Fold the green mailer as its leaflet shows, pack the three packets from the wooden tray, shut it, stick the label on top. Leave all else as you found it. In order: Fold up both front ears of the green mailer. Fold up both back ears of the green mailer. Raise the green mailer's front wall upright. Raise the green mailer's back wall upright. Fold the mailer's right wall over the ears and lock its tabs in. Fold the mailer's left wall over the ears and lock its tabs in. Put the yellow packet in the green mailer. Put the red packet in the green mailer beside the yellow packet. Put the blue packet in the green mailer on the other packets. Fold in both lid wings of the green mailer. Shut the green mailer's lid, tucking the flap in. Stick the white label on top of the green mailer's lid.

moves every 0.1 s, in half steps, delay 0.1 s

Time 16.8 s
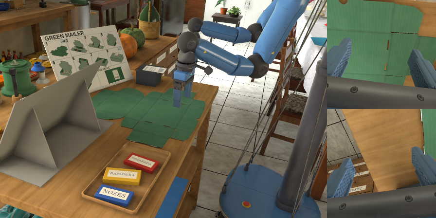C528 R546641627500600500457500410094e625589637 L529633514500600499458499409094e601600537

hold
B500502500
B500507501
B499514503
L498502496 B499520504
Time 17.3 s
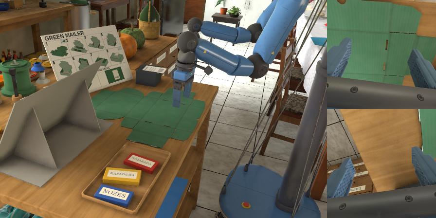C528 R545641626500600500458500409094e625589636 L528633513500600499458499409094e601600535

B499527505
B499533507
B498538508
B498542508
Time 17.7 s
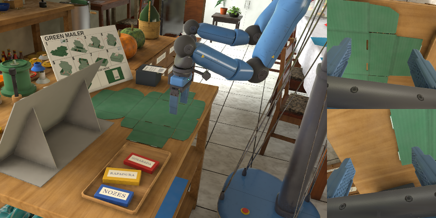C528 R539641611500600500459500409094e619589624 L525633498500600499460499409094e597600524

B497545509
B497548510
R501498498 B497550510
B498552510
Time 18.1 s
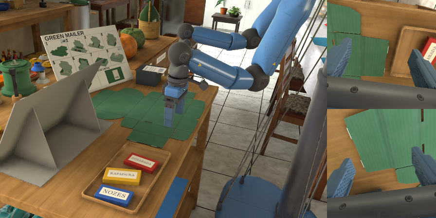C528 R531641588500600500462500408094e611589604 L520633474500600499462499407094e592600503

B498551510
B498551510
B497549510
B497547509
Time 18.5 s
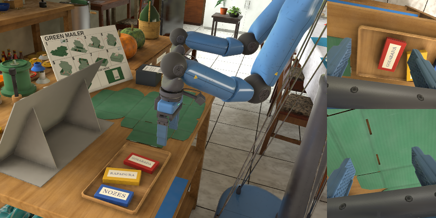C528 R522641562500600500465500406094e602589581 L514633448500600500465500406094e586600479

B498543508
B498539508
B498534507
B499528506
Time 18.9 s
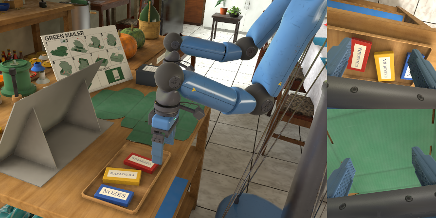C528 R516641540500600500467500405094e595589561 L511633426500600500468500405094e581600458

B499522505
B499516503
B500510501
hold
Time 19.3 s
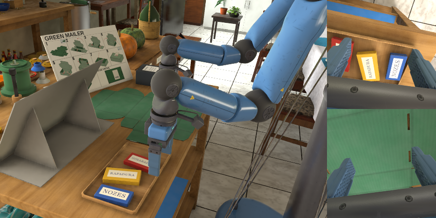C528 R513641530500600500469500405094e591589550 L510633416500600500469500405094e579600447

hold
R525506534500500500460 L510508543498500506460
R551512562500500500460 L518520582497500510460
R561514572500500500460 L522524593498500503460
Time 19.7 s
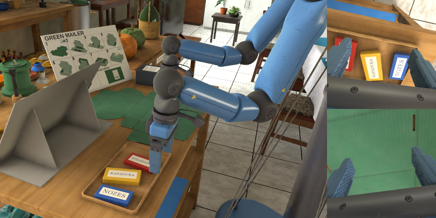C528 R517642535500600500468500405094e593591550 L510635422497600499469498405094e581601449

R559514570 L524524591501500496500
R558516569 L522526590505500494460
R555516567500500500460 L518526589504500495460
R555516567500500500460 L518526589502500497460
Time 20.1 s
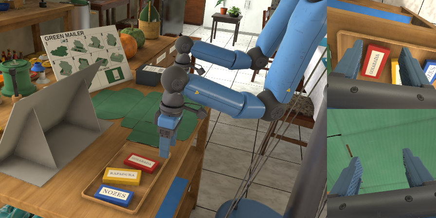C528 R530645550500600500469500405060e607598557 L515640442499600499469499405054e591603456

R558516569501500498460 L521526591501500498460
R558514569501500498462 L521524591501500498460
R558514569 L521524591501502498460
R558516569 L521524591502502501461
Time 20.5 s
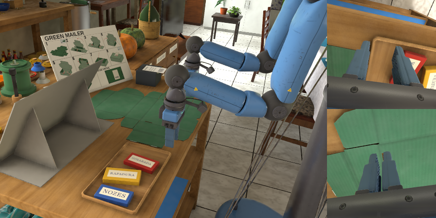C528 R542649566500600500469500405002e620603562 L519646463500600499469499405031e597604459

R556516568 L520526589
R553514563 L517524586
R548512556 L516520578
R529508535 L510512546501500498500
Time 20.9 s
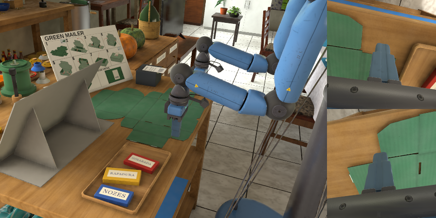C528 R555652581500600500469500405000e631604563 L524651483500600499468499405000e600605461

L502504514
hold
hold
hold
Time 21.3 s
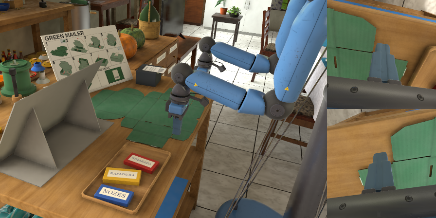C528 R557653584500600500469500405000e634605563 L524653486500600499468499405000e599605462

hold
hold
L500498500
hold
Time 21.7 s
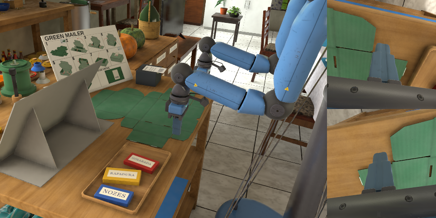C528 R557653584500600500469500405000e634605563 L524653486500600500468500405000e599605461

hold
R498520499498500496500 L500522497500500497500
R497540498496500492500 L498542496498500493500
R494540498498500493500 L497542498499500492500
R495530496499500494500 L498530499498500493500
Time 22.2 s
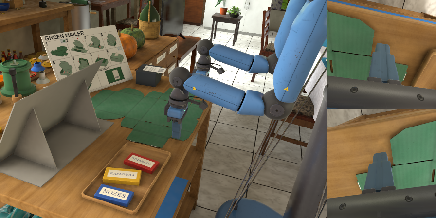C528 R557657583503600499469500405000e632605564 L524657486503600499468500405000e598605462

R496514492 L504516505
R496502489 L504504511
R498502489 L506502512
R497500490497500500500 L504500511503500500500
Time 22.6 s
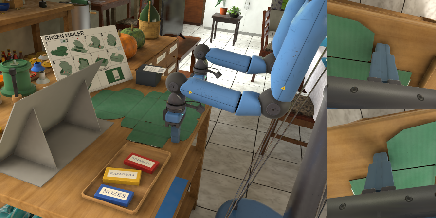C528 R555661582506600498469500405000e630604564 L524661486506600497468499405000e596604462

R496490492495500504500 L503492510506500499500
R496482492494498508500 L501482508510500503500
R496478492497492518500 L503478510515508514500
R497480490500488530500 L504480508517514523500
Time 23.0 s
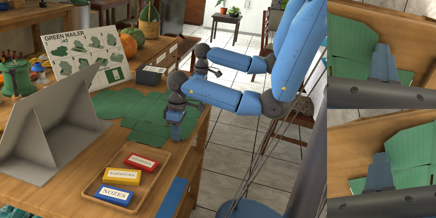C528 R555659581503600497469498405000e631604564 L524660488505600501469502405000e597604462

R498482489502492537500 L506482509520508530500
R497482488501498538500 L505484514523500533500
R495484484495506539500 L507484518527494528500
R493484480491510536500 L507484520530490523500
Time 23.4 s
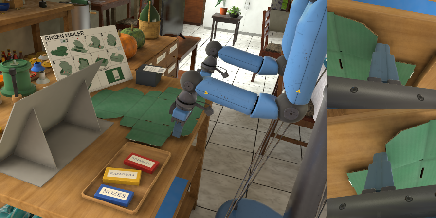C528 R555655580479598499474493404000e644605560 L525655489484598513463506407000e610605458

R491480476484510531500 L507480523533490515500
R490476470476510525500 L510476530534492505500
R484480458471504508500 L514480544527496491500
R478486446472496494500 L515486557517502478500
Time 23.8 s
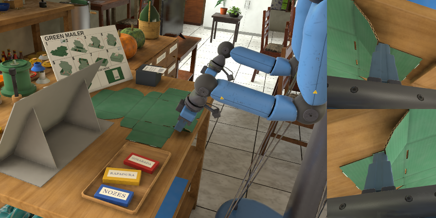C528 R554650576457590492469477408000e655604557 L526650493470590533469523408000e621604456

R473494439483492487500 L514494564505508476500
R473506437493492480500 L517506566496508479500
R478518440501494476500 L520520560486508482500
R483530449507494478500 L517530551479506484500
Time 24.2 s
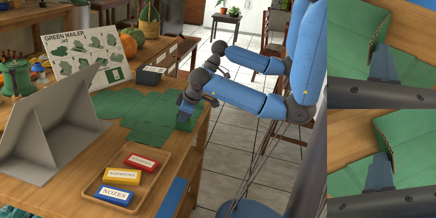C528 R548649563466592478470468410000e646605560 L530649506485591538470532410000e613605457

R488538463512496481500 L512536537479504491500
R491538476513498487500 L508538526483502499500
R495528486509498494500 L505530514489502502500
R499518494 L504518505494500501500
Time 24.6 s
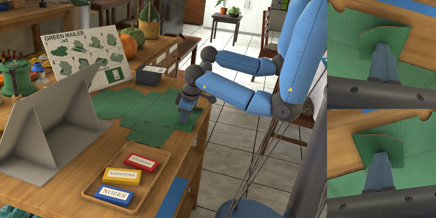C528 R545657554481597486469480407000e637605561 L533657515493597523469520407000e605605460

R500508500503500500500 L502508501
R500504500 L502504501500500500500
hold
hold
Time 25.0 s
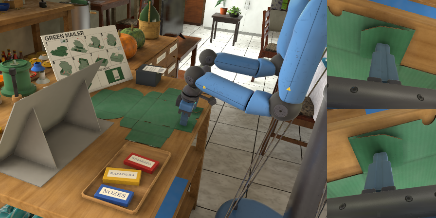C528 R545659553481598489469483406000e636605561 L533659516492598521469517406000e604605461

hold
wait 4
R502498504 L500500497500500500500
R509468522503500500500 L494470478496500502500
R512438544508500496500 L484438455492500504500
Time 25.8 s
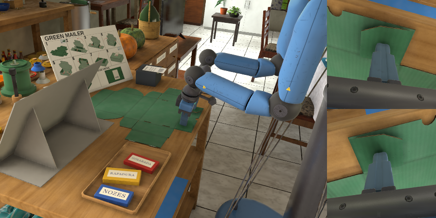C528 R545659553482598488469483406000e636605561 L533659516492598520469517406000e604605461

R512440567514500495500 L470440440488500503500
R504460581514500495500 L454460432485500503500
R475482579510500493500 L431482452487500500500
R444498573506500492500 L411498478491500498500
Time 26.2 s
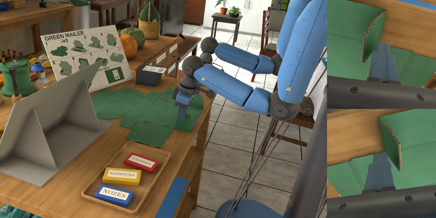C528 R547648567484599496469491405000e635605562 L527648503490599512469508405000e602605461

R429506569505500494500 L401504488492500497500
R427506565505500494500 L402506490492500497500
R429504564505500494500 L405506493494500498500
R430504562503500492500 L406504494494500498500
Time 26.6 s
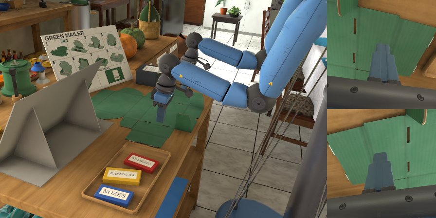C528 R533648582490599500468497405000e617602566 L506648500492600506469503405000e584602468

R428508555502500494500 L408508498492500497500
R424514547500500493500 L411512508495500494500
R424518543499500492500 L415516513496500492500
R432516533498500493500 L426516514498500493500
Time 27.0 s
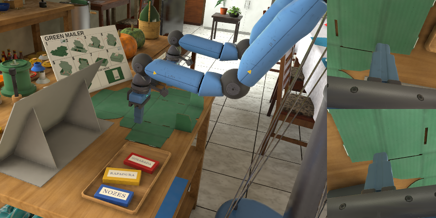C528 R517651595496600501469500405000e596592573 L485651500497600501469500405000e563592474

R459508517498500496500 L457510510498500496500
R489500504
hold
hold
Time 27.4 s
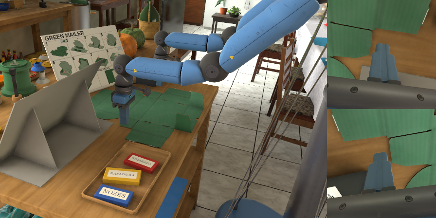C528 R507653599501600499469500405000e583583578 L474653502501600499468500405000e550583477

hold
hold
R496504499 L496504502
hold
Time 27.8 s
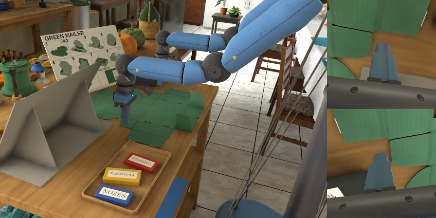C528 R508653599500600500469500405000e584583578 L475653501500600500468500405000e550583477

L500500500
hold
L503498500
hold
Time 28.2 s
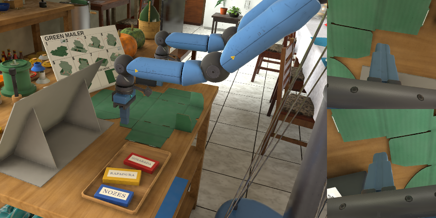C528 R507653599500600500469500405000e583583578 L475653502500600500469500405000e550583477

R497510500500500497500 L499512502500500497500
R497532500498500493500 L496530502499500494500
R498540499498502493500 L495538504498500493500
R500534500498502493500 L495534504498500493500
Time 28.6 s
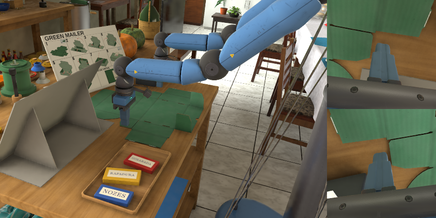C528 R507656599502600499469500405000e581580578 L475656502502600499468500405000e547580478

R500520497 L499520504
R497506490 L504506508
R498500486500500500500 L507500513500502500500
R498500489 L506500512
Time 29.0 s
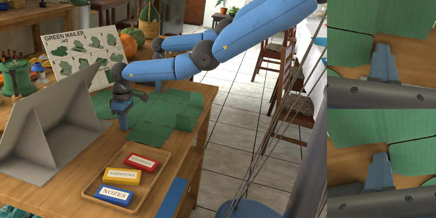C528 R506661598505600498468500405000e576575579 L474661503505600498469500405000e542575480

R496496492499500502500 L501496508503500500500
R494486491495500504500 L501486508507500500500
R494480491495496514500 L503480510512504507500
R496480489498488526500 L503480510515510519500
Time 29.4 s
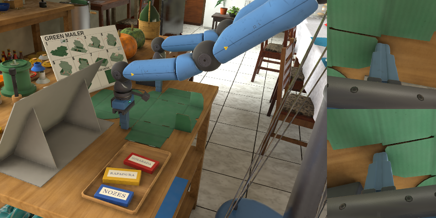C528 R506660597505600497467499405000e577576579 L475660504505600499468501405000e544576480

R498482489502488534500 L504482508519510527500
R500482487502494537500 L506482512521506531500
R499484484499502537500 L506484515524498531500
R495486484495508536500 L508484516528492526500
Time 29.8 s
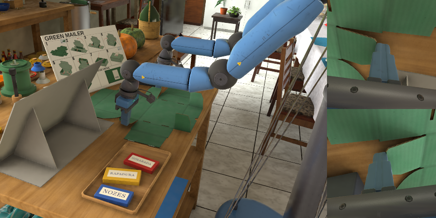C528 R505656596482598498474494404000e592590575 L475656505487598512462506408000e558589474

R493484480487510533500 L507482520531490519500
R492478474481510528500 L509478524533488510500
R488476466475508516500 L512476537530492497500
R482480454472500501500 L515480549525500484500
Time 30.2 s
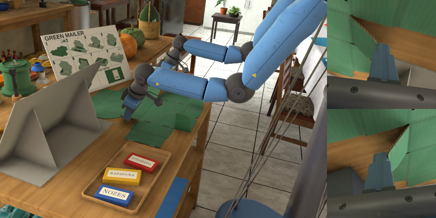C528 R504651592458591494470479407000e605597572 L476651509471591530468520407000e570597469

R477488445477494490500 L517488561513506477500
R475500438488492483500 L517500566499508479500
R476514439497492478500 L519514565489508482500
R480524444504494475500 L519526555482506484500
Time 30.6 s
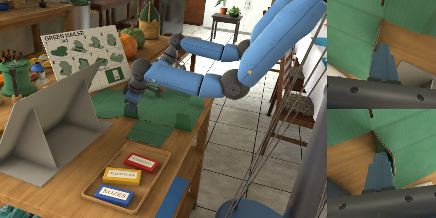C528 R500649581463591479470467411000e599594572 L480649521484591539470533411000e565594473

R484532455510496477500 L516532542478504489500
R489538469514496485500 L511538531480504497500
R495534481513498493500 L508534519484502501500
R499524492508500496500 L504524508490500503500
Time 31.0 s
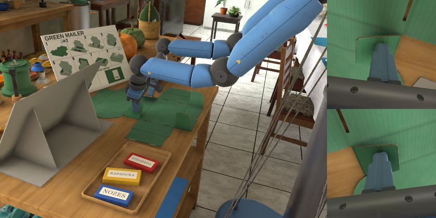C528 R496656571479597484469478408000e586587569 L483656531493597525468522408000e558587482

R500512497504500498500 L500514503
hold
hold
hold
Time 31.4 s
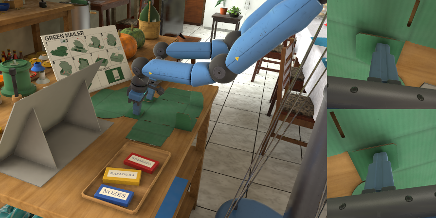C528 R496659569481597488468483407000e584585568 L483659533492597521468517407000e558586484

hold
hold
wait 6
R510470523504500498500 L491466476494500501500
R519436547510498497526 L484432448489500504530
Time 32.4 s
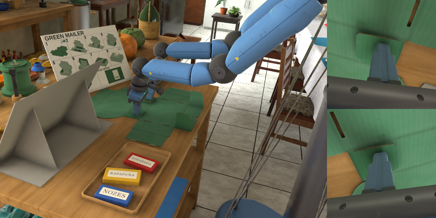C528 R496658570482598488469483407000e584585568 L483658532492598520468517407000e558586484

R531432559514494498500 L492430428488500509500
R544442551517486501500 L509446422491498516500
R555448517517470508500 L540458438497498520500
R563450477516454512500 L567466455503498525500
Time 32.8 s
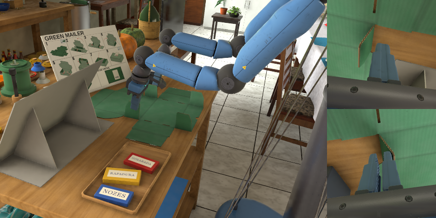C528 R503644581482598498477493403018e591590569 L483645517483598513468507405001e564592478

R566460453519448515500 L584470463507498528500
R565472441522446517500 L590472468507498530500
R564484433524446518500 L593482473507498533500
R560494428525446519500 L594492479507500533500
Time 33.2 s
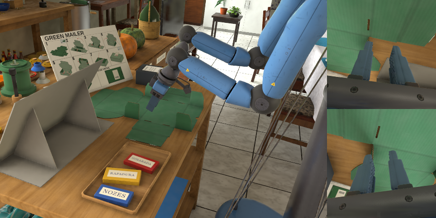C528 R517637570470595503516508402026e610600564 L502638510462591517468505405030e590603467

R560500425527448521500 L596494480507500533500
R558500424527448521500 L597494481507498533500
R558500424528448519500 L597496481509498534500
R559504426528448519500 L596500483508498536500
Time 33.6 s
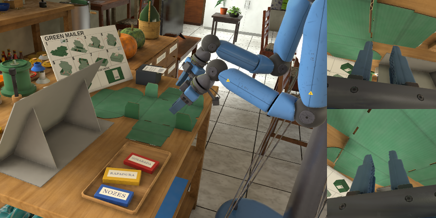C528 R531636553453588507550533420026e632605560 L523637505440577521468501405030e620604450

R553510434528450516500 L581520489509498534500
R546518442529452515500 L561542496511500531500
R544524446530452513500 L537538501507502520500
R544526448530454513500 L513516503
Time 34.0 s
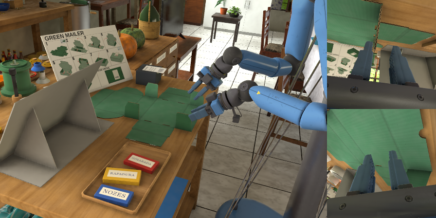C528 R543639539440580506569556454026e649604565 L540643503423559525469500405030e632595427

R531518466521468509500 L502502501502500501500
R513506487509486504500
hold
hold
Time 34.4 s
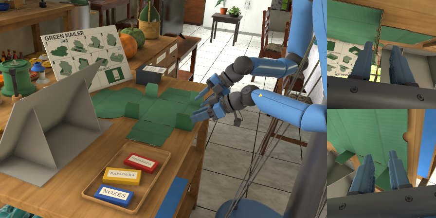C528 R548642533434575504572565476026e656603570 L540644504422557526468500405030e631595424

hold
hold
hold
R502498501 L500498500
hold
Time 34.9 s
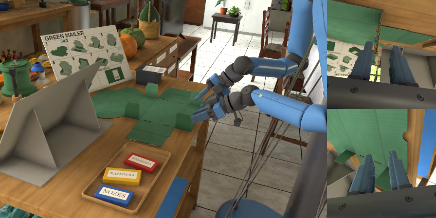C528 R548642533434575504573564476026e656603570 L540644504422557526468500405030e631595424

hold
hold
R500502507 L477518513
R499504514 L456534524
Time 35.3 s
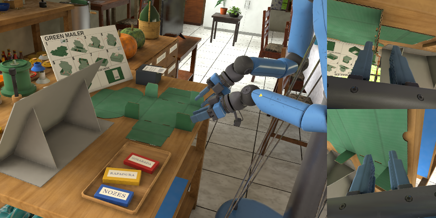C528 R548642533434575504572564476026e656603570 L540644504422557526468500405030e631595424

L453534525
L464528521500500500470
L480514513
hold
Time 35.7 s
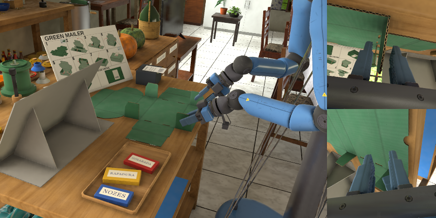C528 R548642535434575504573564476026e657603570 L530651509422557526468500405030e628599435

L501500498
hold
R502500501
hold
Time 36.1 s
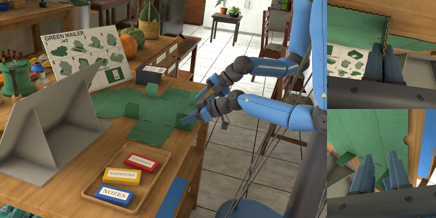C528 R548642534434575504573564476026e657603570 L530651509422557526468500405007e628599436

hold
L498498499500500497500
L494496501494500485500
L490494503491500473500
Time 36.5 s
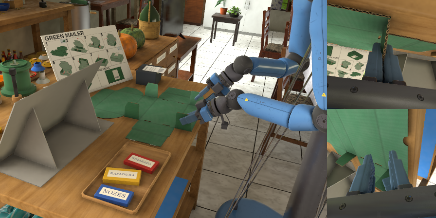C528 R548642535434575504573564476026e657603570 L530651509424559526468500405007e628599436

L488492506488500466500
L487494507488500463500
L485496506488500463500
L486496505486500462500
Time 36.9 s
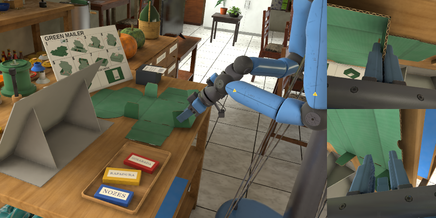C528 R548642535434575504572564476026e657603570 L527650510441578520468500405007e623602444

L486498505486500462500
L486500505486500462500
L484500505486500462500
L484502505486498462500
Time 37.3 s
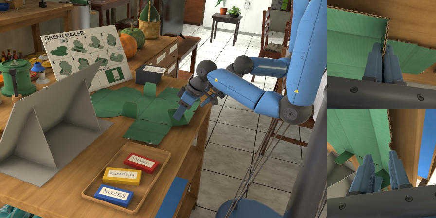C528 R548642535434575504572564476026e657603570 L524649511465593512468500405007e611605456

L484502505488498463500
R494504501 L484502505488500466500
R473530502 L490502503491500478500
R450556502
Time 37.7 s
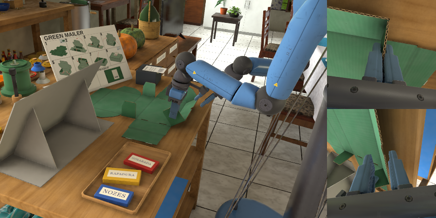C528 R547644535434575504573564476026e657603570 L521649512490599504467500405007e595604467

R448558503 L498502499
R457548500500500500474
R477528500
R493508502
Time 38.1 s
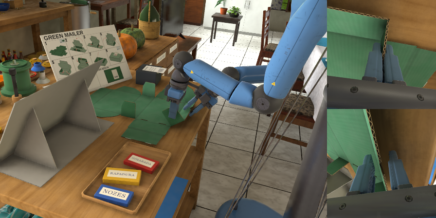C528 R537655535435575504573564476026e649605565 L521649512491600503468500405007e593603468

hold
hold
hold
hold
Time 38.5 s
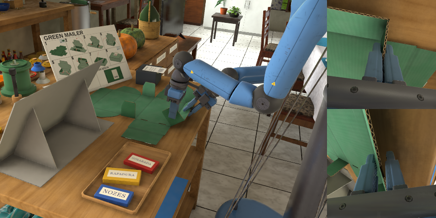C528 R536656535434575504572564476012e648605565 L521649512491600503468500405007e593603468

L500500500
L500500500502498501519
hold
hold
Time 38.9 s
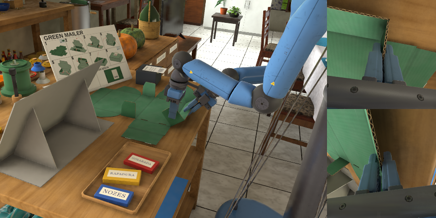C528 R536655535433574504572566476010e649605565 L521649512492600503468500405007e592603468

hold
hold
hold
R501504498496500492500 L500494500
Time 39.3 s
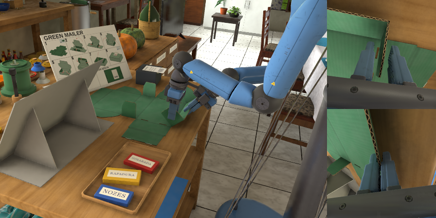C528 R536655535433574504571566476007e648605565 L521649512492600503468500405026e592603468

R499504502492500481500 L503458500
R496504502489500469500 L503424500500504500534
R494504501486500462500 L485436506498522499500
R493506502486500459500 L463464515498540499500
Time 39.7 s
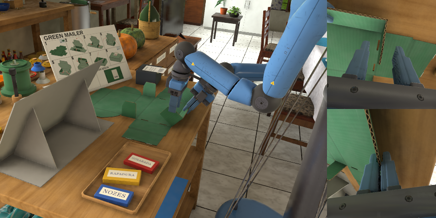C528 R535654536444583501580554474008e645605563 L521639512491600504465500406047e591603469

R494508505486500459500 L450486520498552499500
R495510506486502459500 L446498522498558499500
R496512509488502460500 L443502525500558500500
R497514510488500460500 L443502525500558500534
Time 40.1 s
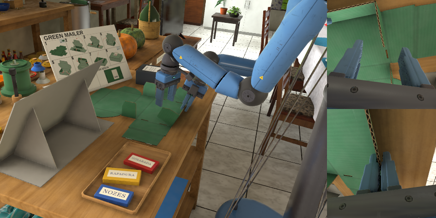C528 R533653536467594492591529470008e632604559 L511636516494600505431500428060e581600474

R500516513488500463500 L445502523499558502500
R503518512489500464500 L445502523499560502500
R504524511490500467500 L445504523500560500500
R504530511492502471500 L446504522500558500500
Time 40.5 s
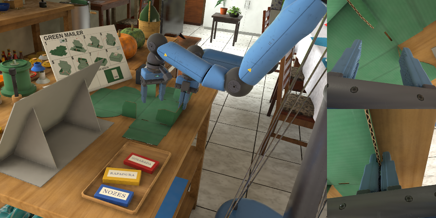C528 R532652537489598485595506469007e618602558 L498636521497600507406499466071e570595479

R508532509495502481500 L446504522502558501500
L447506520502558501500
L447508520500558503500
L450506520502554504500
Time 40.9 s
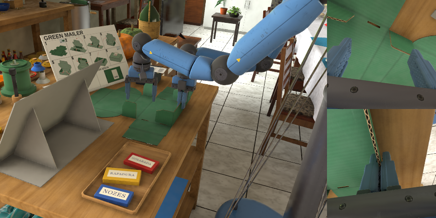C528 R531652537496598482595498468007e612600558 L487638525500600508401499511094e558587484

L467502513502534501500
hold
L498502503
hold
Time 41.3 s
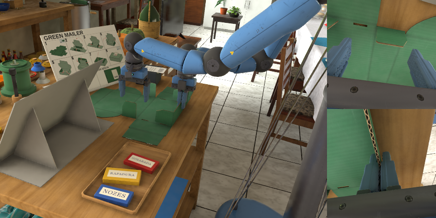C528 R531652537496598482595498468007e612600558 L482638527501600509405498532094e552581486

R514530508
R514518508
R514506508
R516502502
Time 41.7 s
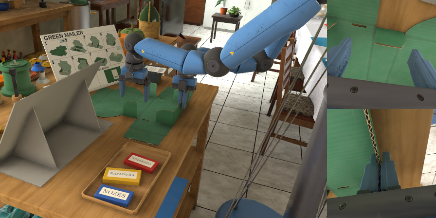C528 R532652538497598482595497468007e612600558 L481638527501600509405498532094e552581486

R518502499
R514506498
R507512498
hold
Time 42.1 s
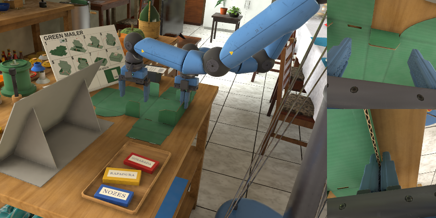C528 R534652539498598482595496468007e614601558 L481638527501600509405498532094e552581486

hold
hold
L496540505494502501500
L496576509490504503500
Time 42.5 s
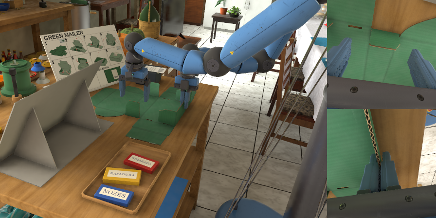C528 R534652539497598482595496468007e614601558 L481639527501600508405498532094e552581486

L497582508489504502500
L498570503489500502500
L506542499
L514510495
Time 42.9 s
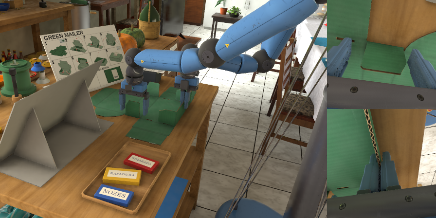C528 R534652539498598482595496468007e614601558 L481656529501600500406501533094e548576491

L516488492
L516474492
L519470492
L524470491
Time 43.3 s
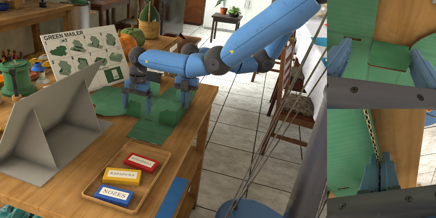C528 R534652538498598482595496468007e614601558 L485652527499600500406499533094e553581489

L530472490
L531474489500502497486
L531478489498502496500
L531482489498500493500
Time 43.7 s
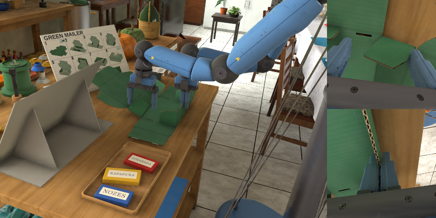C528 R534652538499598481595495469007e614601558 L490645525499600500406499533094e559587486

L534486488498500493500
L538492486498500493500
L541500486
L542510484
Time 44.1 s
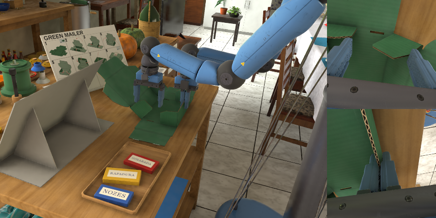C528 R534652538499598481595495469007e614601558 L497641523501600500406501533084e564591483

L539518485498500496500
L534522485500500497500
L523524490502500497500
L509526494502500497500
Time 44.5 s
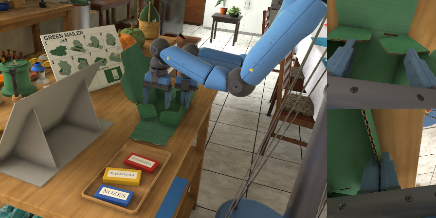C528 R535652538498598482595496469007e614601558 L505642520499600501406499533080e572595480

R497506500500502497500 L502532497
R497502500500502497523 L501538498498500493496
R494500501 L502538497
R495494504
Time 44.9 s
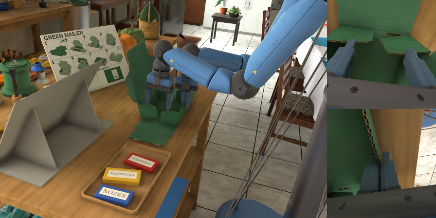C528 R535652538499598482595496469007e614601558 L506643520497600503406496533078e574597478

R493460515500504503500 L499536494
R493428530502510507495 L498534496
R495436539502526504476 L498534496496500492500
R500460546502544501500
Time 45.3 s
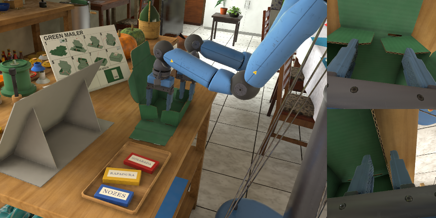C528 R535641542494598483593500463030e615601559 L506643520497600503406496533073e575597478

R502478550500556500500
R503486555501560498500
R502492560500560497500
R500496563500562497500
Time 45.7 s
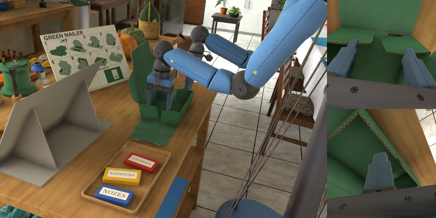C528 R537635554487598488569500428000e619602561 L506643520497600503406496534073e575597478

R499500570499562494500
R495502576497560490500
R492504580497560490500
R492506580497560490500
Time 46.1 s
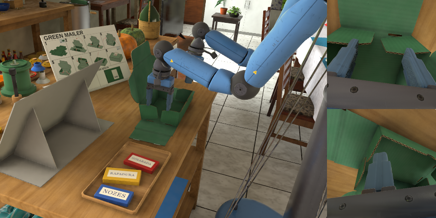C528 R538634570487599492528497404000e620603564 L507643520497600503406497534073e575597478

R492508577497560490500
R492514577498556489500
R497530580500534490500
R497546586504512491500
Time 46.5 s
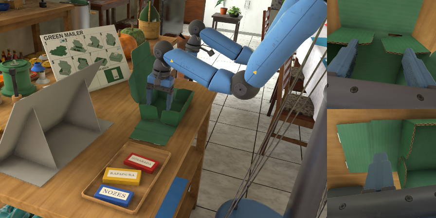C528 R538637587491600495485494401000e616601568 L507643520498600503406497534073e575597478

R497556586504504491500
R497558583504500491500
R498558579506500492500
R497552570505500494500
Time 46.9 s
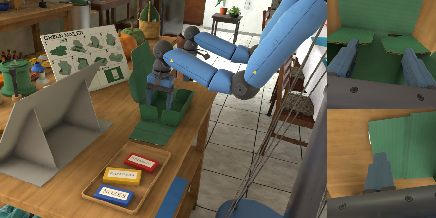C528 R539648606498600498482498402000e613600573 L507643520498600503406497534073e575597478

R496532542
hold
hold
hold
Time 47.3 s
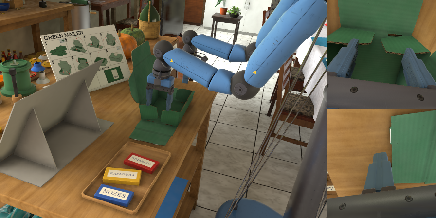C528 R540653613500600500482499402000e610598577 L507643520498600503406497534073e575597478

hold
hold
R492506501
R489508502
R487506500
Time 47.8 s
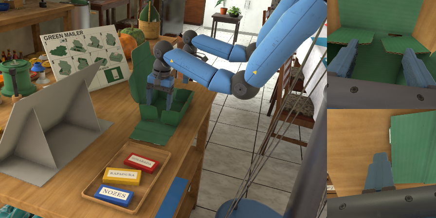C528 R540654613499600500482500402000e610598577 L507643520498600503406497534073e575597478

hold
R492504501
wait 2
L499532494498500493484
L501532496
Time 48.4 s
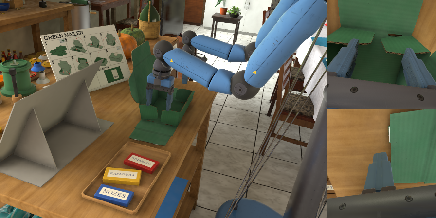C528 R539654613499600500482500402000e609598577 L507643520498600503406497534073e575597478

hold
L501532496
hold
R497502500
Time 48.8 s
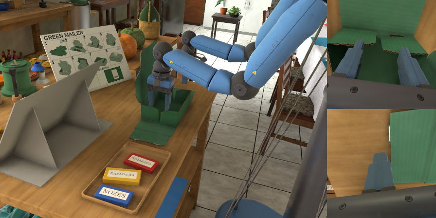C528 R538654613500600500482500402000e609598577 L507644520499600503406498534055e575597478

hold
hold
hold
hold
R490522500501496496500
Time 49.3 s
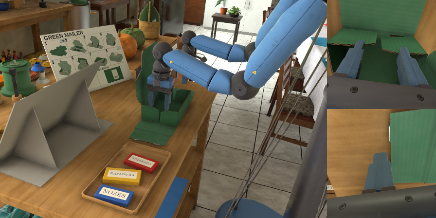C528 R539654613500600500482500402000e609598577 L507644520499600503406498534055e575597478

R487540500502494494500
R486538502502494497500
R488530499502496497500
R490518493
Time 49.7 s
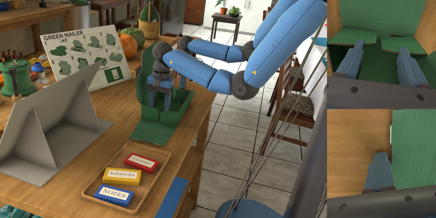C528 R537661613502600501486501401000e607597578 L507644520499600503406498534055e575597478

R490508490
R490508487500498500500
R491508486498498503500
R493502490495500516500
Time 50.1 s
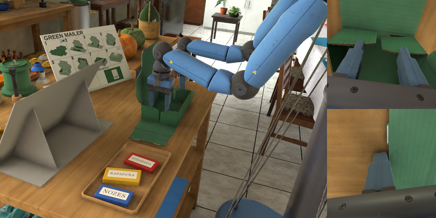C528 R536661612503600503486503401000e606597577 L507644520499600502406498534055e575597478

R493494490491500528500
R493488490489500534500
R493486490486502535500
R493482490485506533500
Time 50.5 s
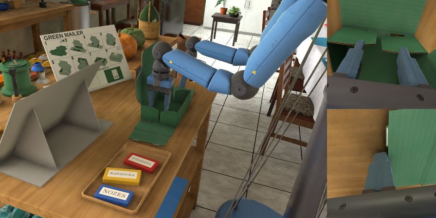C528 R536659611481598497486494401000e615600575 L507644520499600502406498534055e575597478

R493480487481510531500
R492478484480512530500
R493474482478514529500
R493470480479516527500
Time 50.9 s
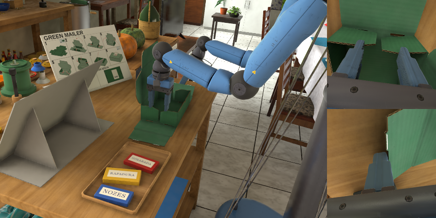C528 R535654609458590487481477405000e624603572 L507644520499600502406499534055e574597478

R490466477478516526500
R489460472476518525500
R487456467477518520500
R485454461481512515500
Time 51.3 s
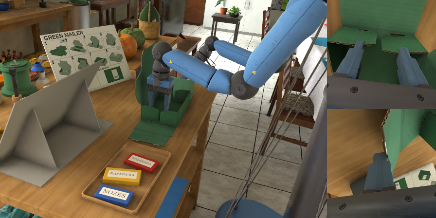C528 R534646605440577480474458413000e631604568 L507644520499600502406499534055e574597478

R483454457489506512524
R480464460496500505500
R478476466501496498540
R477484467505496496540
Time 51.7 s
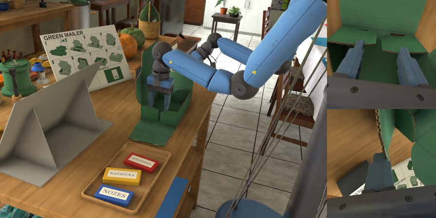C528 R531637596434572478474451417000e635605565 L507644520499600503406498534055e574597478

R475490463508498496540
R476496462510500497540
R476504459507500498540
R473508449504500498528
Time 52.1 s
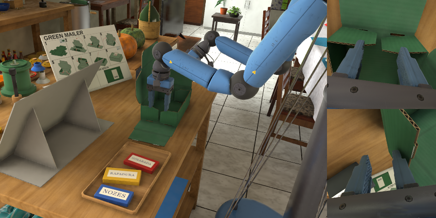C528 R526635588436575482474457414043e634605565 L507644520499600502406499534055e574597478

R470510440
R472516444
R475522453
R479524464
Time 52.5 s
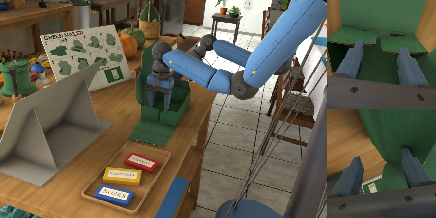C528 R521637577437576483473458413063e634605564 L507644520499600502406498534055e574597478

R483526472
R487530480
R491534486501500498492
R494536491512500497500
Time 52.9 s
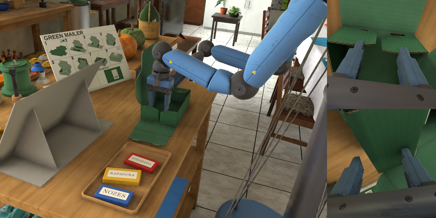C528 R519643571437575483473458413064e633605563 L507644520499600502406499534055e574597478

R497538498523498493482
R498538503530498490500
R498538506531500489490
R500534510531500489486
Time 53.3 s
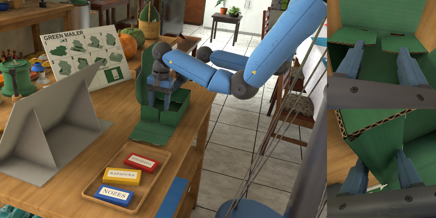C528 R519650571441580497472476407042e633605562 L507644520499600503406498534055e574597478

R500532510528500489490
R500528513523500493488
R500520513518500493500
R499518517
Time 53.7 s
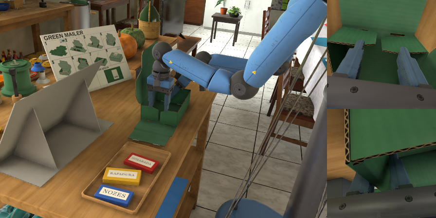C528 R519654572445582513472496404027e631604562 L507644520499600503406498534055e574597478

R498520519506502495490
R498522519505502496490
R498522519505502496490
hold
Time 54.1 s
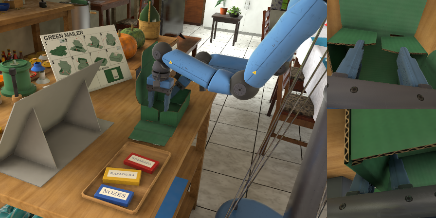C528 R519654572445582513472497404026e631604562 L507644519499600503406498534055e574597478

R499522517506502495500
hold
hold
R498522519506502495510
R498522519506502495505
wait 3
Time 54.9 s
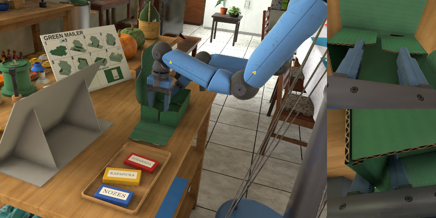C528 R519655573445582513472497404033e631604562 L507644519499600503406499534055e574597478

hold
hold
hold
R498510509
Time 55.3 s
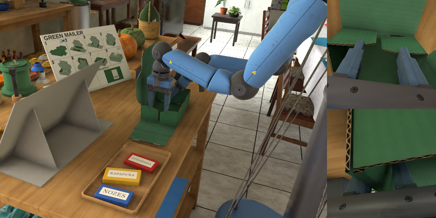C528 R519655574446583514472498404033e630604562 L507644520499600503406498534055e574597478

R495510506
R492510507502500497467
R492508507
hold
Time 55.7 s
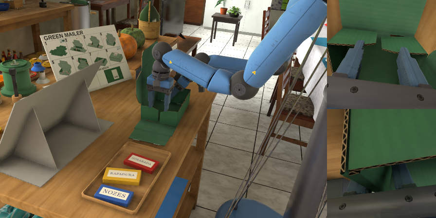C528 R519656573446583515472499404033e630604562 L507644520499600503406499534055e574597478

hold
hold
hold
hold
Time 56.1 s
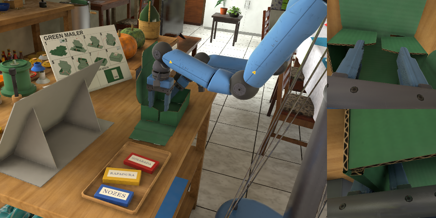C528 R519656573446583514472498404023e629604562 L507644520499600502406499534055e574597478

hold
hold
hold
hold
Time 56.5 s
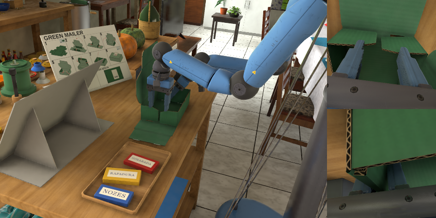C528 R519656574446583513472498404021e630604562 L507644520499600502406499534055e574597478

hold
hold
hold
R496506502504502498510
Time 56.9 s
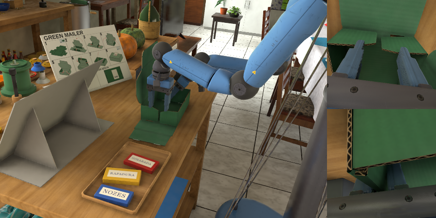C528 R519656574446583514472498404020e630604562 L507644520499600502406499534055e574597478

R496506502504502498507
hold
hold
R496502502
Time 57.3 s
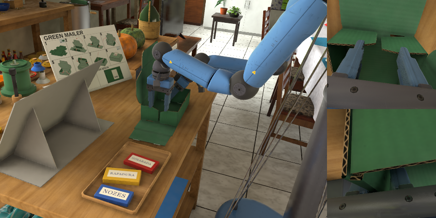C528 R519657574447583515472499404027e629604562 L507644520499600502406499534055e574597478

hold
hold
R496502502500500500473
hold
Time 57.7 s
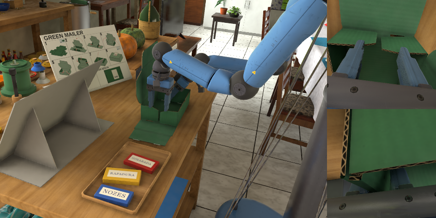C528 R519657574447583515472499404024e629604562 L507644520499600502406499534055e574597478

hold
hold
hold
hold
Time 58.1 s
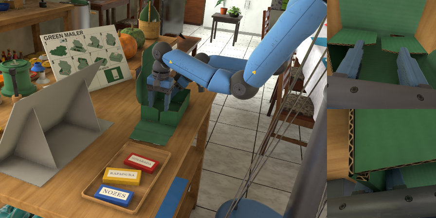C528 R519656574446583514472498404017e630604562 L507644520499600502406499534055e574597478

R496502499504500498510
R496502499504500498505
hold
hold
hold
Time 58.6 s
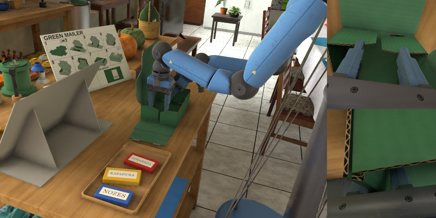C528 R519656574446583515472500404027e629604562 L507644520499600502406499534055e574597478

hold
R497502500500502500497
hold
hold
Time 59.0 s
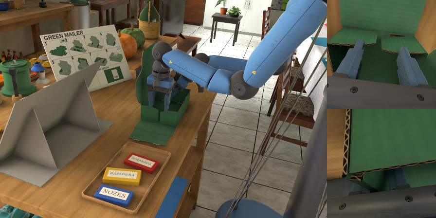C528 R519656574446583516472500404023e629604562 L507644520499600502406499534055e574597478

R497502500501500498490
R497502500501500498490
R497504500501500498490
R497504500501500498491
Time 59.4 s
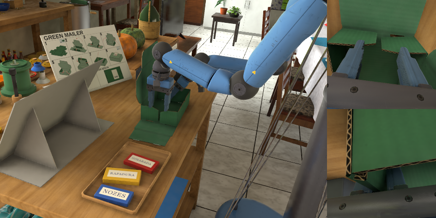C528 R519656574446583515472499404019e629604562 L507644520499600502406499534055e574597478

R497504500503500500491
R497504500503500500491
R496502499502500497492
hold
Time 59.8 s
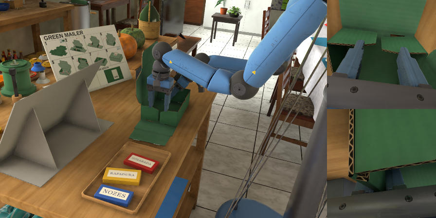C528 R519656574446583515472499404017e630604562 L507644520499600502406499534055e574597478

hold
R496504499
R498504503
R500502507
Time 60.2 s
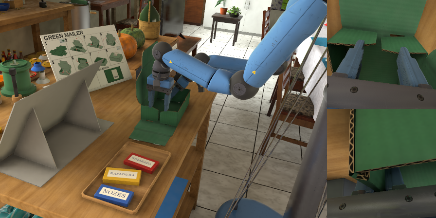C528 R519656574446583515472499404016e629604562 L507644520499600502406499534055e574597478

R498502509
R500504507
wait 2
R498502506503500500510
R498502506503500500509
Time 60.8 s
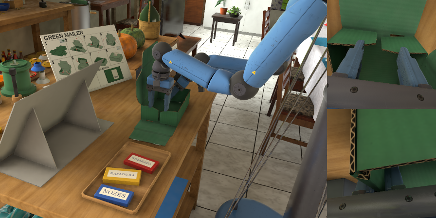C528 R519656575446583515472499404015e630604562 L507644520500600503406499534055e574597478

hold
hold
hold
R497502500
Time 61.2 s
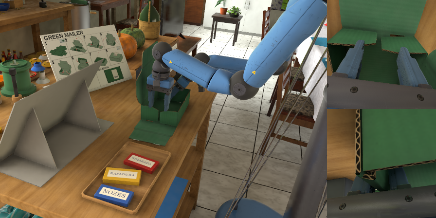C528 R519656575446583516472500404024e630604562 L507644520499600502406499534055e574597478

R496502502507500498500
R493500502516500495500
R493500500516500495500
R496500499
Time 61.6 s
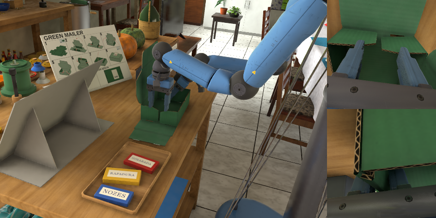C528 R519656576448583521472506404024e629604562 L507644520499600502406499534055e574597478

hold
R496502502501500498500
R496502502501500498476
R497502500
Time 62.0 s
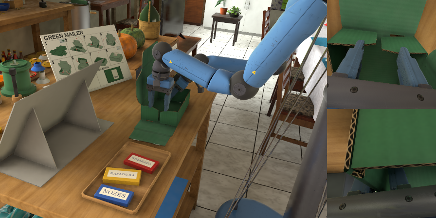C528 R518656576449583524472510405024e628604561 L507644520499600502406499534055e574597478

hold
hold
hold
hold
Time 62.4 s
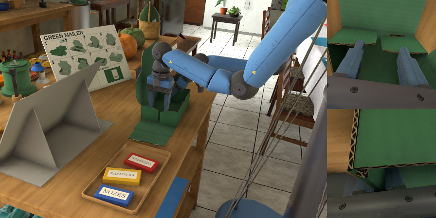C528 R518656576449583523473509404016e628604561 L507644520499600502406499534055e574597478

R497504500500500500500
R497504500496500502500
R497502500492500501500
R497502500490502503500
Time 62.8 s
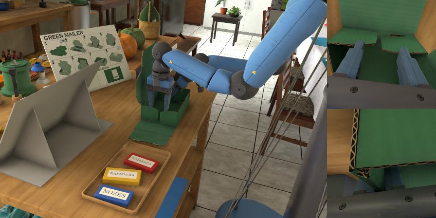C528 R518656575448583520473505404014e629604562 L507644520499600502406499534055e574597478

R498504503492502501500
R498502503
hold
hold
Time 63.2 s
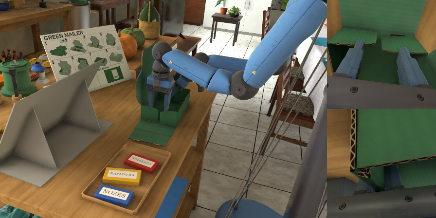C528 R518656575447583515472500404013e629604562 L507644520499600503406499534055e574597478

R498512503 L502516501
R498522503 L504506501497496498460
R499530504 L505486484497478498460
R499538504 L502470461498458499460
R500544503 L498474440500444500460
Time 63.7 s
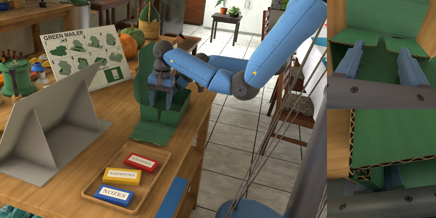C528 R518657575446583515472499404014e629604562 L508642517500600501403500522057e575597478

R500548503 L495490428500436497460
R500548503500500500500 L487508427500434497463
L478520433498434499500
L469530439497434498500
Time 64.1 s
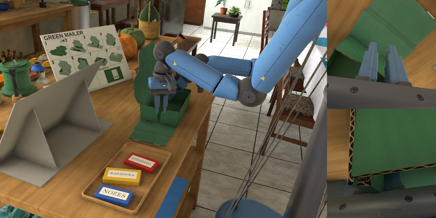C528 R518658575447584515472499404014e628604562 L508640501499600502404500474017e578599471

L461538442497436498500
L460542444498436499500
L460542444498434499500
L461542445498434499500
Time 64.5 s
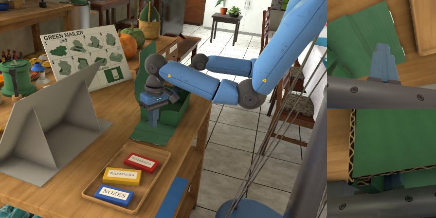C528 R518658575447584515472499404013e628604562 L501648487500600501429501430000e577600467

L464538448498440499500
L477524470497464500500
L488508493
L493504502500500500500
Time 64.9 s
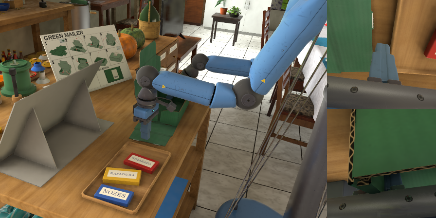C528 R518658575448584515472500404013e628604562 L496654477500600500458500409000e574599465

hold
hold
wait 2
L492504507
L490506507
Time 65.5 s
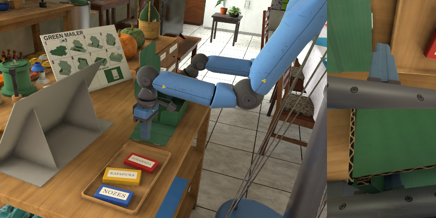C528 R518658575448584515472500404013e628604562 L496654477500600500457500410000e574599464

L488506506
R498544503
hold
hold
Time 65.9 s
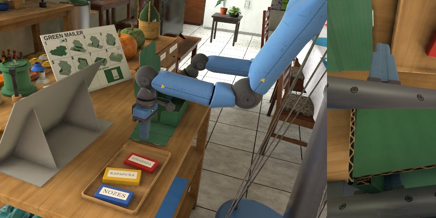C528 R518658575448584515472500404013e628604562 L495654478499600500457500410000e573598465

L496524502497500498500
L498544503494498498500
L498542503
L498532503497500498500
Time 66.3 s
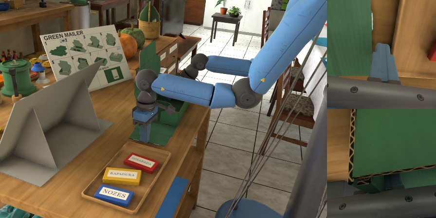C528 R518658575448584515472500404013e628604562 L496658478500600498458499409000e573598465

L497520508
L496510515
R498544503 L497510518
L497508518502500501500
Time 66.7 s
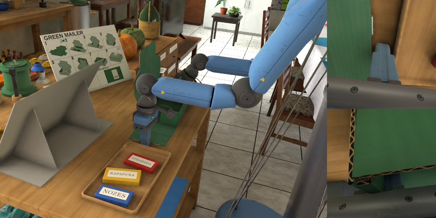C528 R518658575448584515472500404013e627604562 L496661478500600497458497409000e573598466

L498502516511500508500
L497496513522500517500
L497490513529500522500
L496486515531500521500
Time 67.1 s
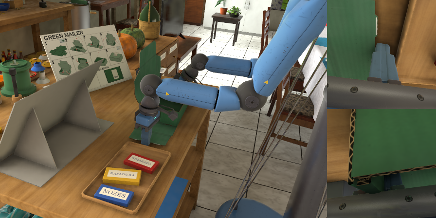C528 R518658575448584515472500404013e628604562 L496661479493600504459501409000e579600464

L498484516533496520500
L498482519533492515500
L500480520533488513500
L500476520532486511500
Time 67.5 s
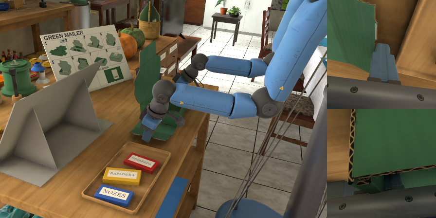C528 R518658575448584515472500404013e628604562 L497656481476593527461516409000e589603460

L500472523533486510500
L502468527532484507500
L503464532532482504500
L504460538530482503500
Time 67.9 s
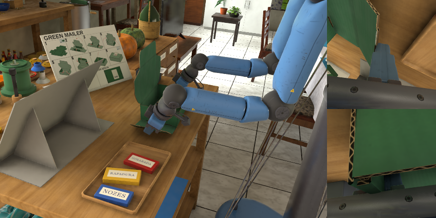C528 R518658575448584515472500404013e628604562 L498649484463582544470535411000e598605459

L506456542525488504500
L505458546516496502524
L503468545504500501500
L498478542497504500540
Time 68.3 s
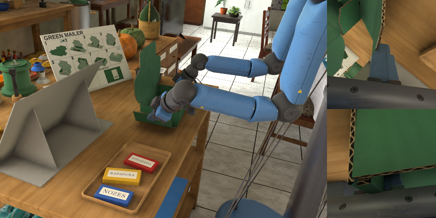C528 R518658575448584515472500404013e628604562 L500639492456572554477550416000e604605459

L496486542493504500540
L493494545492502501540
L495500546492500501532
L498504549492500501500
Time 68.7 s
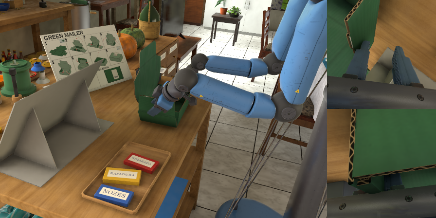C528 R518658575448584515472500404013e628604562 L501635501456574552475546415046e603605459

L501508558
L505512566
L505520562
L502526554
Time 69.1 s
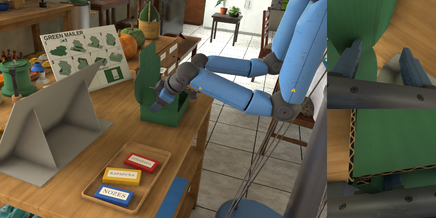C528 R518658575448584515472500404013e627604562 L503635513456575549475542413063e603605460

L499526544
L497528533
L497534523
L497538518497500500493
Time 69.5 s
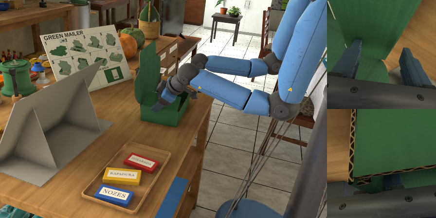C528 R518658575448584515472500404013e628604562 L504640522456575549475542413063e602605461

L496540512486500502500
L495540506474500505483
L492538501470500507500
L493540500470500507488
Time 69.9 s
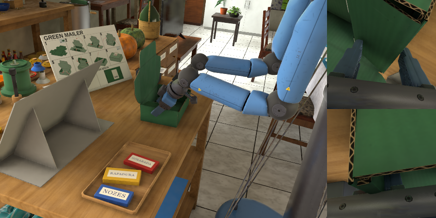C528 R518658575448584515472500404013e627604562 L504647524453578541474533409054e601605462

L493542500468500509500
L492538501467500507495
L488526499470500507500
L490520497474500505495
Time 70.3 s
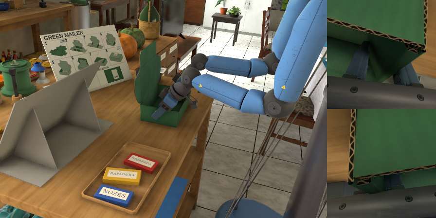C528 R518658575448584514472499404013e627604562 L504654523447582521473508404039e599604464

L489514494479500504500
L488508493485500503490
L487506490
L487508485
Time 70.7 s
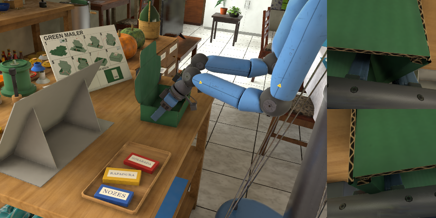C528 R518658575448584514472499404013e627604562 L503655521444582509472492404034e598604466

L487508485493498500490
L488508489493498500490
L489508494494498501490
L491508496501498498490
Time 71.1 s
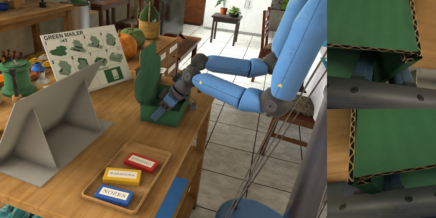C528 R518658575448584514472499404013e627604562 L503655520444582509472492404026e598604466

L491510496505498496490
L490510497508498496491
L491510498510500497492
L491510498505500496493
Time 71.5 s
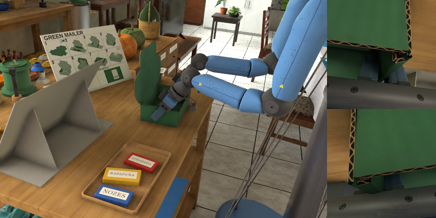C528 R518658575449585514472499404013e627604562 L503655519446583514472498404015e598604465

L491510498501498498493
L491510498500500500493
hold
L491510498501500498500
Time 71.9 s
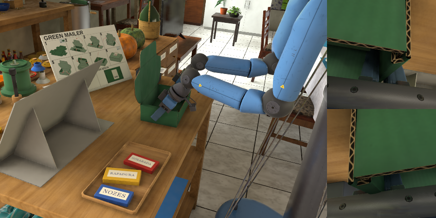C528 R518658575449585514472499404013e627604562 L503655519446583516473500404013e599604465

hold
L491512498
L491520498
L491532498
L491540498
L492546497
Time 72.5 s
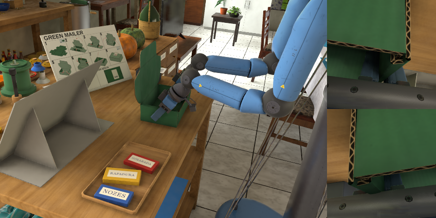C528 R518658575449585514472499404013e627604562 L503656519445582516472501404014e599604465

L492552497
L492554497
hold
R488508503500500497500 L488508503500500497500
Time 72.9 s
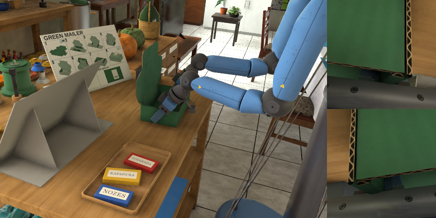C528 R518658575449585514472499404013e626604562 L503658519446583516473500404014e598604465

hold
R488508503500500503500
hold
hold
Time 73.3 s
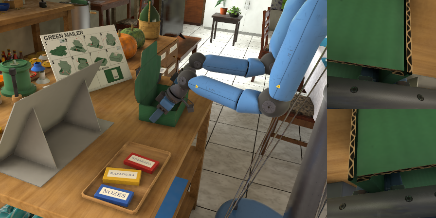C528 R517658575450586514472500404013e626604562 L501658520448584515472500404013e598605465

R501508498500500503517 L500508500500500503517
R500508500 L500508500
L500508500502500501500
hold
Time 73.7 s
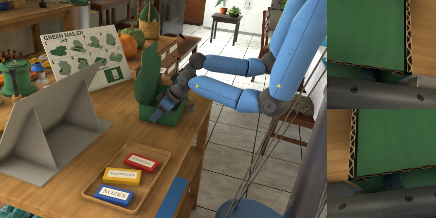C528 R517658575450586514472500404013e626604562 L501658520448584515472500404018e597604466

hold
hold
hold
R500498500501500506500 L501498498
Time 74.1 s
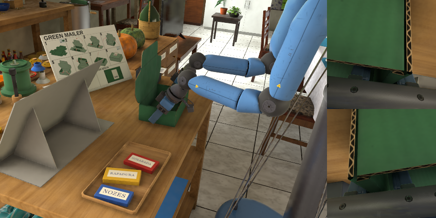C528 R517658575450586514472499404030e626604562 L501658520448584515472500404030e597604466

R500480500504500511500 L500482500501498506500
R498474499504500511500 L497478500
L498486499502500504500
hold
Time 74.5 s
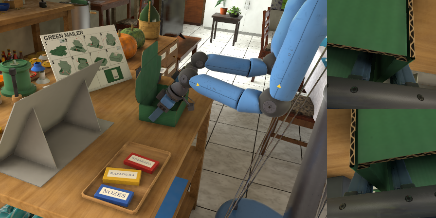C528 R517655575446583515472500404030e629604562 L501655520446583515473500404030e598604465

hold
hold
hold
R502500501
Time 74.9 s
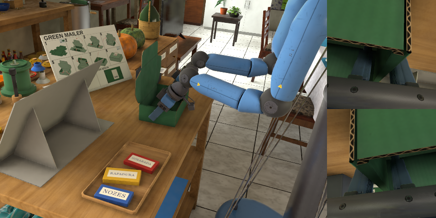C528 R517654575445582515472500404030e629604562 L501654520445582516473500404030e599604465

R506498499 L504500498
R507498500 L507498498
hold
hold
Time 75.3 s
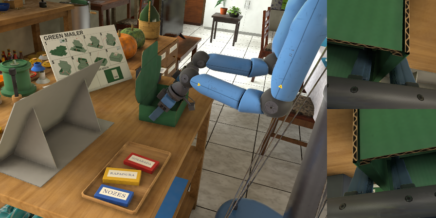C528 R518654575445582515472500404030e630604562 L502654520445582516473500404030e599604464

R500500500
hold
R507492498500500500504 L506494499500500500504
R528458489 L522468494498500499500
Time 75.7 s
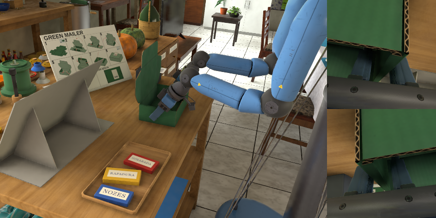C528 R518654575445582515472500404030e630604562 L502654520445582516473500404030e599604464

R552426484499500494500 L538444486500500497500
R567416491497498488500 L545436481499500494500
R565424504497494485510 L545438477498500493500
R541446519499480484500 L545442471496500489500
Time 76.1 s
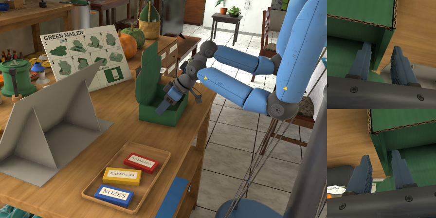C528 R528641573449585514473500404034e636605561 L509644517447584515473500404034e604605461

R515466529503462487500 L536452459495500484500
R496478535503452490500 L503474437497498485500
R488484536504448491500 L472494418497496488500
R486484537506448492500 L461502410497496488500
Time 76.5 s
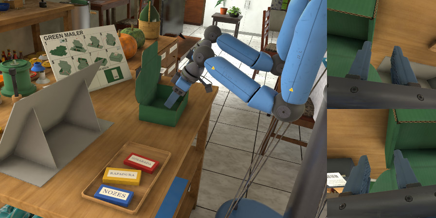C528 R533631579455589503498502400040e634605563 L515634507455588513473501404034e606605459

R489484537506448492500 L460502407498496489500
R491484538504448491500 L462502408497494490500
R491482538503448492500 L462502408497494490500
R490482540505448494500 L461500410497494490500
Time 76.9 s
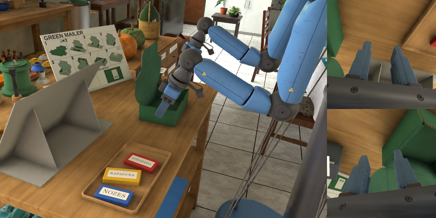C528 R530628587462592489538505408040e622603568 L507634487463592510477501403034e602605460

R490484540506448492500 L461502410497494488537
R491484538506450492500 L461502410497494488500
R492486534505454494500 L461500410495494486500
R494490521502472497500 L461500410495492484500
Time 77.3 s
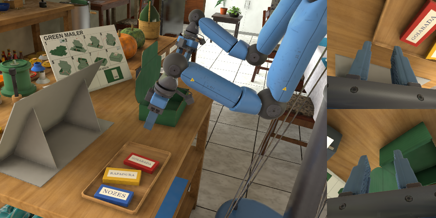C528 R528624596474594480571505430040e610599576 L498635466471595508481502402035e591604459

L460500411496490479500
L460498411494488478500
L461498412494488478500
L463508414496490479500
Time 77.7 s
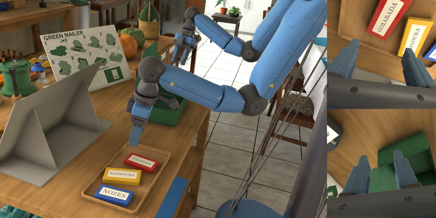C528 R527623599478595478580504440040e607597578 L489635446485599503488502401071e574599454

L465524423496492479500
L478550453497494488500
L492564481
L500542497
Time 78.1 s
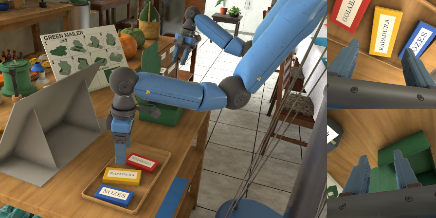C528 R527623599478595478580505440040e607597578 L482641430500600501495501400071e559591448

hold
L500500503
hold
L500508500
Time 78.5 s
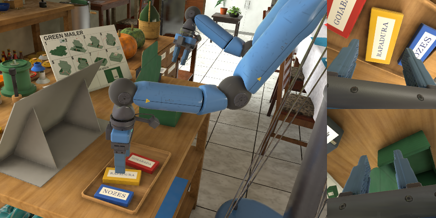C528 R527623599478595478579505440040e607597578 L482646430499600500495500400071e560591448

L500536500
L498558499
L497556500
L500542500
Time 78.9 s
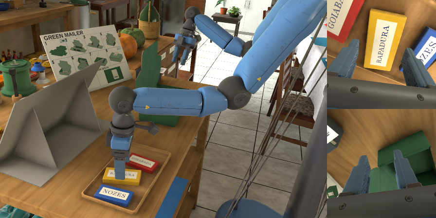C528 R527623599478595478580505440040e607597578 L482654430500600500495500400071e560591448

L502522501
hold
hold
L500498500500500500479
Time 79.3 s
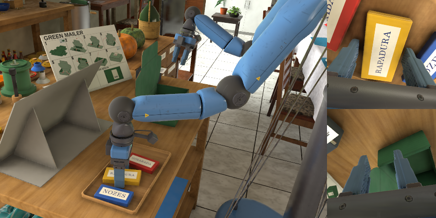C528 R527623599478595478579505440040e607597578 L481660430499600500495500400071e559591448

hold
hold
hold
hold
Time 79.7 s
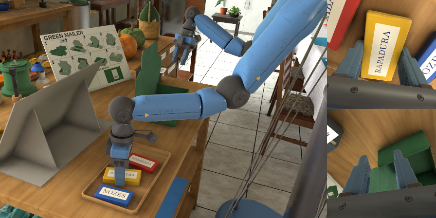C528 R527623599478595478580505440040e607597578 L481659430499600500495500400056e559591448

hold
L502494501500500500491
L502474501
L500452500
L501442498
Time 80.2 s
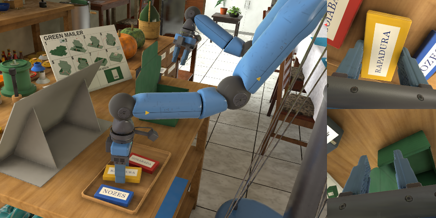C528 R527623599478595478580504440040e607597578 L481656430499600500495500400056e559591448

L501446498
L500470500
L500490500
hold
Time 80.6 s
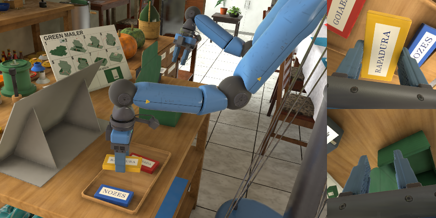C528 R527623599478595478579505440040e607597578 L482647430499600500495500400055e560591448

hold
hold
hold
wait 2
L506454509
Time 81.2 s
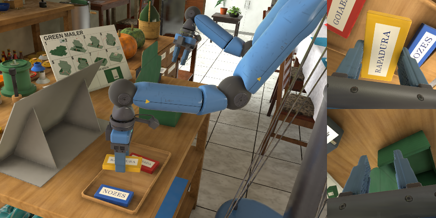C528 R527623599478595478579505440040e607597578 L482647430499600500495500400055e560591448

L512416527500502500500
L525438559500506500500
L538476589500508500500
L541492604501508498500
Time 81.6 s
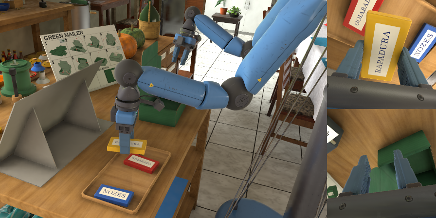C528 R527623599478595478580505440040e607597578 L485635439499600500492500400055e562593451

L542496607501508498500
L541500604500508500500
L542500603500508503500
L542500603502508504500
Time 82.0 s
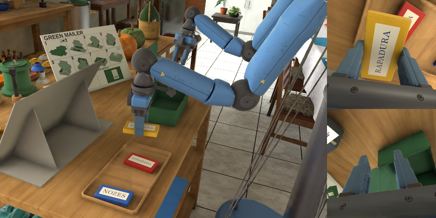C528 R527623599478595478579504439040e607597578 L494634463498600500486499401055e571598459

L541500604502508504500
L536498605502508501500
L530498606503508500500
L523500608502506497500
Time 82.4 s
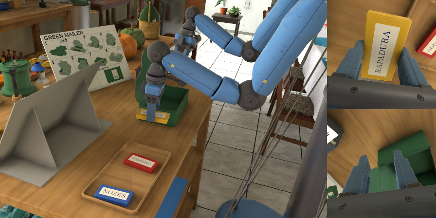C528 R527623599478595478579505440040e607597578 L502634486496600500480500402055e578600466

L517502609501504496500
L515502609498504496500
L515500609498506496500
L516500611
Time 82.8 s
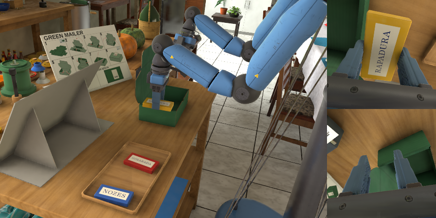C528 R527623599478595478579505440040e607597578 L506635510499600499476499403055e576598474

L515502609503504500500
L514516601503504500500
L512538587500504500500
L508570552
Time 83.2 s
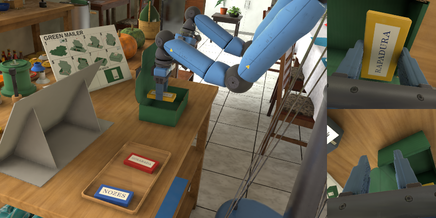C528 R527623599478595478579505439040e607597578 L509638533500600500473500404055e572594485

L501592518
L499588502
L500570497503500500510
L500538497502500501507
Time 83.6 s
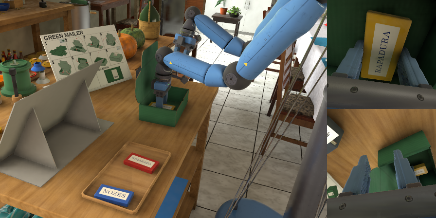C528 R527623599478595478579505439040e607597578 L510656538500600499473499404055e572593488

L500510497
hold
hold
L500500500
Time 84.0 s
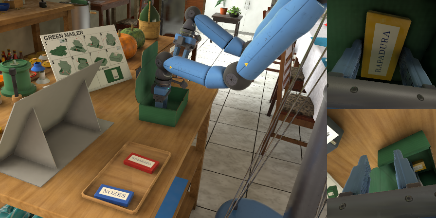C528 R527623599478595478579505440040e607597578 L510659538499600500473500404062e572593488

L500494500
L500456500
L501416498
L501402496
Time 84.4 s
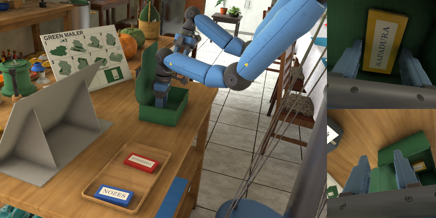C528 R527623599478595478580504440040e607597578 L509653538499600500473500404062e572593487

L499406484
L495432454500502500500
L489462422
L487484402500504497500
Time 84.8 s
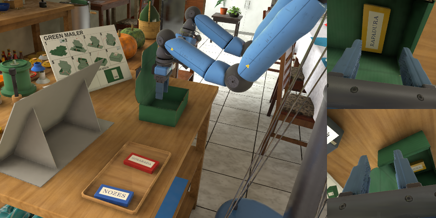C528 R527623599478595478580504440040e607597578 L509635531498600500472500404062e572594485

L486496396
L486500399499504502500
L488500400499504504500
L488500400499504504500
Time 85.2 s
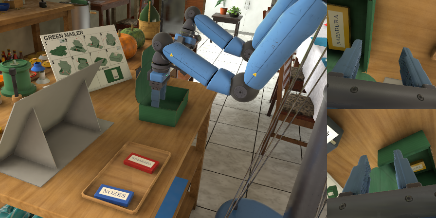C528 R527623599478595478580504440040e607597578 L506634508498600501469500405062e575598476

L486500399499504504507
L485500401499504504500
L484502399499504504500
L481500400499504502500
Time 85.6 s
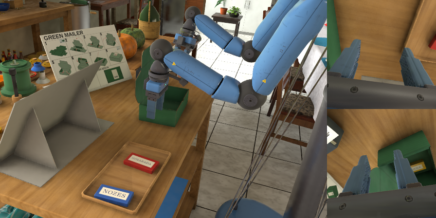C528 R527623599478595478579505439040e607597578 L503634486495600501466500406070e579600467

L480500401497506498500
L480500401497508498500
L480502401498506499500
L478508403498506496500
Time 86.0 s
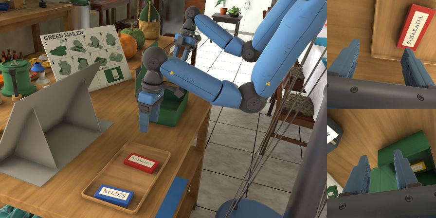C528 R527623599478595478579505440040e607597578 L498634464496600501461499408069e577600461

L481520413498508493500
L488546443
L493566477
L499548494
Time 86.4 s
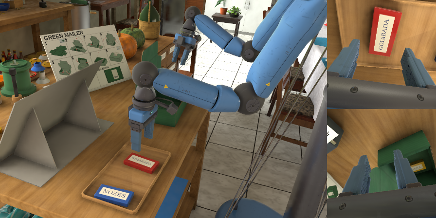C528 R527623599478595478579505440040e607597578 L495642448500600501458500409069e573598456

R502500501
L500500503
hold
L500506500
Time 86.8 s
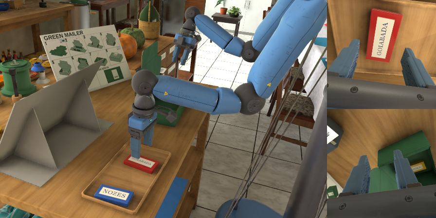C528 R527623599478595478579505440040e607597578 L495646448499600500458500409069e574599456

L498532499
L500558500
L500558500
L500544500
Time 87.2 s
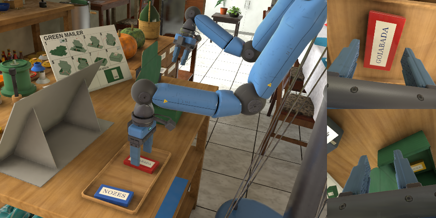C528 R527623599478595478579505440040e607597578 L495655448500600500458500409069e574599456

L500524500
hold
hold
L502498501500500500479
hold
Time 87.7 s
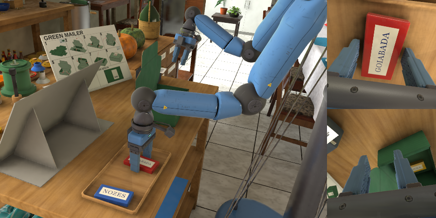C528 R527623599478595478579505440040e607597578 L495659448499600500458500409069e574599456

hold
hold
hold
hold
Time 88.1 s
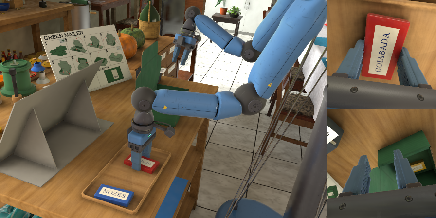C528 R527623599478595478579505440040e607597578 L495659448499600500458500409055e575599456

L500496500
L500476500500500500491
L500452500
L500442500
L501446498
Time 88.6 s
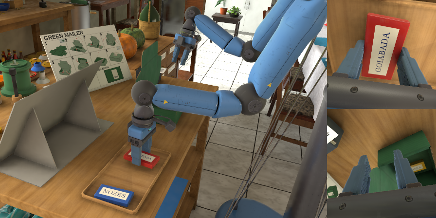C528 R527623599478595478580504440040e607597578 L495653448499600500458500409054e575599456

L501468498
L500490500
hold
hold
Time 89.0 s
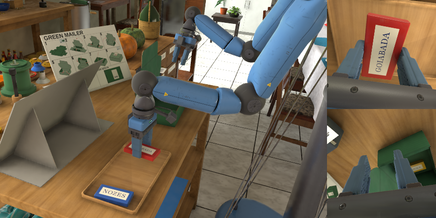C528 R527623599478595478579505440040e607597578 L495647448499600500458500409054e574599456

L502456511
L507418528500498500500
L515436559500496503500
L524474591501494506500
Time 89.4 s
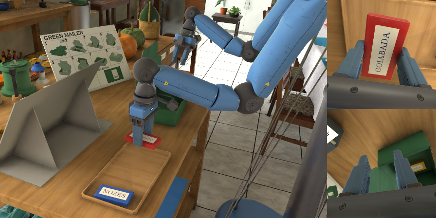C528 R527623599478595478580505440040e607597578 L495636452498600500459499409054e573598456

L527492606502494504500
L527498606502496501500
L526498605502496501500
L527498606503494502500
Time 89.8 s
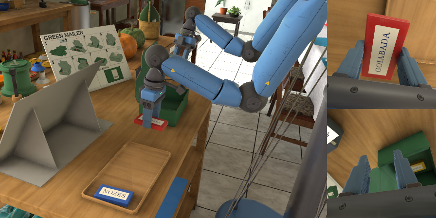C528 R527623599478595478579504439040e607597578 L501635475496600500463498407054e578600463

L527500606503494500500
L526498605502494497500
L522498607501496496500
L520500609501496496500
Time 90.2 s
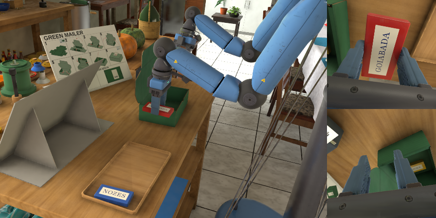C528 R527623599478595478580505440040e607597578 L507634499496600501467499406054e580600469

L517500609501496496500
L516500608499496494500
L516500608
L516500608500498500500
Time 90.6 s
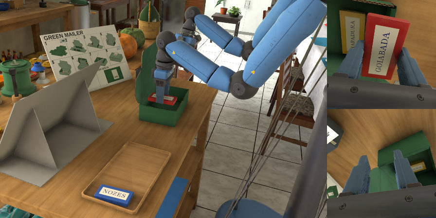C528 R527623599478595478579505439040e607597578 L510635523500600500470500405054e575597479

L516500608502496501500
L516502605
L514518597502498501500
L511540584500498500500
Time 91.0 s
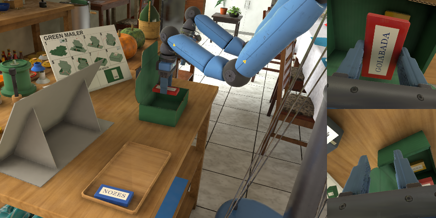C528 R527623599478595478579505439040e607597578 L514636547499600500472499404054e571591491

L505570549
L499592517
L500588500
L500568497503500500510
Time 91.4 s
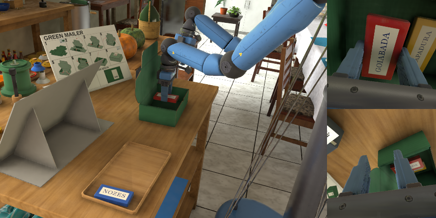C528 R527623599478595478579505439040e607597578 L515653556500600499472499404054e569587499

L500538497502500501507
hold
hold
hold
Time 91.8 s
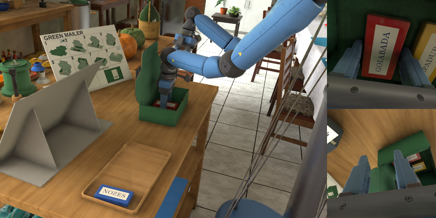C528 R527623599478595478580505440040e607597578 L515660556499600500472500404064e569586499

hold
L501492498
L500454500
L500412497
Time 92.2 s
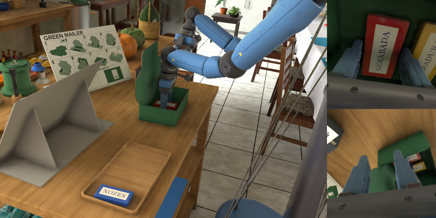C528 R527623599478595478579504440040e607597578 L515658556499600500472500404061e569587499

L500396490
L498402476
L492434441
L488470407
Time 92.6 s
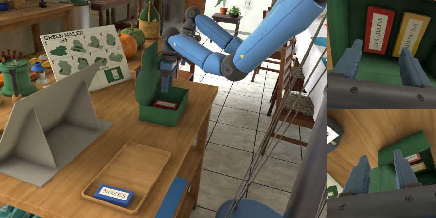C528 R527623599478595478580504440040e607597578 L514636552499600500472500404061e570588497

L485492391
L485498388
L485500388
L485500391500498500500
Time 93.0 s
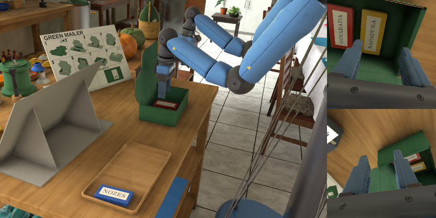C528 R527623599478595478580504440040e607597578 L511634528499600500472500404061e573595484

L485502391500498503500
L484502392501500506497
L480500391501500506497
L474500392499500502497
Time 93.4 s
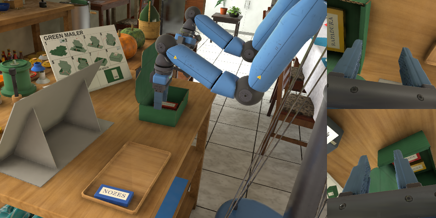C528 R527623599478595478579504440040e607597578 L507634505497600502473501404060e578599473

L470500394
L467500395
L466500396
L466500396497498500500
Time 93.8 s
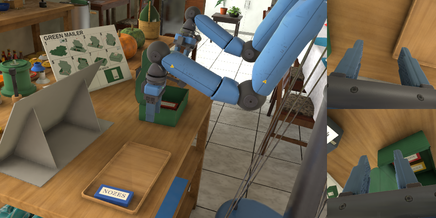C528 R527623599478595478579505440040e607597578 L501634481497600502473501404058e578600466

L466498396
L466498396497500498500
L466500396498500496500
L466500396498500496500
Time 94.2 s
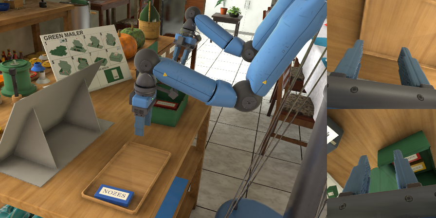C528 R527623599478595478579505439040e607597578 L493634457498600501473500404058e572598459

L466498396
L466498396
L468498397
L468500397499498502500
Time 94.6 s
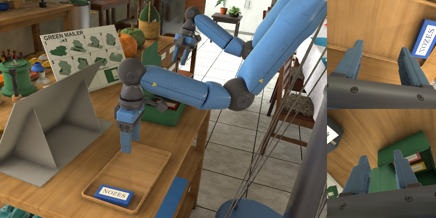C528 R527623599478595478579505439040e607597578 L486635434500600500473500404058e563594451

L468504397
L469516406
L479546436
L490570470
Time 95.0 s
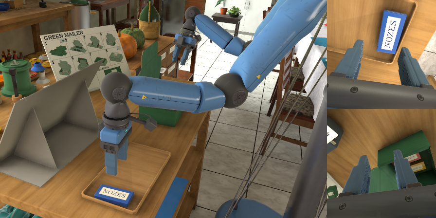C528 R527623599478595478579505440040e607597578 L479638412500600500474500403058e555586441

L498550493
L499516502
hold
hold
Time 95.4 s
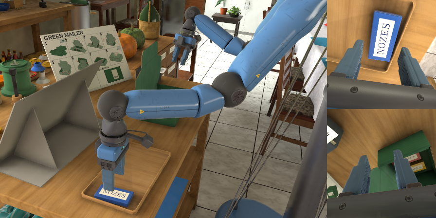C528 R527623599478595478579505440040e607597578 L478646410500600500474500403058e553585439

L501528498
L501554496
L501552496
L500536500
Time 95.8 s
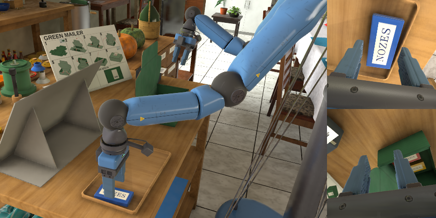C528 R527623599478595478579505440040e607597578 L479654410500600500474500403058e553584438

L503518512
L506506522
L505506514500500500497
L502512504
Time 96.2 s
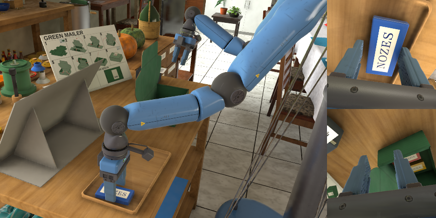C528 R527623599478595478579505440040e607597578 L479658412499600500474500403058e553585439

hold
hold
L500500500500500500488
hold
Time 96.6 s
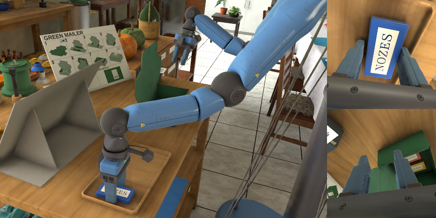C528 R527623599478595478580505440040e607597578 L479659412500600500474500403050e553585439

hold
hold
L500496500500500500491
L500476500
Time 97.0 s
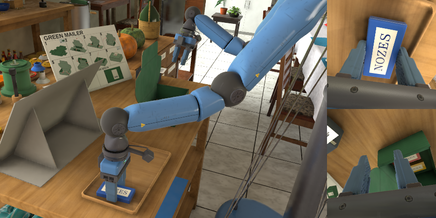C528 R527623599478595478579505440040e607597578 L479659413500600500474500403049e553585439

L500452500
L500442500
L503446500
L501468498
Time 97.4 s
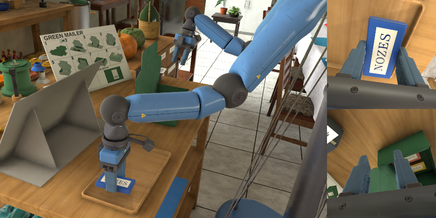C528 R527623599478595478580505440040e607597578 L479649412499600500474499403049e555586440

L500490500
hold
hold
hold
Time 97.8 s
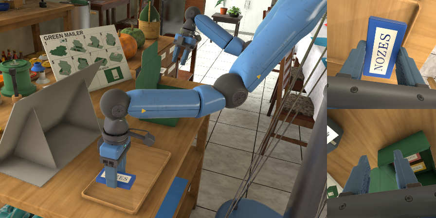C528 R527623599478595478579505440040e607597578 L479647413500600500474500403049e555586440

hold
L503456510
L508420526
L521438559
L532474590501500498500
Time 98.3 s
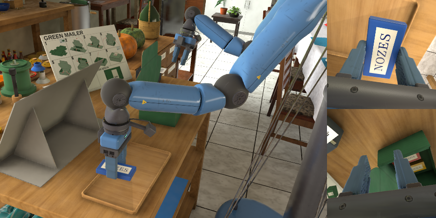C528 R527623599478595478580505440040e607597578 L480638415499600500474499403049e556587441

L534492604
L536498605
L536500605
L536502605
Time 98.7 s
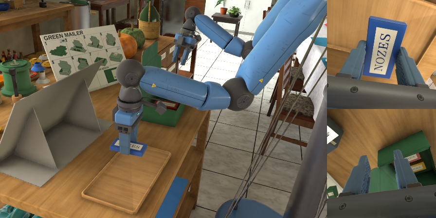C528 R527623599478595478579504439040e607597578 L487634436499600499474499403049e564594451

L536500605502502501500
L536500605
L534500604502500504500
L534498604502500504500
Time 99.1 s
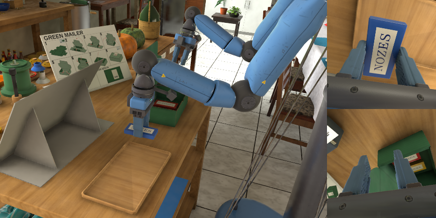C528 R527623599478595478580505440040e607597578 L494635460498600500473499404049e572598459

L536498605502500504500
L534500604503500502500
L531500604
L528500605502502497500
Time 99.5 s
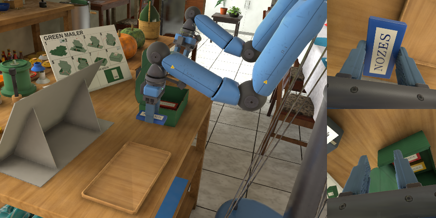C528 R527623599478595478579505440040e607597578 L502634483495600501474499404049e579600466

L523500605501502496500
L519500607499500494500
L516500608499500494500
L516500608
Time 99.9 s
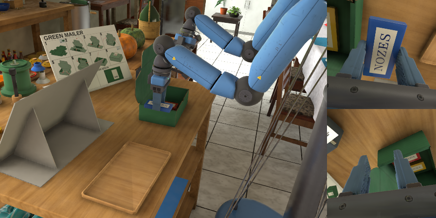C528 R527623599478595478579505440040e607597578 L507635507498600500473500404049e577599473

L516500608501500498500
L516502608
L514506607
L513516598
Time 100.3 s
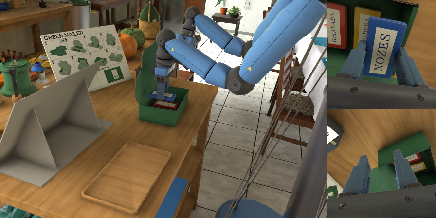C528 R527623599478595478579505439040e607597578 L510635531500600500473500404049e573594484

L509550567
L505582534
L502584511
L500566500500500500510
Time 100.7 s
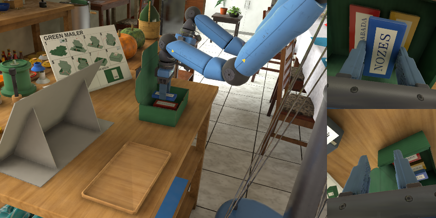C528 R527623599478595478579505439040e607597578 L512646547500600500473500404049e571591492

L500538497500500500507
hold
hold
hold
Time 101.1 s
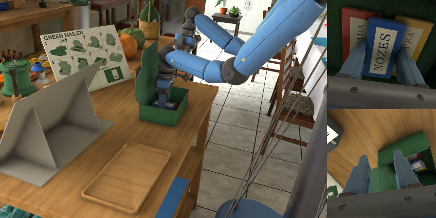C528 R527623599478595478580505440040e607597578 L512655547500600500473500404056e571590493

hold
L500492497
L504454498
L506416495500502500484
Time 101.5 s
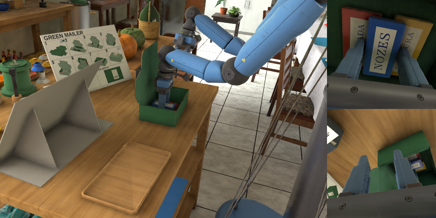C528 R527623599478595478579505439040e607597578 L512655547500600500473500404056e571591493

L503408482502510501500
L497420465505520504500
L486444442507536508500
L475466423508550509500
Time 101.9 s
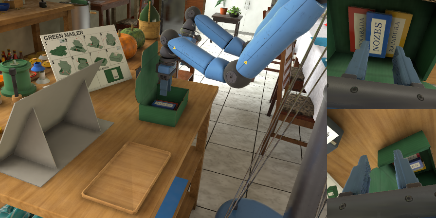C528 R527623599478595478580504440040e607597578 L513636543498600502465502406040e572593489

L471478413510556510500
L470480411510558513500
L471480413510558513500
L470480414510558510500
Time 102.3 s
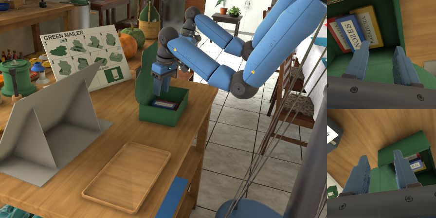C528 R527623599478595478580504440040e607597578 L507630525492599512430503428040e576597478

L472480415510556510500
L473480414510556513500
L473480414510558513500
L475480421509554512500
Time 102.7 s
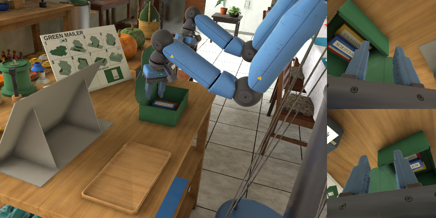C528 R527623599478595478579505439040e607597578 L501626505492597524406501465040e576599469

L485488451505532506500
hold
L500500500
hold
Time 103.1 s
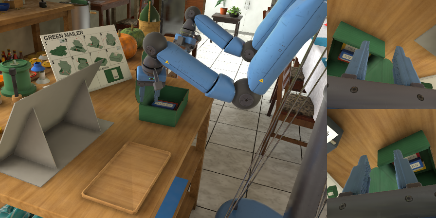C528 R527623599478595478579505440040e607597578 L497623494494595531401497490040e573598464

hold
hold
R461486498500478497500 L470486523502520504500
R424474497500458497500 L439474544502542507500
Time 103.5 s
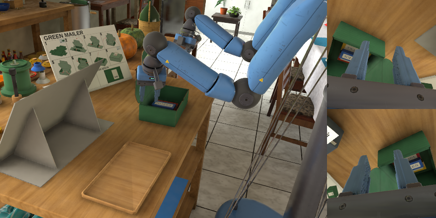C528 R527623599478595478579505439040e607597578 L497623494494595530401497490040e573598465

R411470498500454497500 L430472549501546506500
R421476498498458496500 L436476544500540503500
R456484499498474499500 L462482526500524500500
R491492498 L492490507500508500500
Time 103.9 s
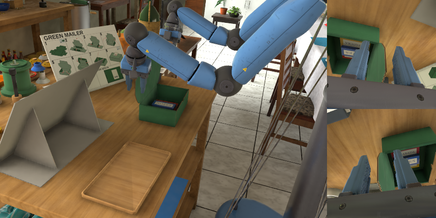C528 R510618598489595471595501468040e587584584 L483618504501595532403493522040e557589470

R507494498
hold
R503498500500500500500
hold
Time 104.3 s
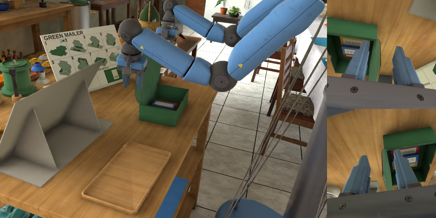C528 R509616598490595471596502472040e586582585 L483616505502595532404493526040e554588470

L493504502
L494506501
L500502500
L503498500
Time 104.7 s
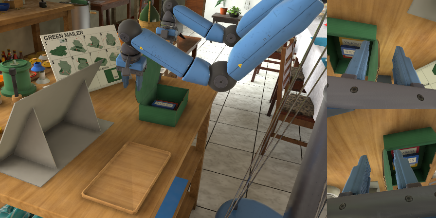C528 R508617598490595471596501472040e585582585 L481617505502595532403494525040e554588470

hold
hold
R491506476500500497490 L506504525498500496490
R482512451 L513508545497500490500
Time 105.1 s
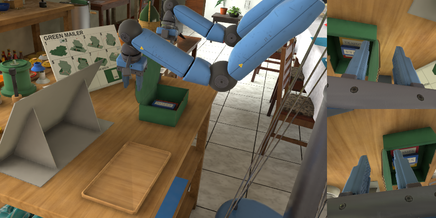C528 R509616598490595471596502472040e585582585 L482617505502595532403493525040e554587470

R482510451498502496500 L513506545496500489500
R488506460498502496468 L512504537496500492500
R494502478 L507502520498500496500
L504500505501500498470
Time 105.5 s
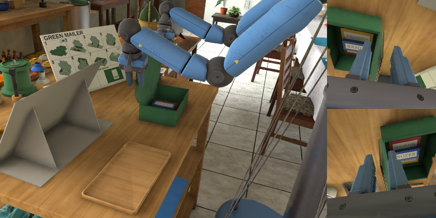C528 R505619588493595470596498471017e583582581 L484619515508595529403501525030e553585475

hold
hold
hold
R501500498500504500500 L503498500500496500500
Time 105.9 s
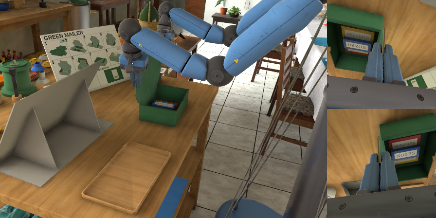C528 R505619587493595470596498471007e583582580 L485619515509595530403501525006e553585475

R509500494500518503500 L511500498500480503500
R519500492502534507500 L520500497502466507500
R523500490501542508500 L524500498504458508500
R523500487501544506500 L524500498504456505500
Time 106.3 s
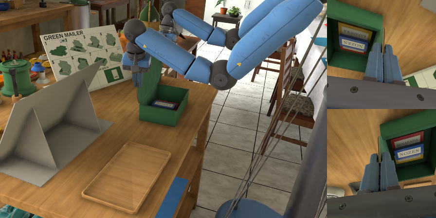C528 R507619587486595472591501458007e588586579 L487619515502595531401499512006e558589474

R518500486499544504500 L523502500502456504500
R514502488499544504500 L520504503502456501500
R510502487499544502500 L516504505503456500500
R508500486497544500500 L515504507501456498500
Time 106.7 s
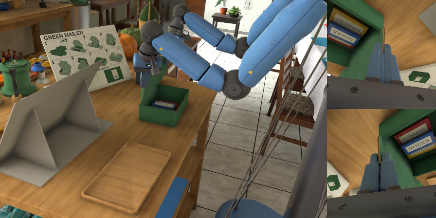C528 R512619584473594479572505430007e598593575 L492618515488594532403495478002e568595472

R509500484497544500500 L514504508501456498500
R507500485497544500500 L513504510501456498500
R505500484497544500500 L513504510501456498500
R503500482497544500500 L514504511501456498500
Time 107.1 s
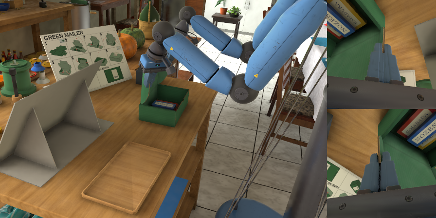C528 R514619582467594488544504410007e604597571 L495618516478594528416496446002e574598472

R503502482497544500500 L513506513503456500500
R503502482499544502500 L513506513503458500500
R503502480498542503500 L512506514504458501500
R502502481496542505500 L512506514505458504500
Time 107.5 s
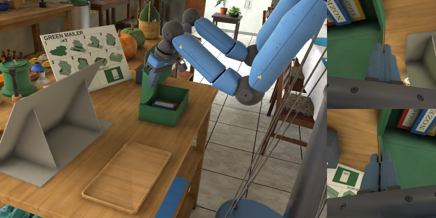C528 R515619578463593499511503401007e608599567 L498619518469593521439497421002e579599473

R502504481498542506500 L512508514505458504500
R502504481498542506500 L512508514506458505500
R505506481499540512500 L513512513508460509500
R509510482500534520500 L516516509512466514500
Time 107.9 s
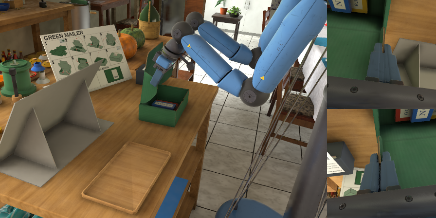C528 R516620574460591510477501403007e611600563 L501619521460591513468499405002e584601474

R516518482502524527500 L522522504513476525500
R524524485506514535500 L527528498513486533500
R527528488511504538500 L528532493512496534500
R526532492512496540500 L524536491509502537500
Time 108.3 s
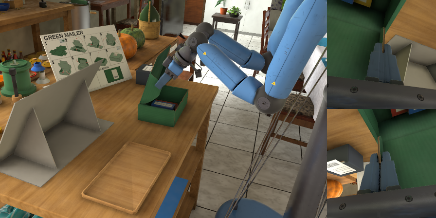C528 R519623571444580522458496409007e627604561 L505623522440579512486504401002e597604467

R524534495514492538500 L522536491508506539500
R521534499516490538500 L518536489505508539500
R520532500521488536500 L515536487501512538500
R519530502523486530525 L514532488496514535500
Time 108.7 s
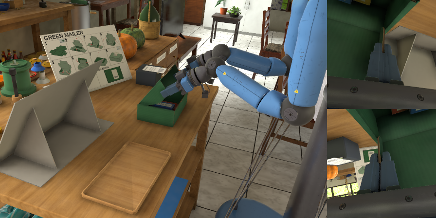C528 R524630570422557526464494407007e649605562 L510630520419556520480506402002e613605452

R512520501514490518500 L510520493497508520500
L504508498
R502502501 L500504500498500499500
hold
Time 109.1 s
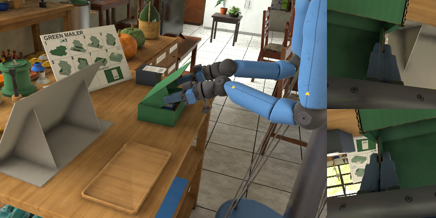C528 R527634570413542525472499404007e657603563 L512634519412541525473501404002e619603447

hold
hold
hold
R506498499501498498528
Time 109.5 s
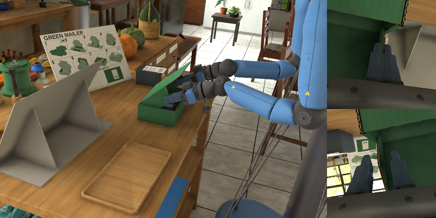C528 R527634570413542526471499404032e657603563 L512634518413542525473501404002e619603446

R538482496504496495500
R566466495507492490500
R556472505511486478500
R532486517515480464500
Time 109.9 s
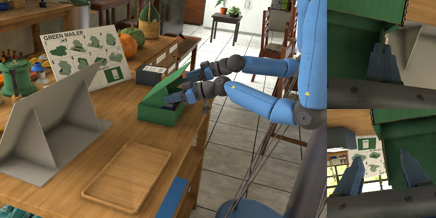C528 R537630569415547523476505403060e665602564 L512634519413541525473501404002e619603446

R513494525517476458500 L499502502
R507496530517470458500
R506496532514460463500 L496500499498502496500
R504494528508450473500 L496494499493504492500
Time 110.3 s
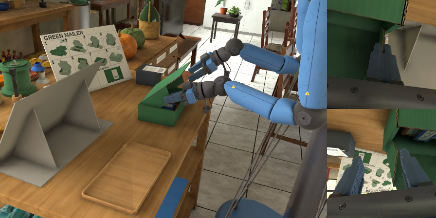C528 R540628575428569514501521402060e662602560 L512634519413542525473501404002e619603447

R499494524505444481500 L496494499493502492500
R497494523503442482526
R494494518503444492500 L499500502498500499500
R487492513502444507500
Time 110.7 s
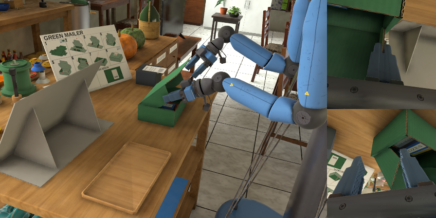C528 R540627581439578488545522413060e649605558 L512633518415546525471499404002e618604448

R486492509503446520500
R484490505501446526500
R483492502499446527500
R484494498501448528504
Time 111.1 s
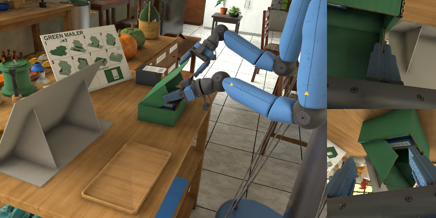C528 R537625582438569462573532439086e639605562 L512633518415547525471499404002e618604448

R483498489503452532500
R479500481504458538500
R478502473504462544500
R481506465504464548500
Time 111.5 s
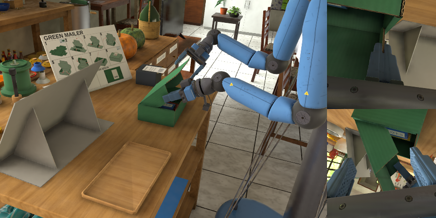C528 R533625579439553441578554468090e633604567 L512633518415547525471499404002e618604448

R488506473503474535500
R493502490502490517500
R498500499
hold
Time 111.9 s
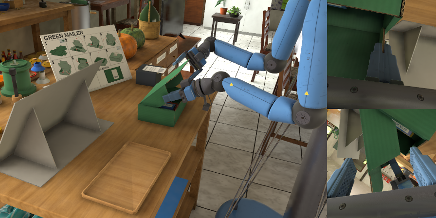C528 R530625574439541432569570480090e631604568 L512633518415547525471499404002e618604448

hold
hold
R482512481501500498492
R465524463
R464524462500502500500
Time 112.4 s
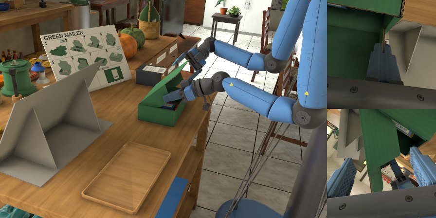C528 R529627573439541433569570480090e631604568 L512633518415547525471499404002e618604448

R471518473500502500468
R484510485
hold
hold
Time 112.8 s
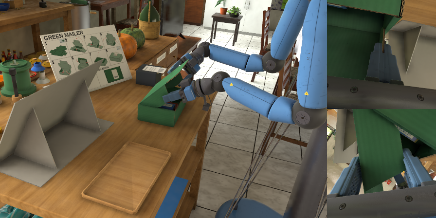C528 R523630567438541433569570480065e629604568 L512633518415547525471499404002e618604448

L499502502500502500530
hold
L504498498498502499540
L531480483496504499540
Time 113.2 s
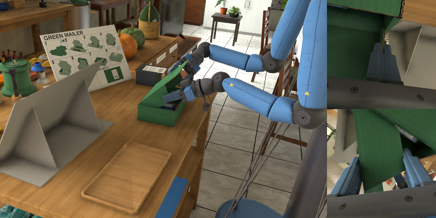C528 R523630567438541433569570480065e629604568 L512633518415546525471499404002e618604448

L554460466489508502536
L538458454472518501500
L507466448454524500500
L488470446448526503500
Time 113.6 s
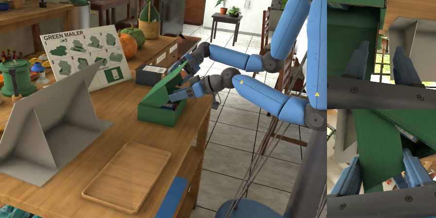C528 R523630567438541433569570480065e629604568 L520626512417550526464488408044e625601441

L483470449446528502500
L481460465447530500500
L480450487450532500500
L479440514451536498500
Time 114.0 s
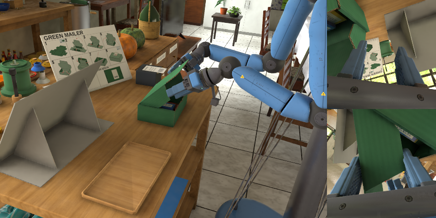C528 R523630566438542433569570480065e629604568 L517619501422559521446454429047e627602445

L477432533452538496500
L478430541452540496500
L482436547455538496500
L495456566464532495500
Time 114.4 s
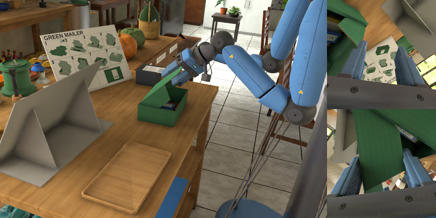C528 R523630566439542433569570480065e629604568 L512604507429568520430436469047e611605456

L509478587472526497500
L519496597480522497500
L524506601484520498500
L525508602487518497500
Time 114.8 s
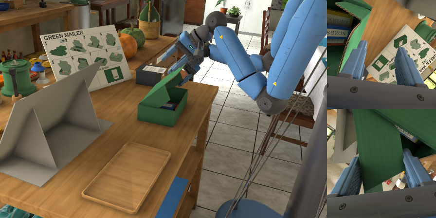C528 R523630566439542433569570480065e629604568 L514598525436574518424435500047e596604470

L528510602487518497500
L525510599485518496500
L523510588488516496500
L522514550493510492500
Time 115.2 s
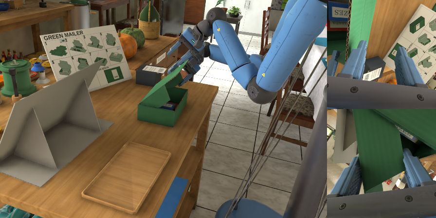C528 R523630566439542433569570480065e629604568 L519601548439578517424437518047e591600483

L523520510496504489500
L520524493497502485500
L519528492496500482500
R497500500498502499500 L516534492493500480500
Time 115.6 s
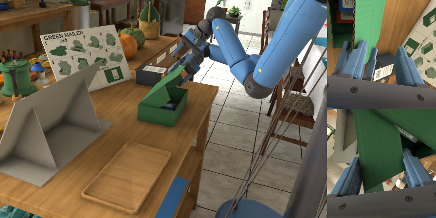C528 R523630566438542433569570480065e629604568 L524605554446583516421444524047e590599486

L515540494491500478500
L509546494493500480500
L502548497495500481500
L496546499495500484500
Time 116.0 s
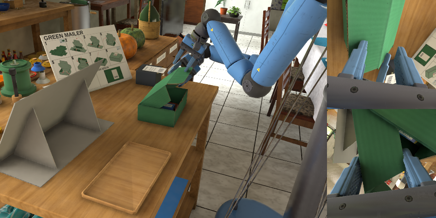C528 R523631566438541433568570480065e629604567 L527612553459590512413457526046e588599487

L490540500496500489500
L483534502498500493500
L480530503498500496490
L483526502
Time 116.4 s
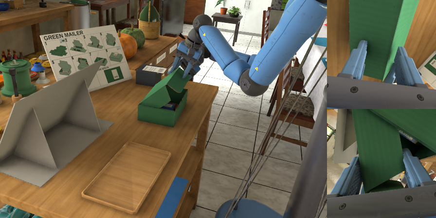C528 R523631566438541433568570480065e629604567 L525620553468594510410466527047e586598488

L485524503
R500498500 L479518504500500500500
R501498498500500500513 L479516504
L483512502
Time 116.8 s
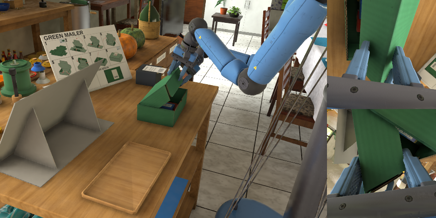C528 R522631567438541433569570479065e629604568 L521624554468594510410467527038e584597489

hold
hold
hold
hold
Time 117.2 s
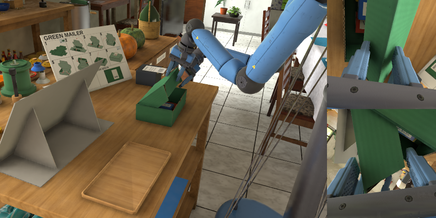C528 R523630566438541433569570479078e629604567 L520625555469595509410467528038e583596490

R504498505
R526480532500500497500
R551460559498500496462 L498506499500498503500
R554454564498500493500 L505518496505498516500
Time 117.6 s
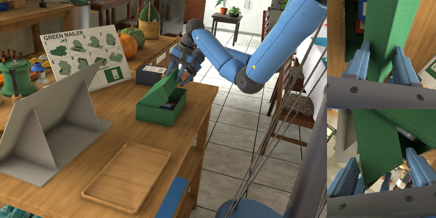C528 R525629570438542433569569479078e630604568 L520625555469595509410467528038e583596490

R543460556498498493500 L512528494508500529500
R524476531498498496500 L516534492510500533500
R508492509500500497500 L513534493512500534500
R500498500 L510534493510500533500
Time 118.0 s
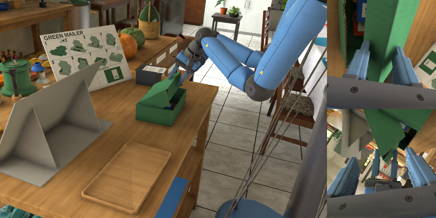C528 R535620581440543432572566479068e631604570 L522630554452587514417450525038e592601482

L509532494509500532500
L506532495508500529500
L505528496508500526500
L504516498505500516500
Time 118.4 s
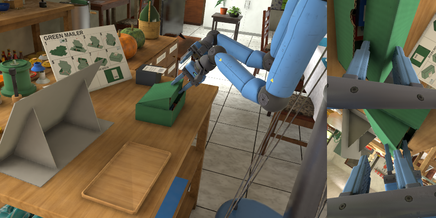C528 R535620581440544433572566478040e631604570 L524636553433572520431430521038e600604472

L501506498
hold
hold
hold
hold
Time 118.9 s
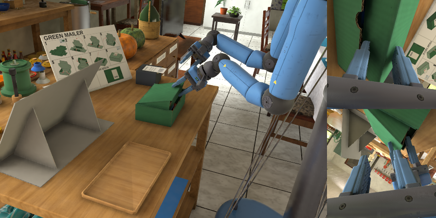C528 R535620581440544433572566478040e631604570 L525638553428566521436425519039e602604469

R498498499
hold
R500498500
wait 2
L500496497495500484500
L501492496490500470500
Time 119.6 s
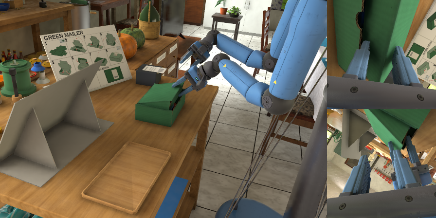C528 R535620581440544433572566478040e631604570 L525638553428566521436425519039e602604469

L502490497490500467500
L505494496489500464523
L514500495489500464500
L523508493488500466500
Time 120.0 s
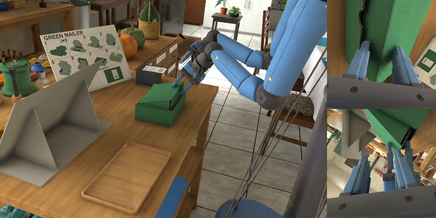C528 R535620581440544433572566478040e631604570 L526637552447583516420445524039e597603476

L522510494490500470500
L512512497493500472500
L507520498493500477500
L506526499493500480500
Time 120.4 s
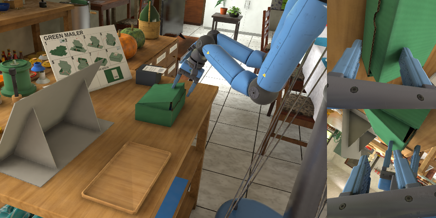C528 R535620581440544433572566478040e631604570 L530639551468594510410467527062e592601481

L504524498497500485500
L501522498497500490500
L501518498
L500512500
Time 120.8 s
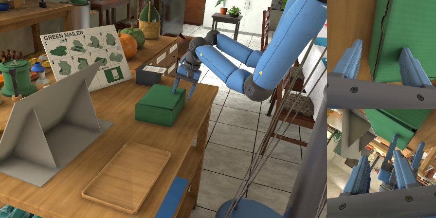C528 R535620581440544433572566478040e631604570 L531644551479598506407478528062e589600483

L500508500
L498498499
L496466492
L494438485
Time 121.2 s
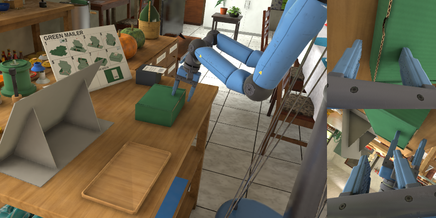C528 R535620581440544433572566478040e631604570 L531645551480598506406479528062e589600483

L496454489
L498484496
hold
hold
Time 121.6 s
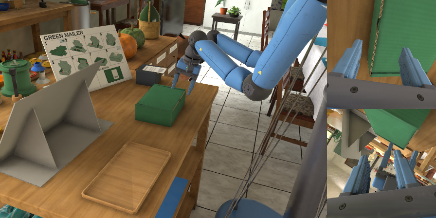C528 R535620581440544433572566478040e631604570 L530637549480598506406479528062e588600483

hold
hold
L503498500
hold
hold
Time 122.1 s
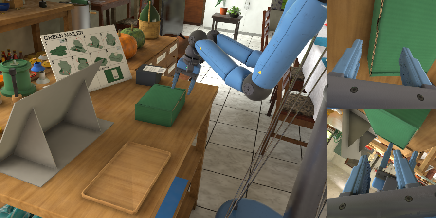C528 R535620581440544433572566478040e631604570 L530636549480598506406479528062e588600483

hold
R487500530512516497490 L471490473506500489460
R474498561526532495500 L441482442510502477460
R471498571532536494500 L428480433512504474460
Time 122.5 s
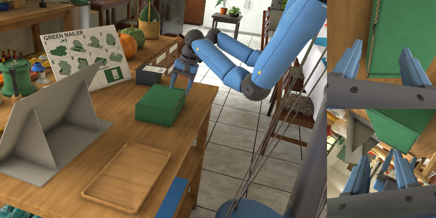C528 R533620586436549441571566477040e631604570 L526635544485599509405483528062e587600483

R471502571533538493500 L428484433514504475500
R471508574534538495500 L428488433517502478460
R476516575536536499500 L429492435519502479465
R476526575538532504500 L429496438522502484500
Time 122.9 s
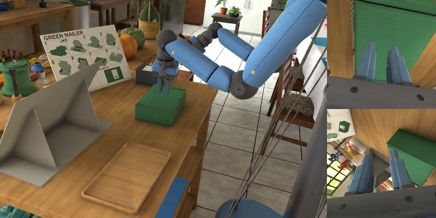C528 R526621602426562475567570475030e631604569 L510632529504598521404498529022e575597479

R476534575541530506500 L429500438525502487500
R476538575541530506500 L429504438527500488500
R478538569538528506500 L435504443526500489500
R487522543525518504500 L461502465515500494500
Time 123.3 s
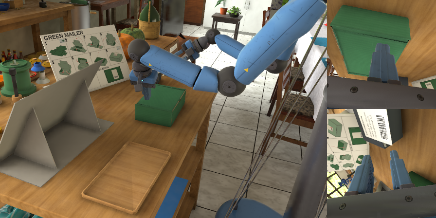C528 R521629619421561511559579483030e632604567 L494632515515590540405503530000e562592472

hold
L502498501
hold
hold
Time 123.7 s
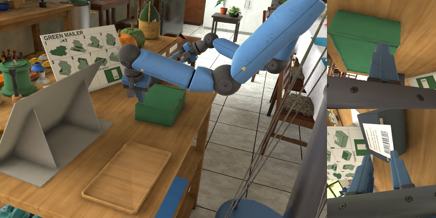C528 R520630622422559519557581486030e632604567 L490632513517588544405503531000e558590470

hold
R490522500505500514500
R483542502508500526500
R482546504507500530500
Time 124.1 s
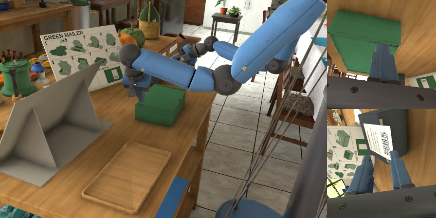C528 R518634622418553520552585487030e633604566 L490633513517588543405503531000e558590470

R480542507507500530500
R472530514506502522500
R463516515503502512470
R471506508
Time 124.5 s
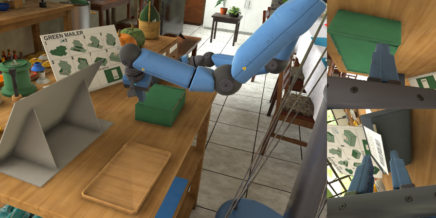C528 R512641624409536522535593491030e632604567 L491632513517589543405503531000e558590470

R489500502502500501500
R497492500
R500490500
R500492500
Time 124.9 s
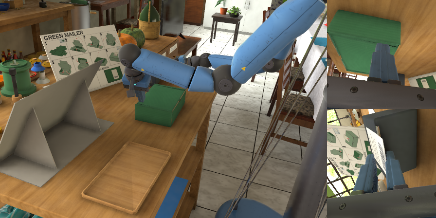C528 R509641625409534523533594492012e629604569 L490633513517589543405503531000e558590470

R501492498498500499500
R505466496499500492500
R511438496495500484500
R515418497495500481500
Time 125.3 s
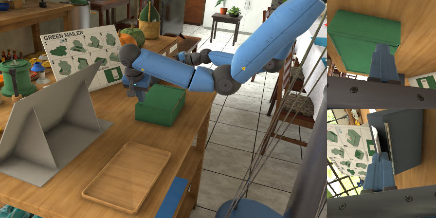C528 R510635624410539522538592491000e629604569 L490633513517589543405503531000e558590470

R517412498496500479500
R511438498497500485500
R504476501
R500498500498500499500
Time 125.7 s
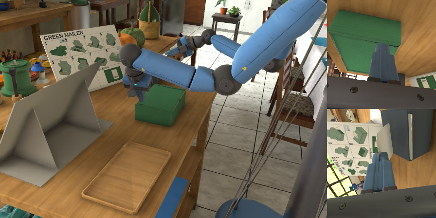C528 R513620624416550521549587488000e629604569 L491632513517588543405503531000e558590470

hold
hold
R501496468 L502500497
R503494427500502497500
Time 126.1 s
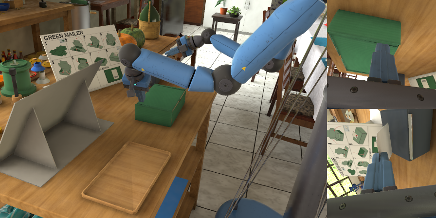C528 R513620623416550521549586487000e629604569 L490633513517589543405503531000e558590470

R504494405499502494500 L502500497
R505496401499502494500
R505496401498502496500
R504496402496502495500 L500500500
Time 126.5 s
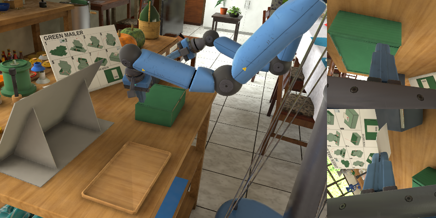C528 R514619602419553523552585486000e635605564 L491633512517589543405503531000e558590470

R504496405498502493500
R506496404499502494500
R505498401
R502502401498500499500
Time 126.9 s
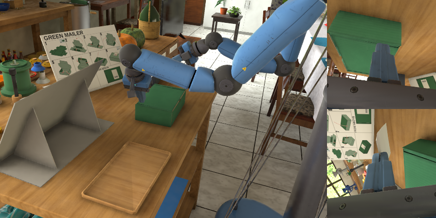C528 R515619581421557524555582484000e638605562 L491633512517589543405503531000e558590470

R503508404500500503500
R502516406503502510500
R503520407502502514500
R503522407503500515500
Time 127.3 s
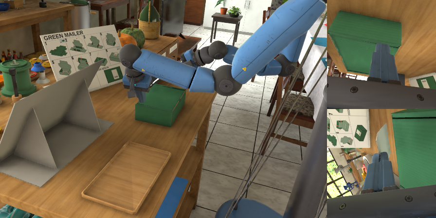C528 R516621559419553526551585484000e640605561 L491633512517589543405503531000e558590470

R503530424503500512500
R501538446501500508500
R506540469 L515504527495498504500
R513538487 L534510561488498506500
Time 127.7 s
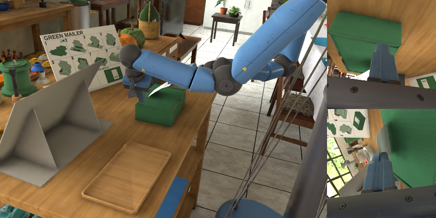C528 R516628544415546527543589486000e639605561 L491633513516589543405503530000e558590470

R515536497500500500500 L548512579484500505500
R516534499 L551512584482500507500
R510532500 L550512583484498508500
R504530498 L547512581486498509500
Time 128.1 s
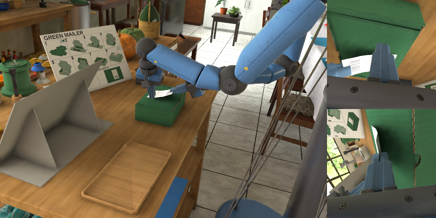C528 R519636543415545527543589486000e641605561 L501636530511594532404502529000e565593477

R500520497 L539520568488500506500
L531528549490500503500
R500500500 L517528528
R502500501500500500510 L506522509499500502500
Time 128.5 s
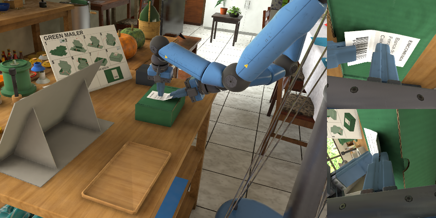C528 R519640543415545527543589486000e641605561 L509641544507597523404500529000e570593484

R503496500 L500512500
R504492498
hold
R503496500
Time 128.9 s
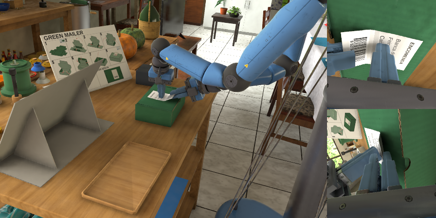C528 R520639543415545527543589486010e641605561 L509642544507597523404500529000e570593485

R510494497
R520494493
R530490490
R537486491500500500530
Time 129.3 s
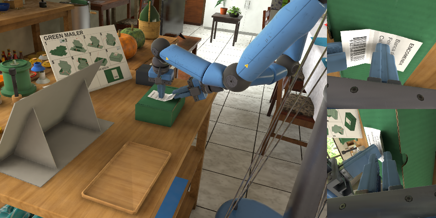C528 R523638541415545527543589486010e643605562 L509643544507597523404500529000e570593485

R541482522498500493500 L500496500
R543480563495498484500 L502488501500500503500
R534470587494498478500 L508486526502500504500
R521460591493500477500 L518494559
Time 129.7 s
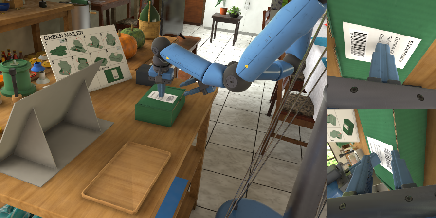C528 R532634550419553525551585484039e652604567 L509641545505597523404498529000e571593485

R502452587491500476500 L517504553
R484446581492498474500 L507516523
R481460551496498482500 L499516502
R489484517 L497506498502500501500
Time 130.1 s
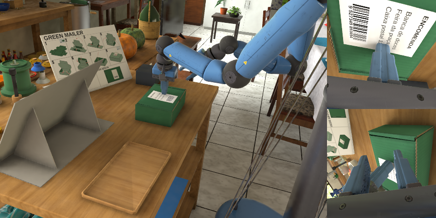C528 R532623568430568520565573480040e651604562 L512643554505597524404498529000e570592489

L500498497500500503500
L500488497501500506540
R499500502500500500500 L500486500502500504540
L500492500500500503540
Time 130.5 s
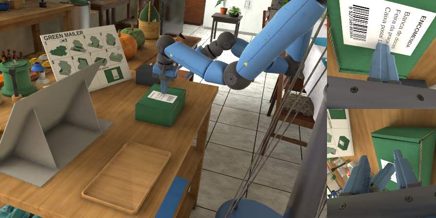C528 R531622569431569520566572480040e648605562 L512641553502597525404495529000e572593488

L500498500500500500540
L500500500500500500540
L498500499500500500537
hold
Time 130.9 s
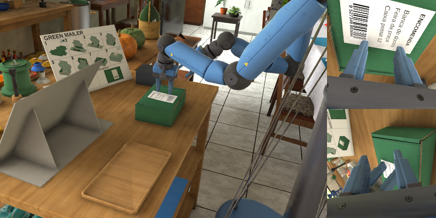C528 R531622569431569520566572480040e648605562 L512641554502597525404495529051e572593488

hold
hold
L502506501
L500516500500500503500
L501516498
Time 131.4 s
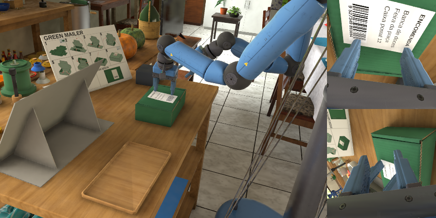C528 R531622569431569520566572480040e648605562 L512641554502597525404495529066e572593488

hold
L500508500498500496500
L500508500496500489500
L500506500497500490500
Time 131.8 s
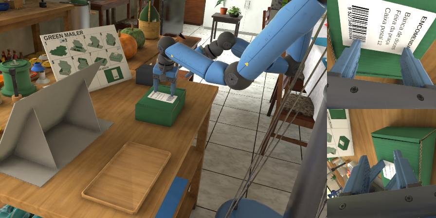C528 R531622569431569520566572480040e648605562 L512643554502597524404495529065e571592488

hold
L501500498500500497500
L501490498
L492488474
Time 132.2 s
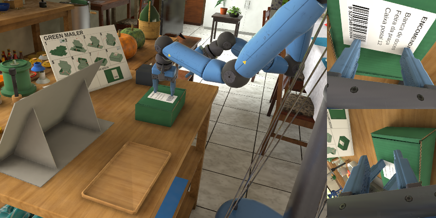C528 R531622569431569520566572480040e648605562 L512642553506597523404499529066e570591489

L481492443
L486504446
L495516476
L500516497
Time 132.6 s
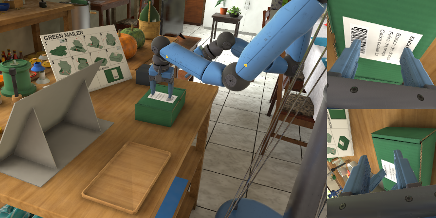C528 R531622569431569520567572480040e648605562 L509641545507597523404500529066e570593485

hold
L500508500501500506500
L500508500504500511500
L500506500503500510500
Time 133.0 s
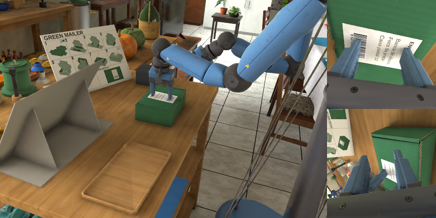C528 R531622569431569520566572480040e648605562 L509643544504597524404497529065e571594484

L500506500
L498484489500498500500
L495452471498494499500
L490442444499490502500
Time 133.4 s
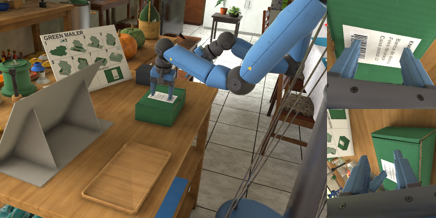C528 R531622569431569520566572480040e648605562 L509641543501597525404494528066e573595483

L488456420501486508500
L488468407500484513500
L487470405500484513500
L487472405500484513500
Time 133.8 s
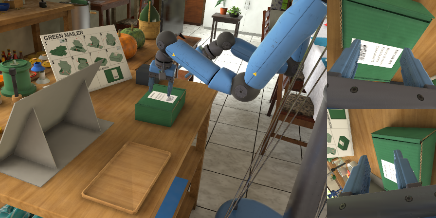C528 R531622569431569520567572480040e648605562 L507631527493597524402488518066e577598476

L485472408500484513500
L490480437498488509500
L497492475
hold
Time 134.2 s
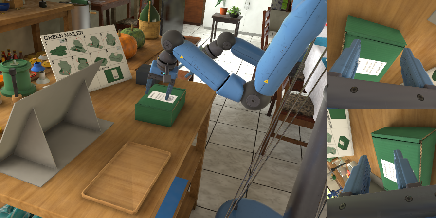C528 R531622569431569520566572480040e648605562 L504625509482595524402480507066e583601468

hold
hold
L500500500
hold
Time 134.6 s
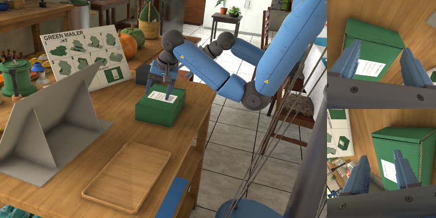C528 R531622569431569520566572480040e648605562 L504625508482596523402480507066e583601468

hold
hold
hold
hold
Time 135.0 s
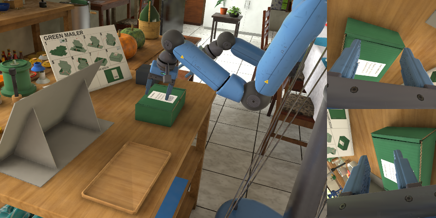C528 R531622569431569520566572480040e648605562 L504625508482596523402480507066e583601468

hold
hold
hold
hold
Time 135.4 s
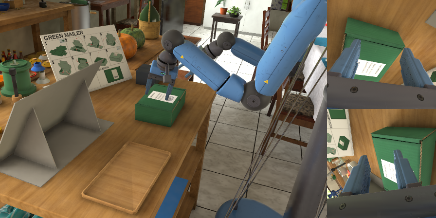C528 R531622569431569520566572480040e648605562 L504625508482596523402480507066e583601468

done
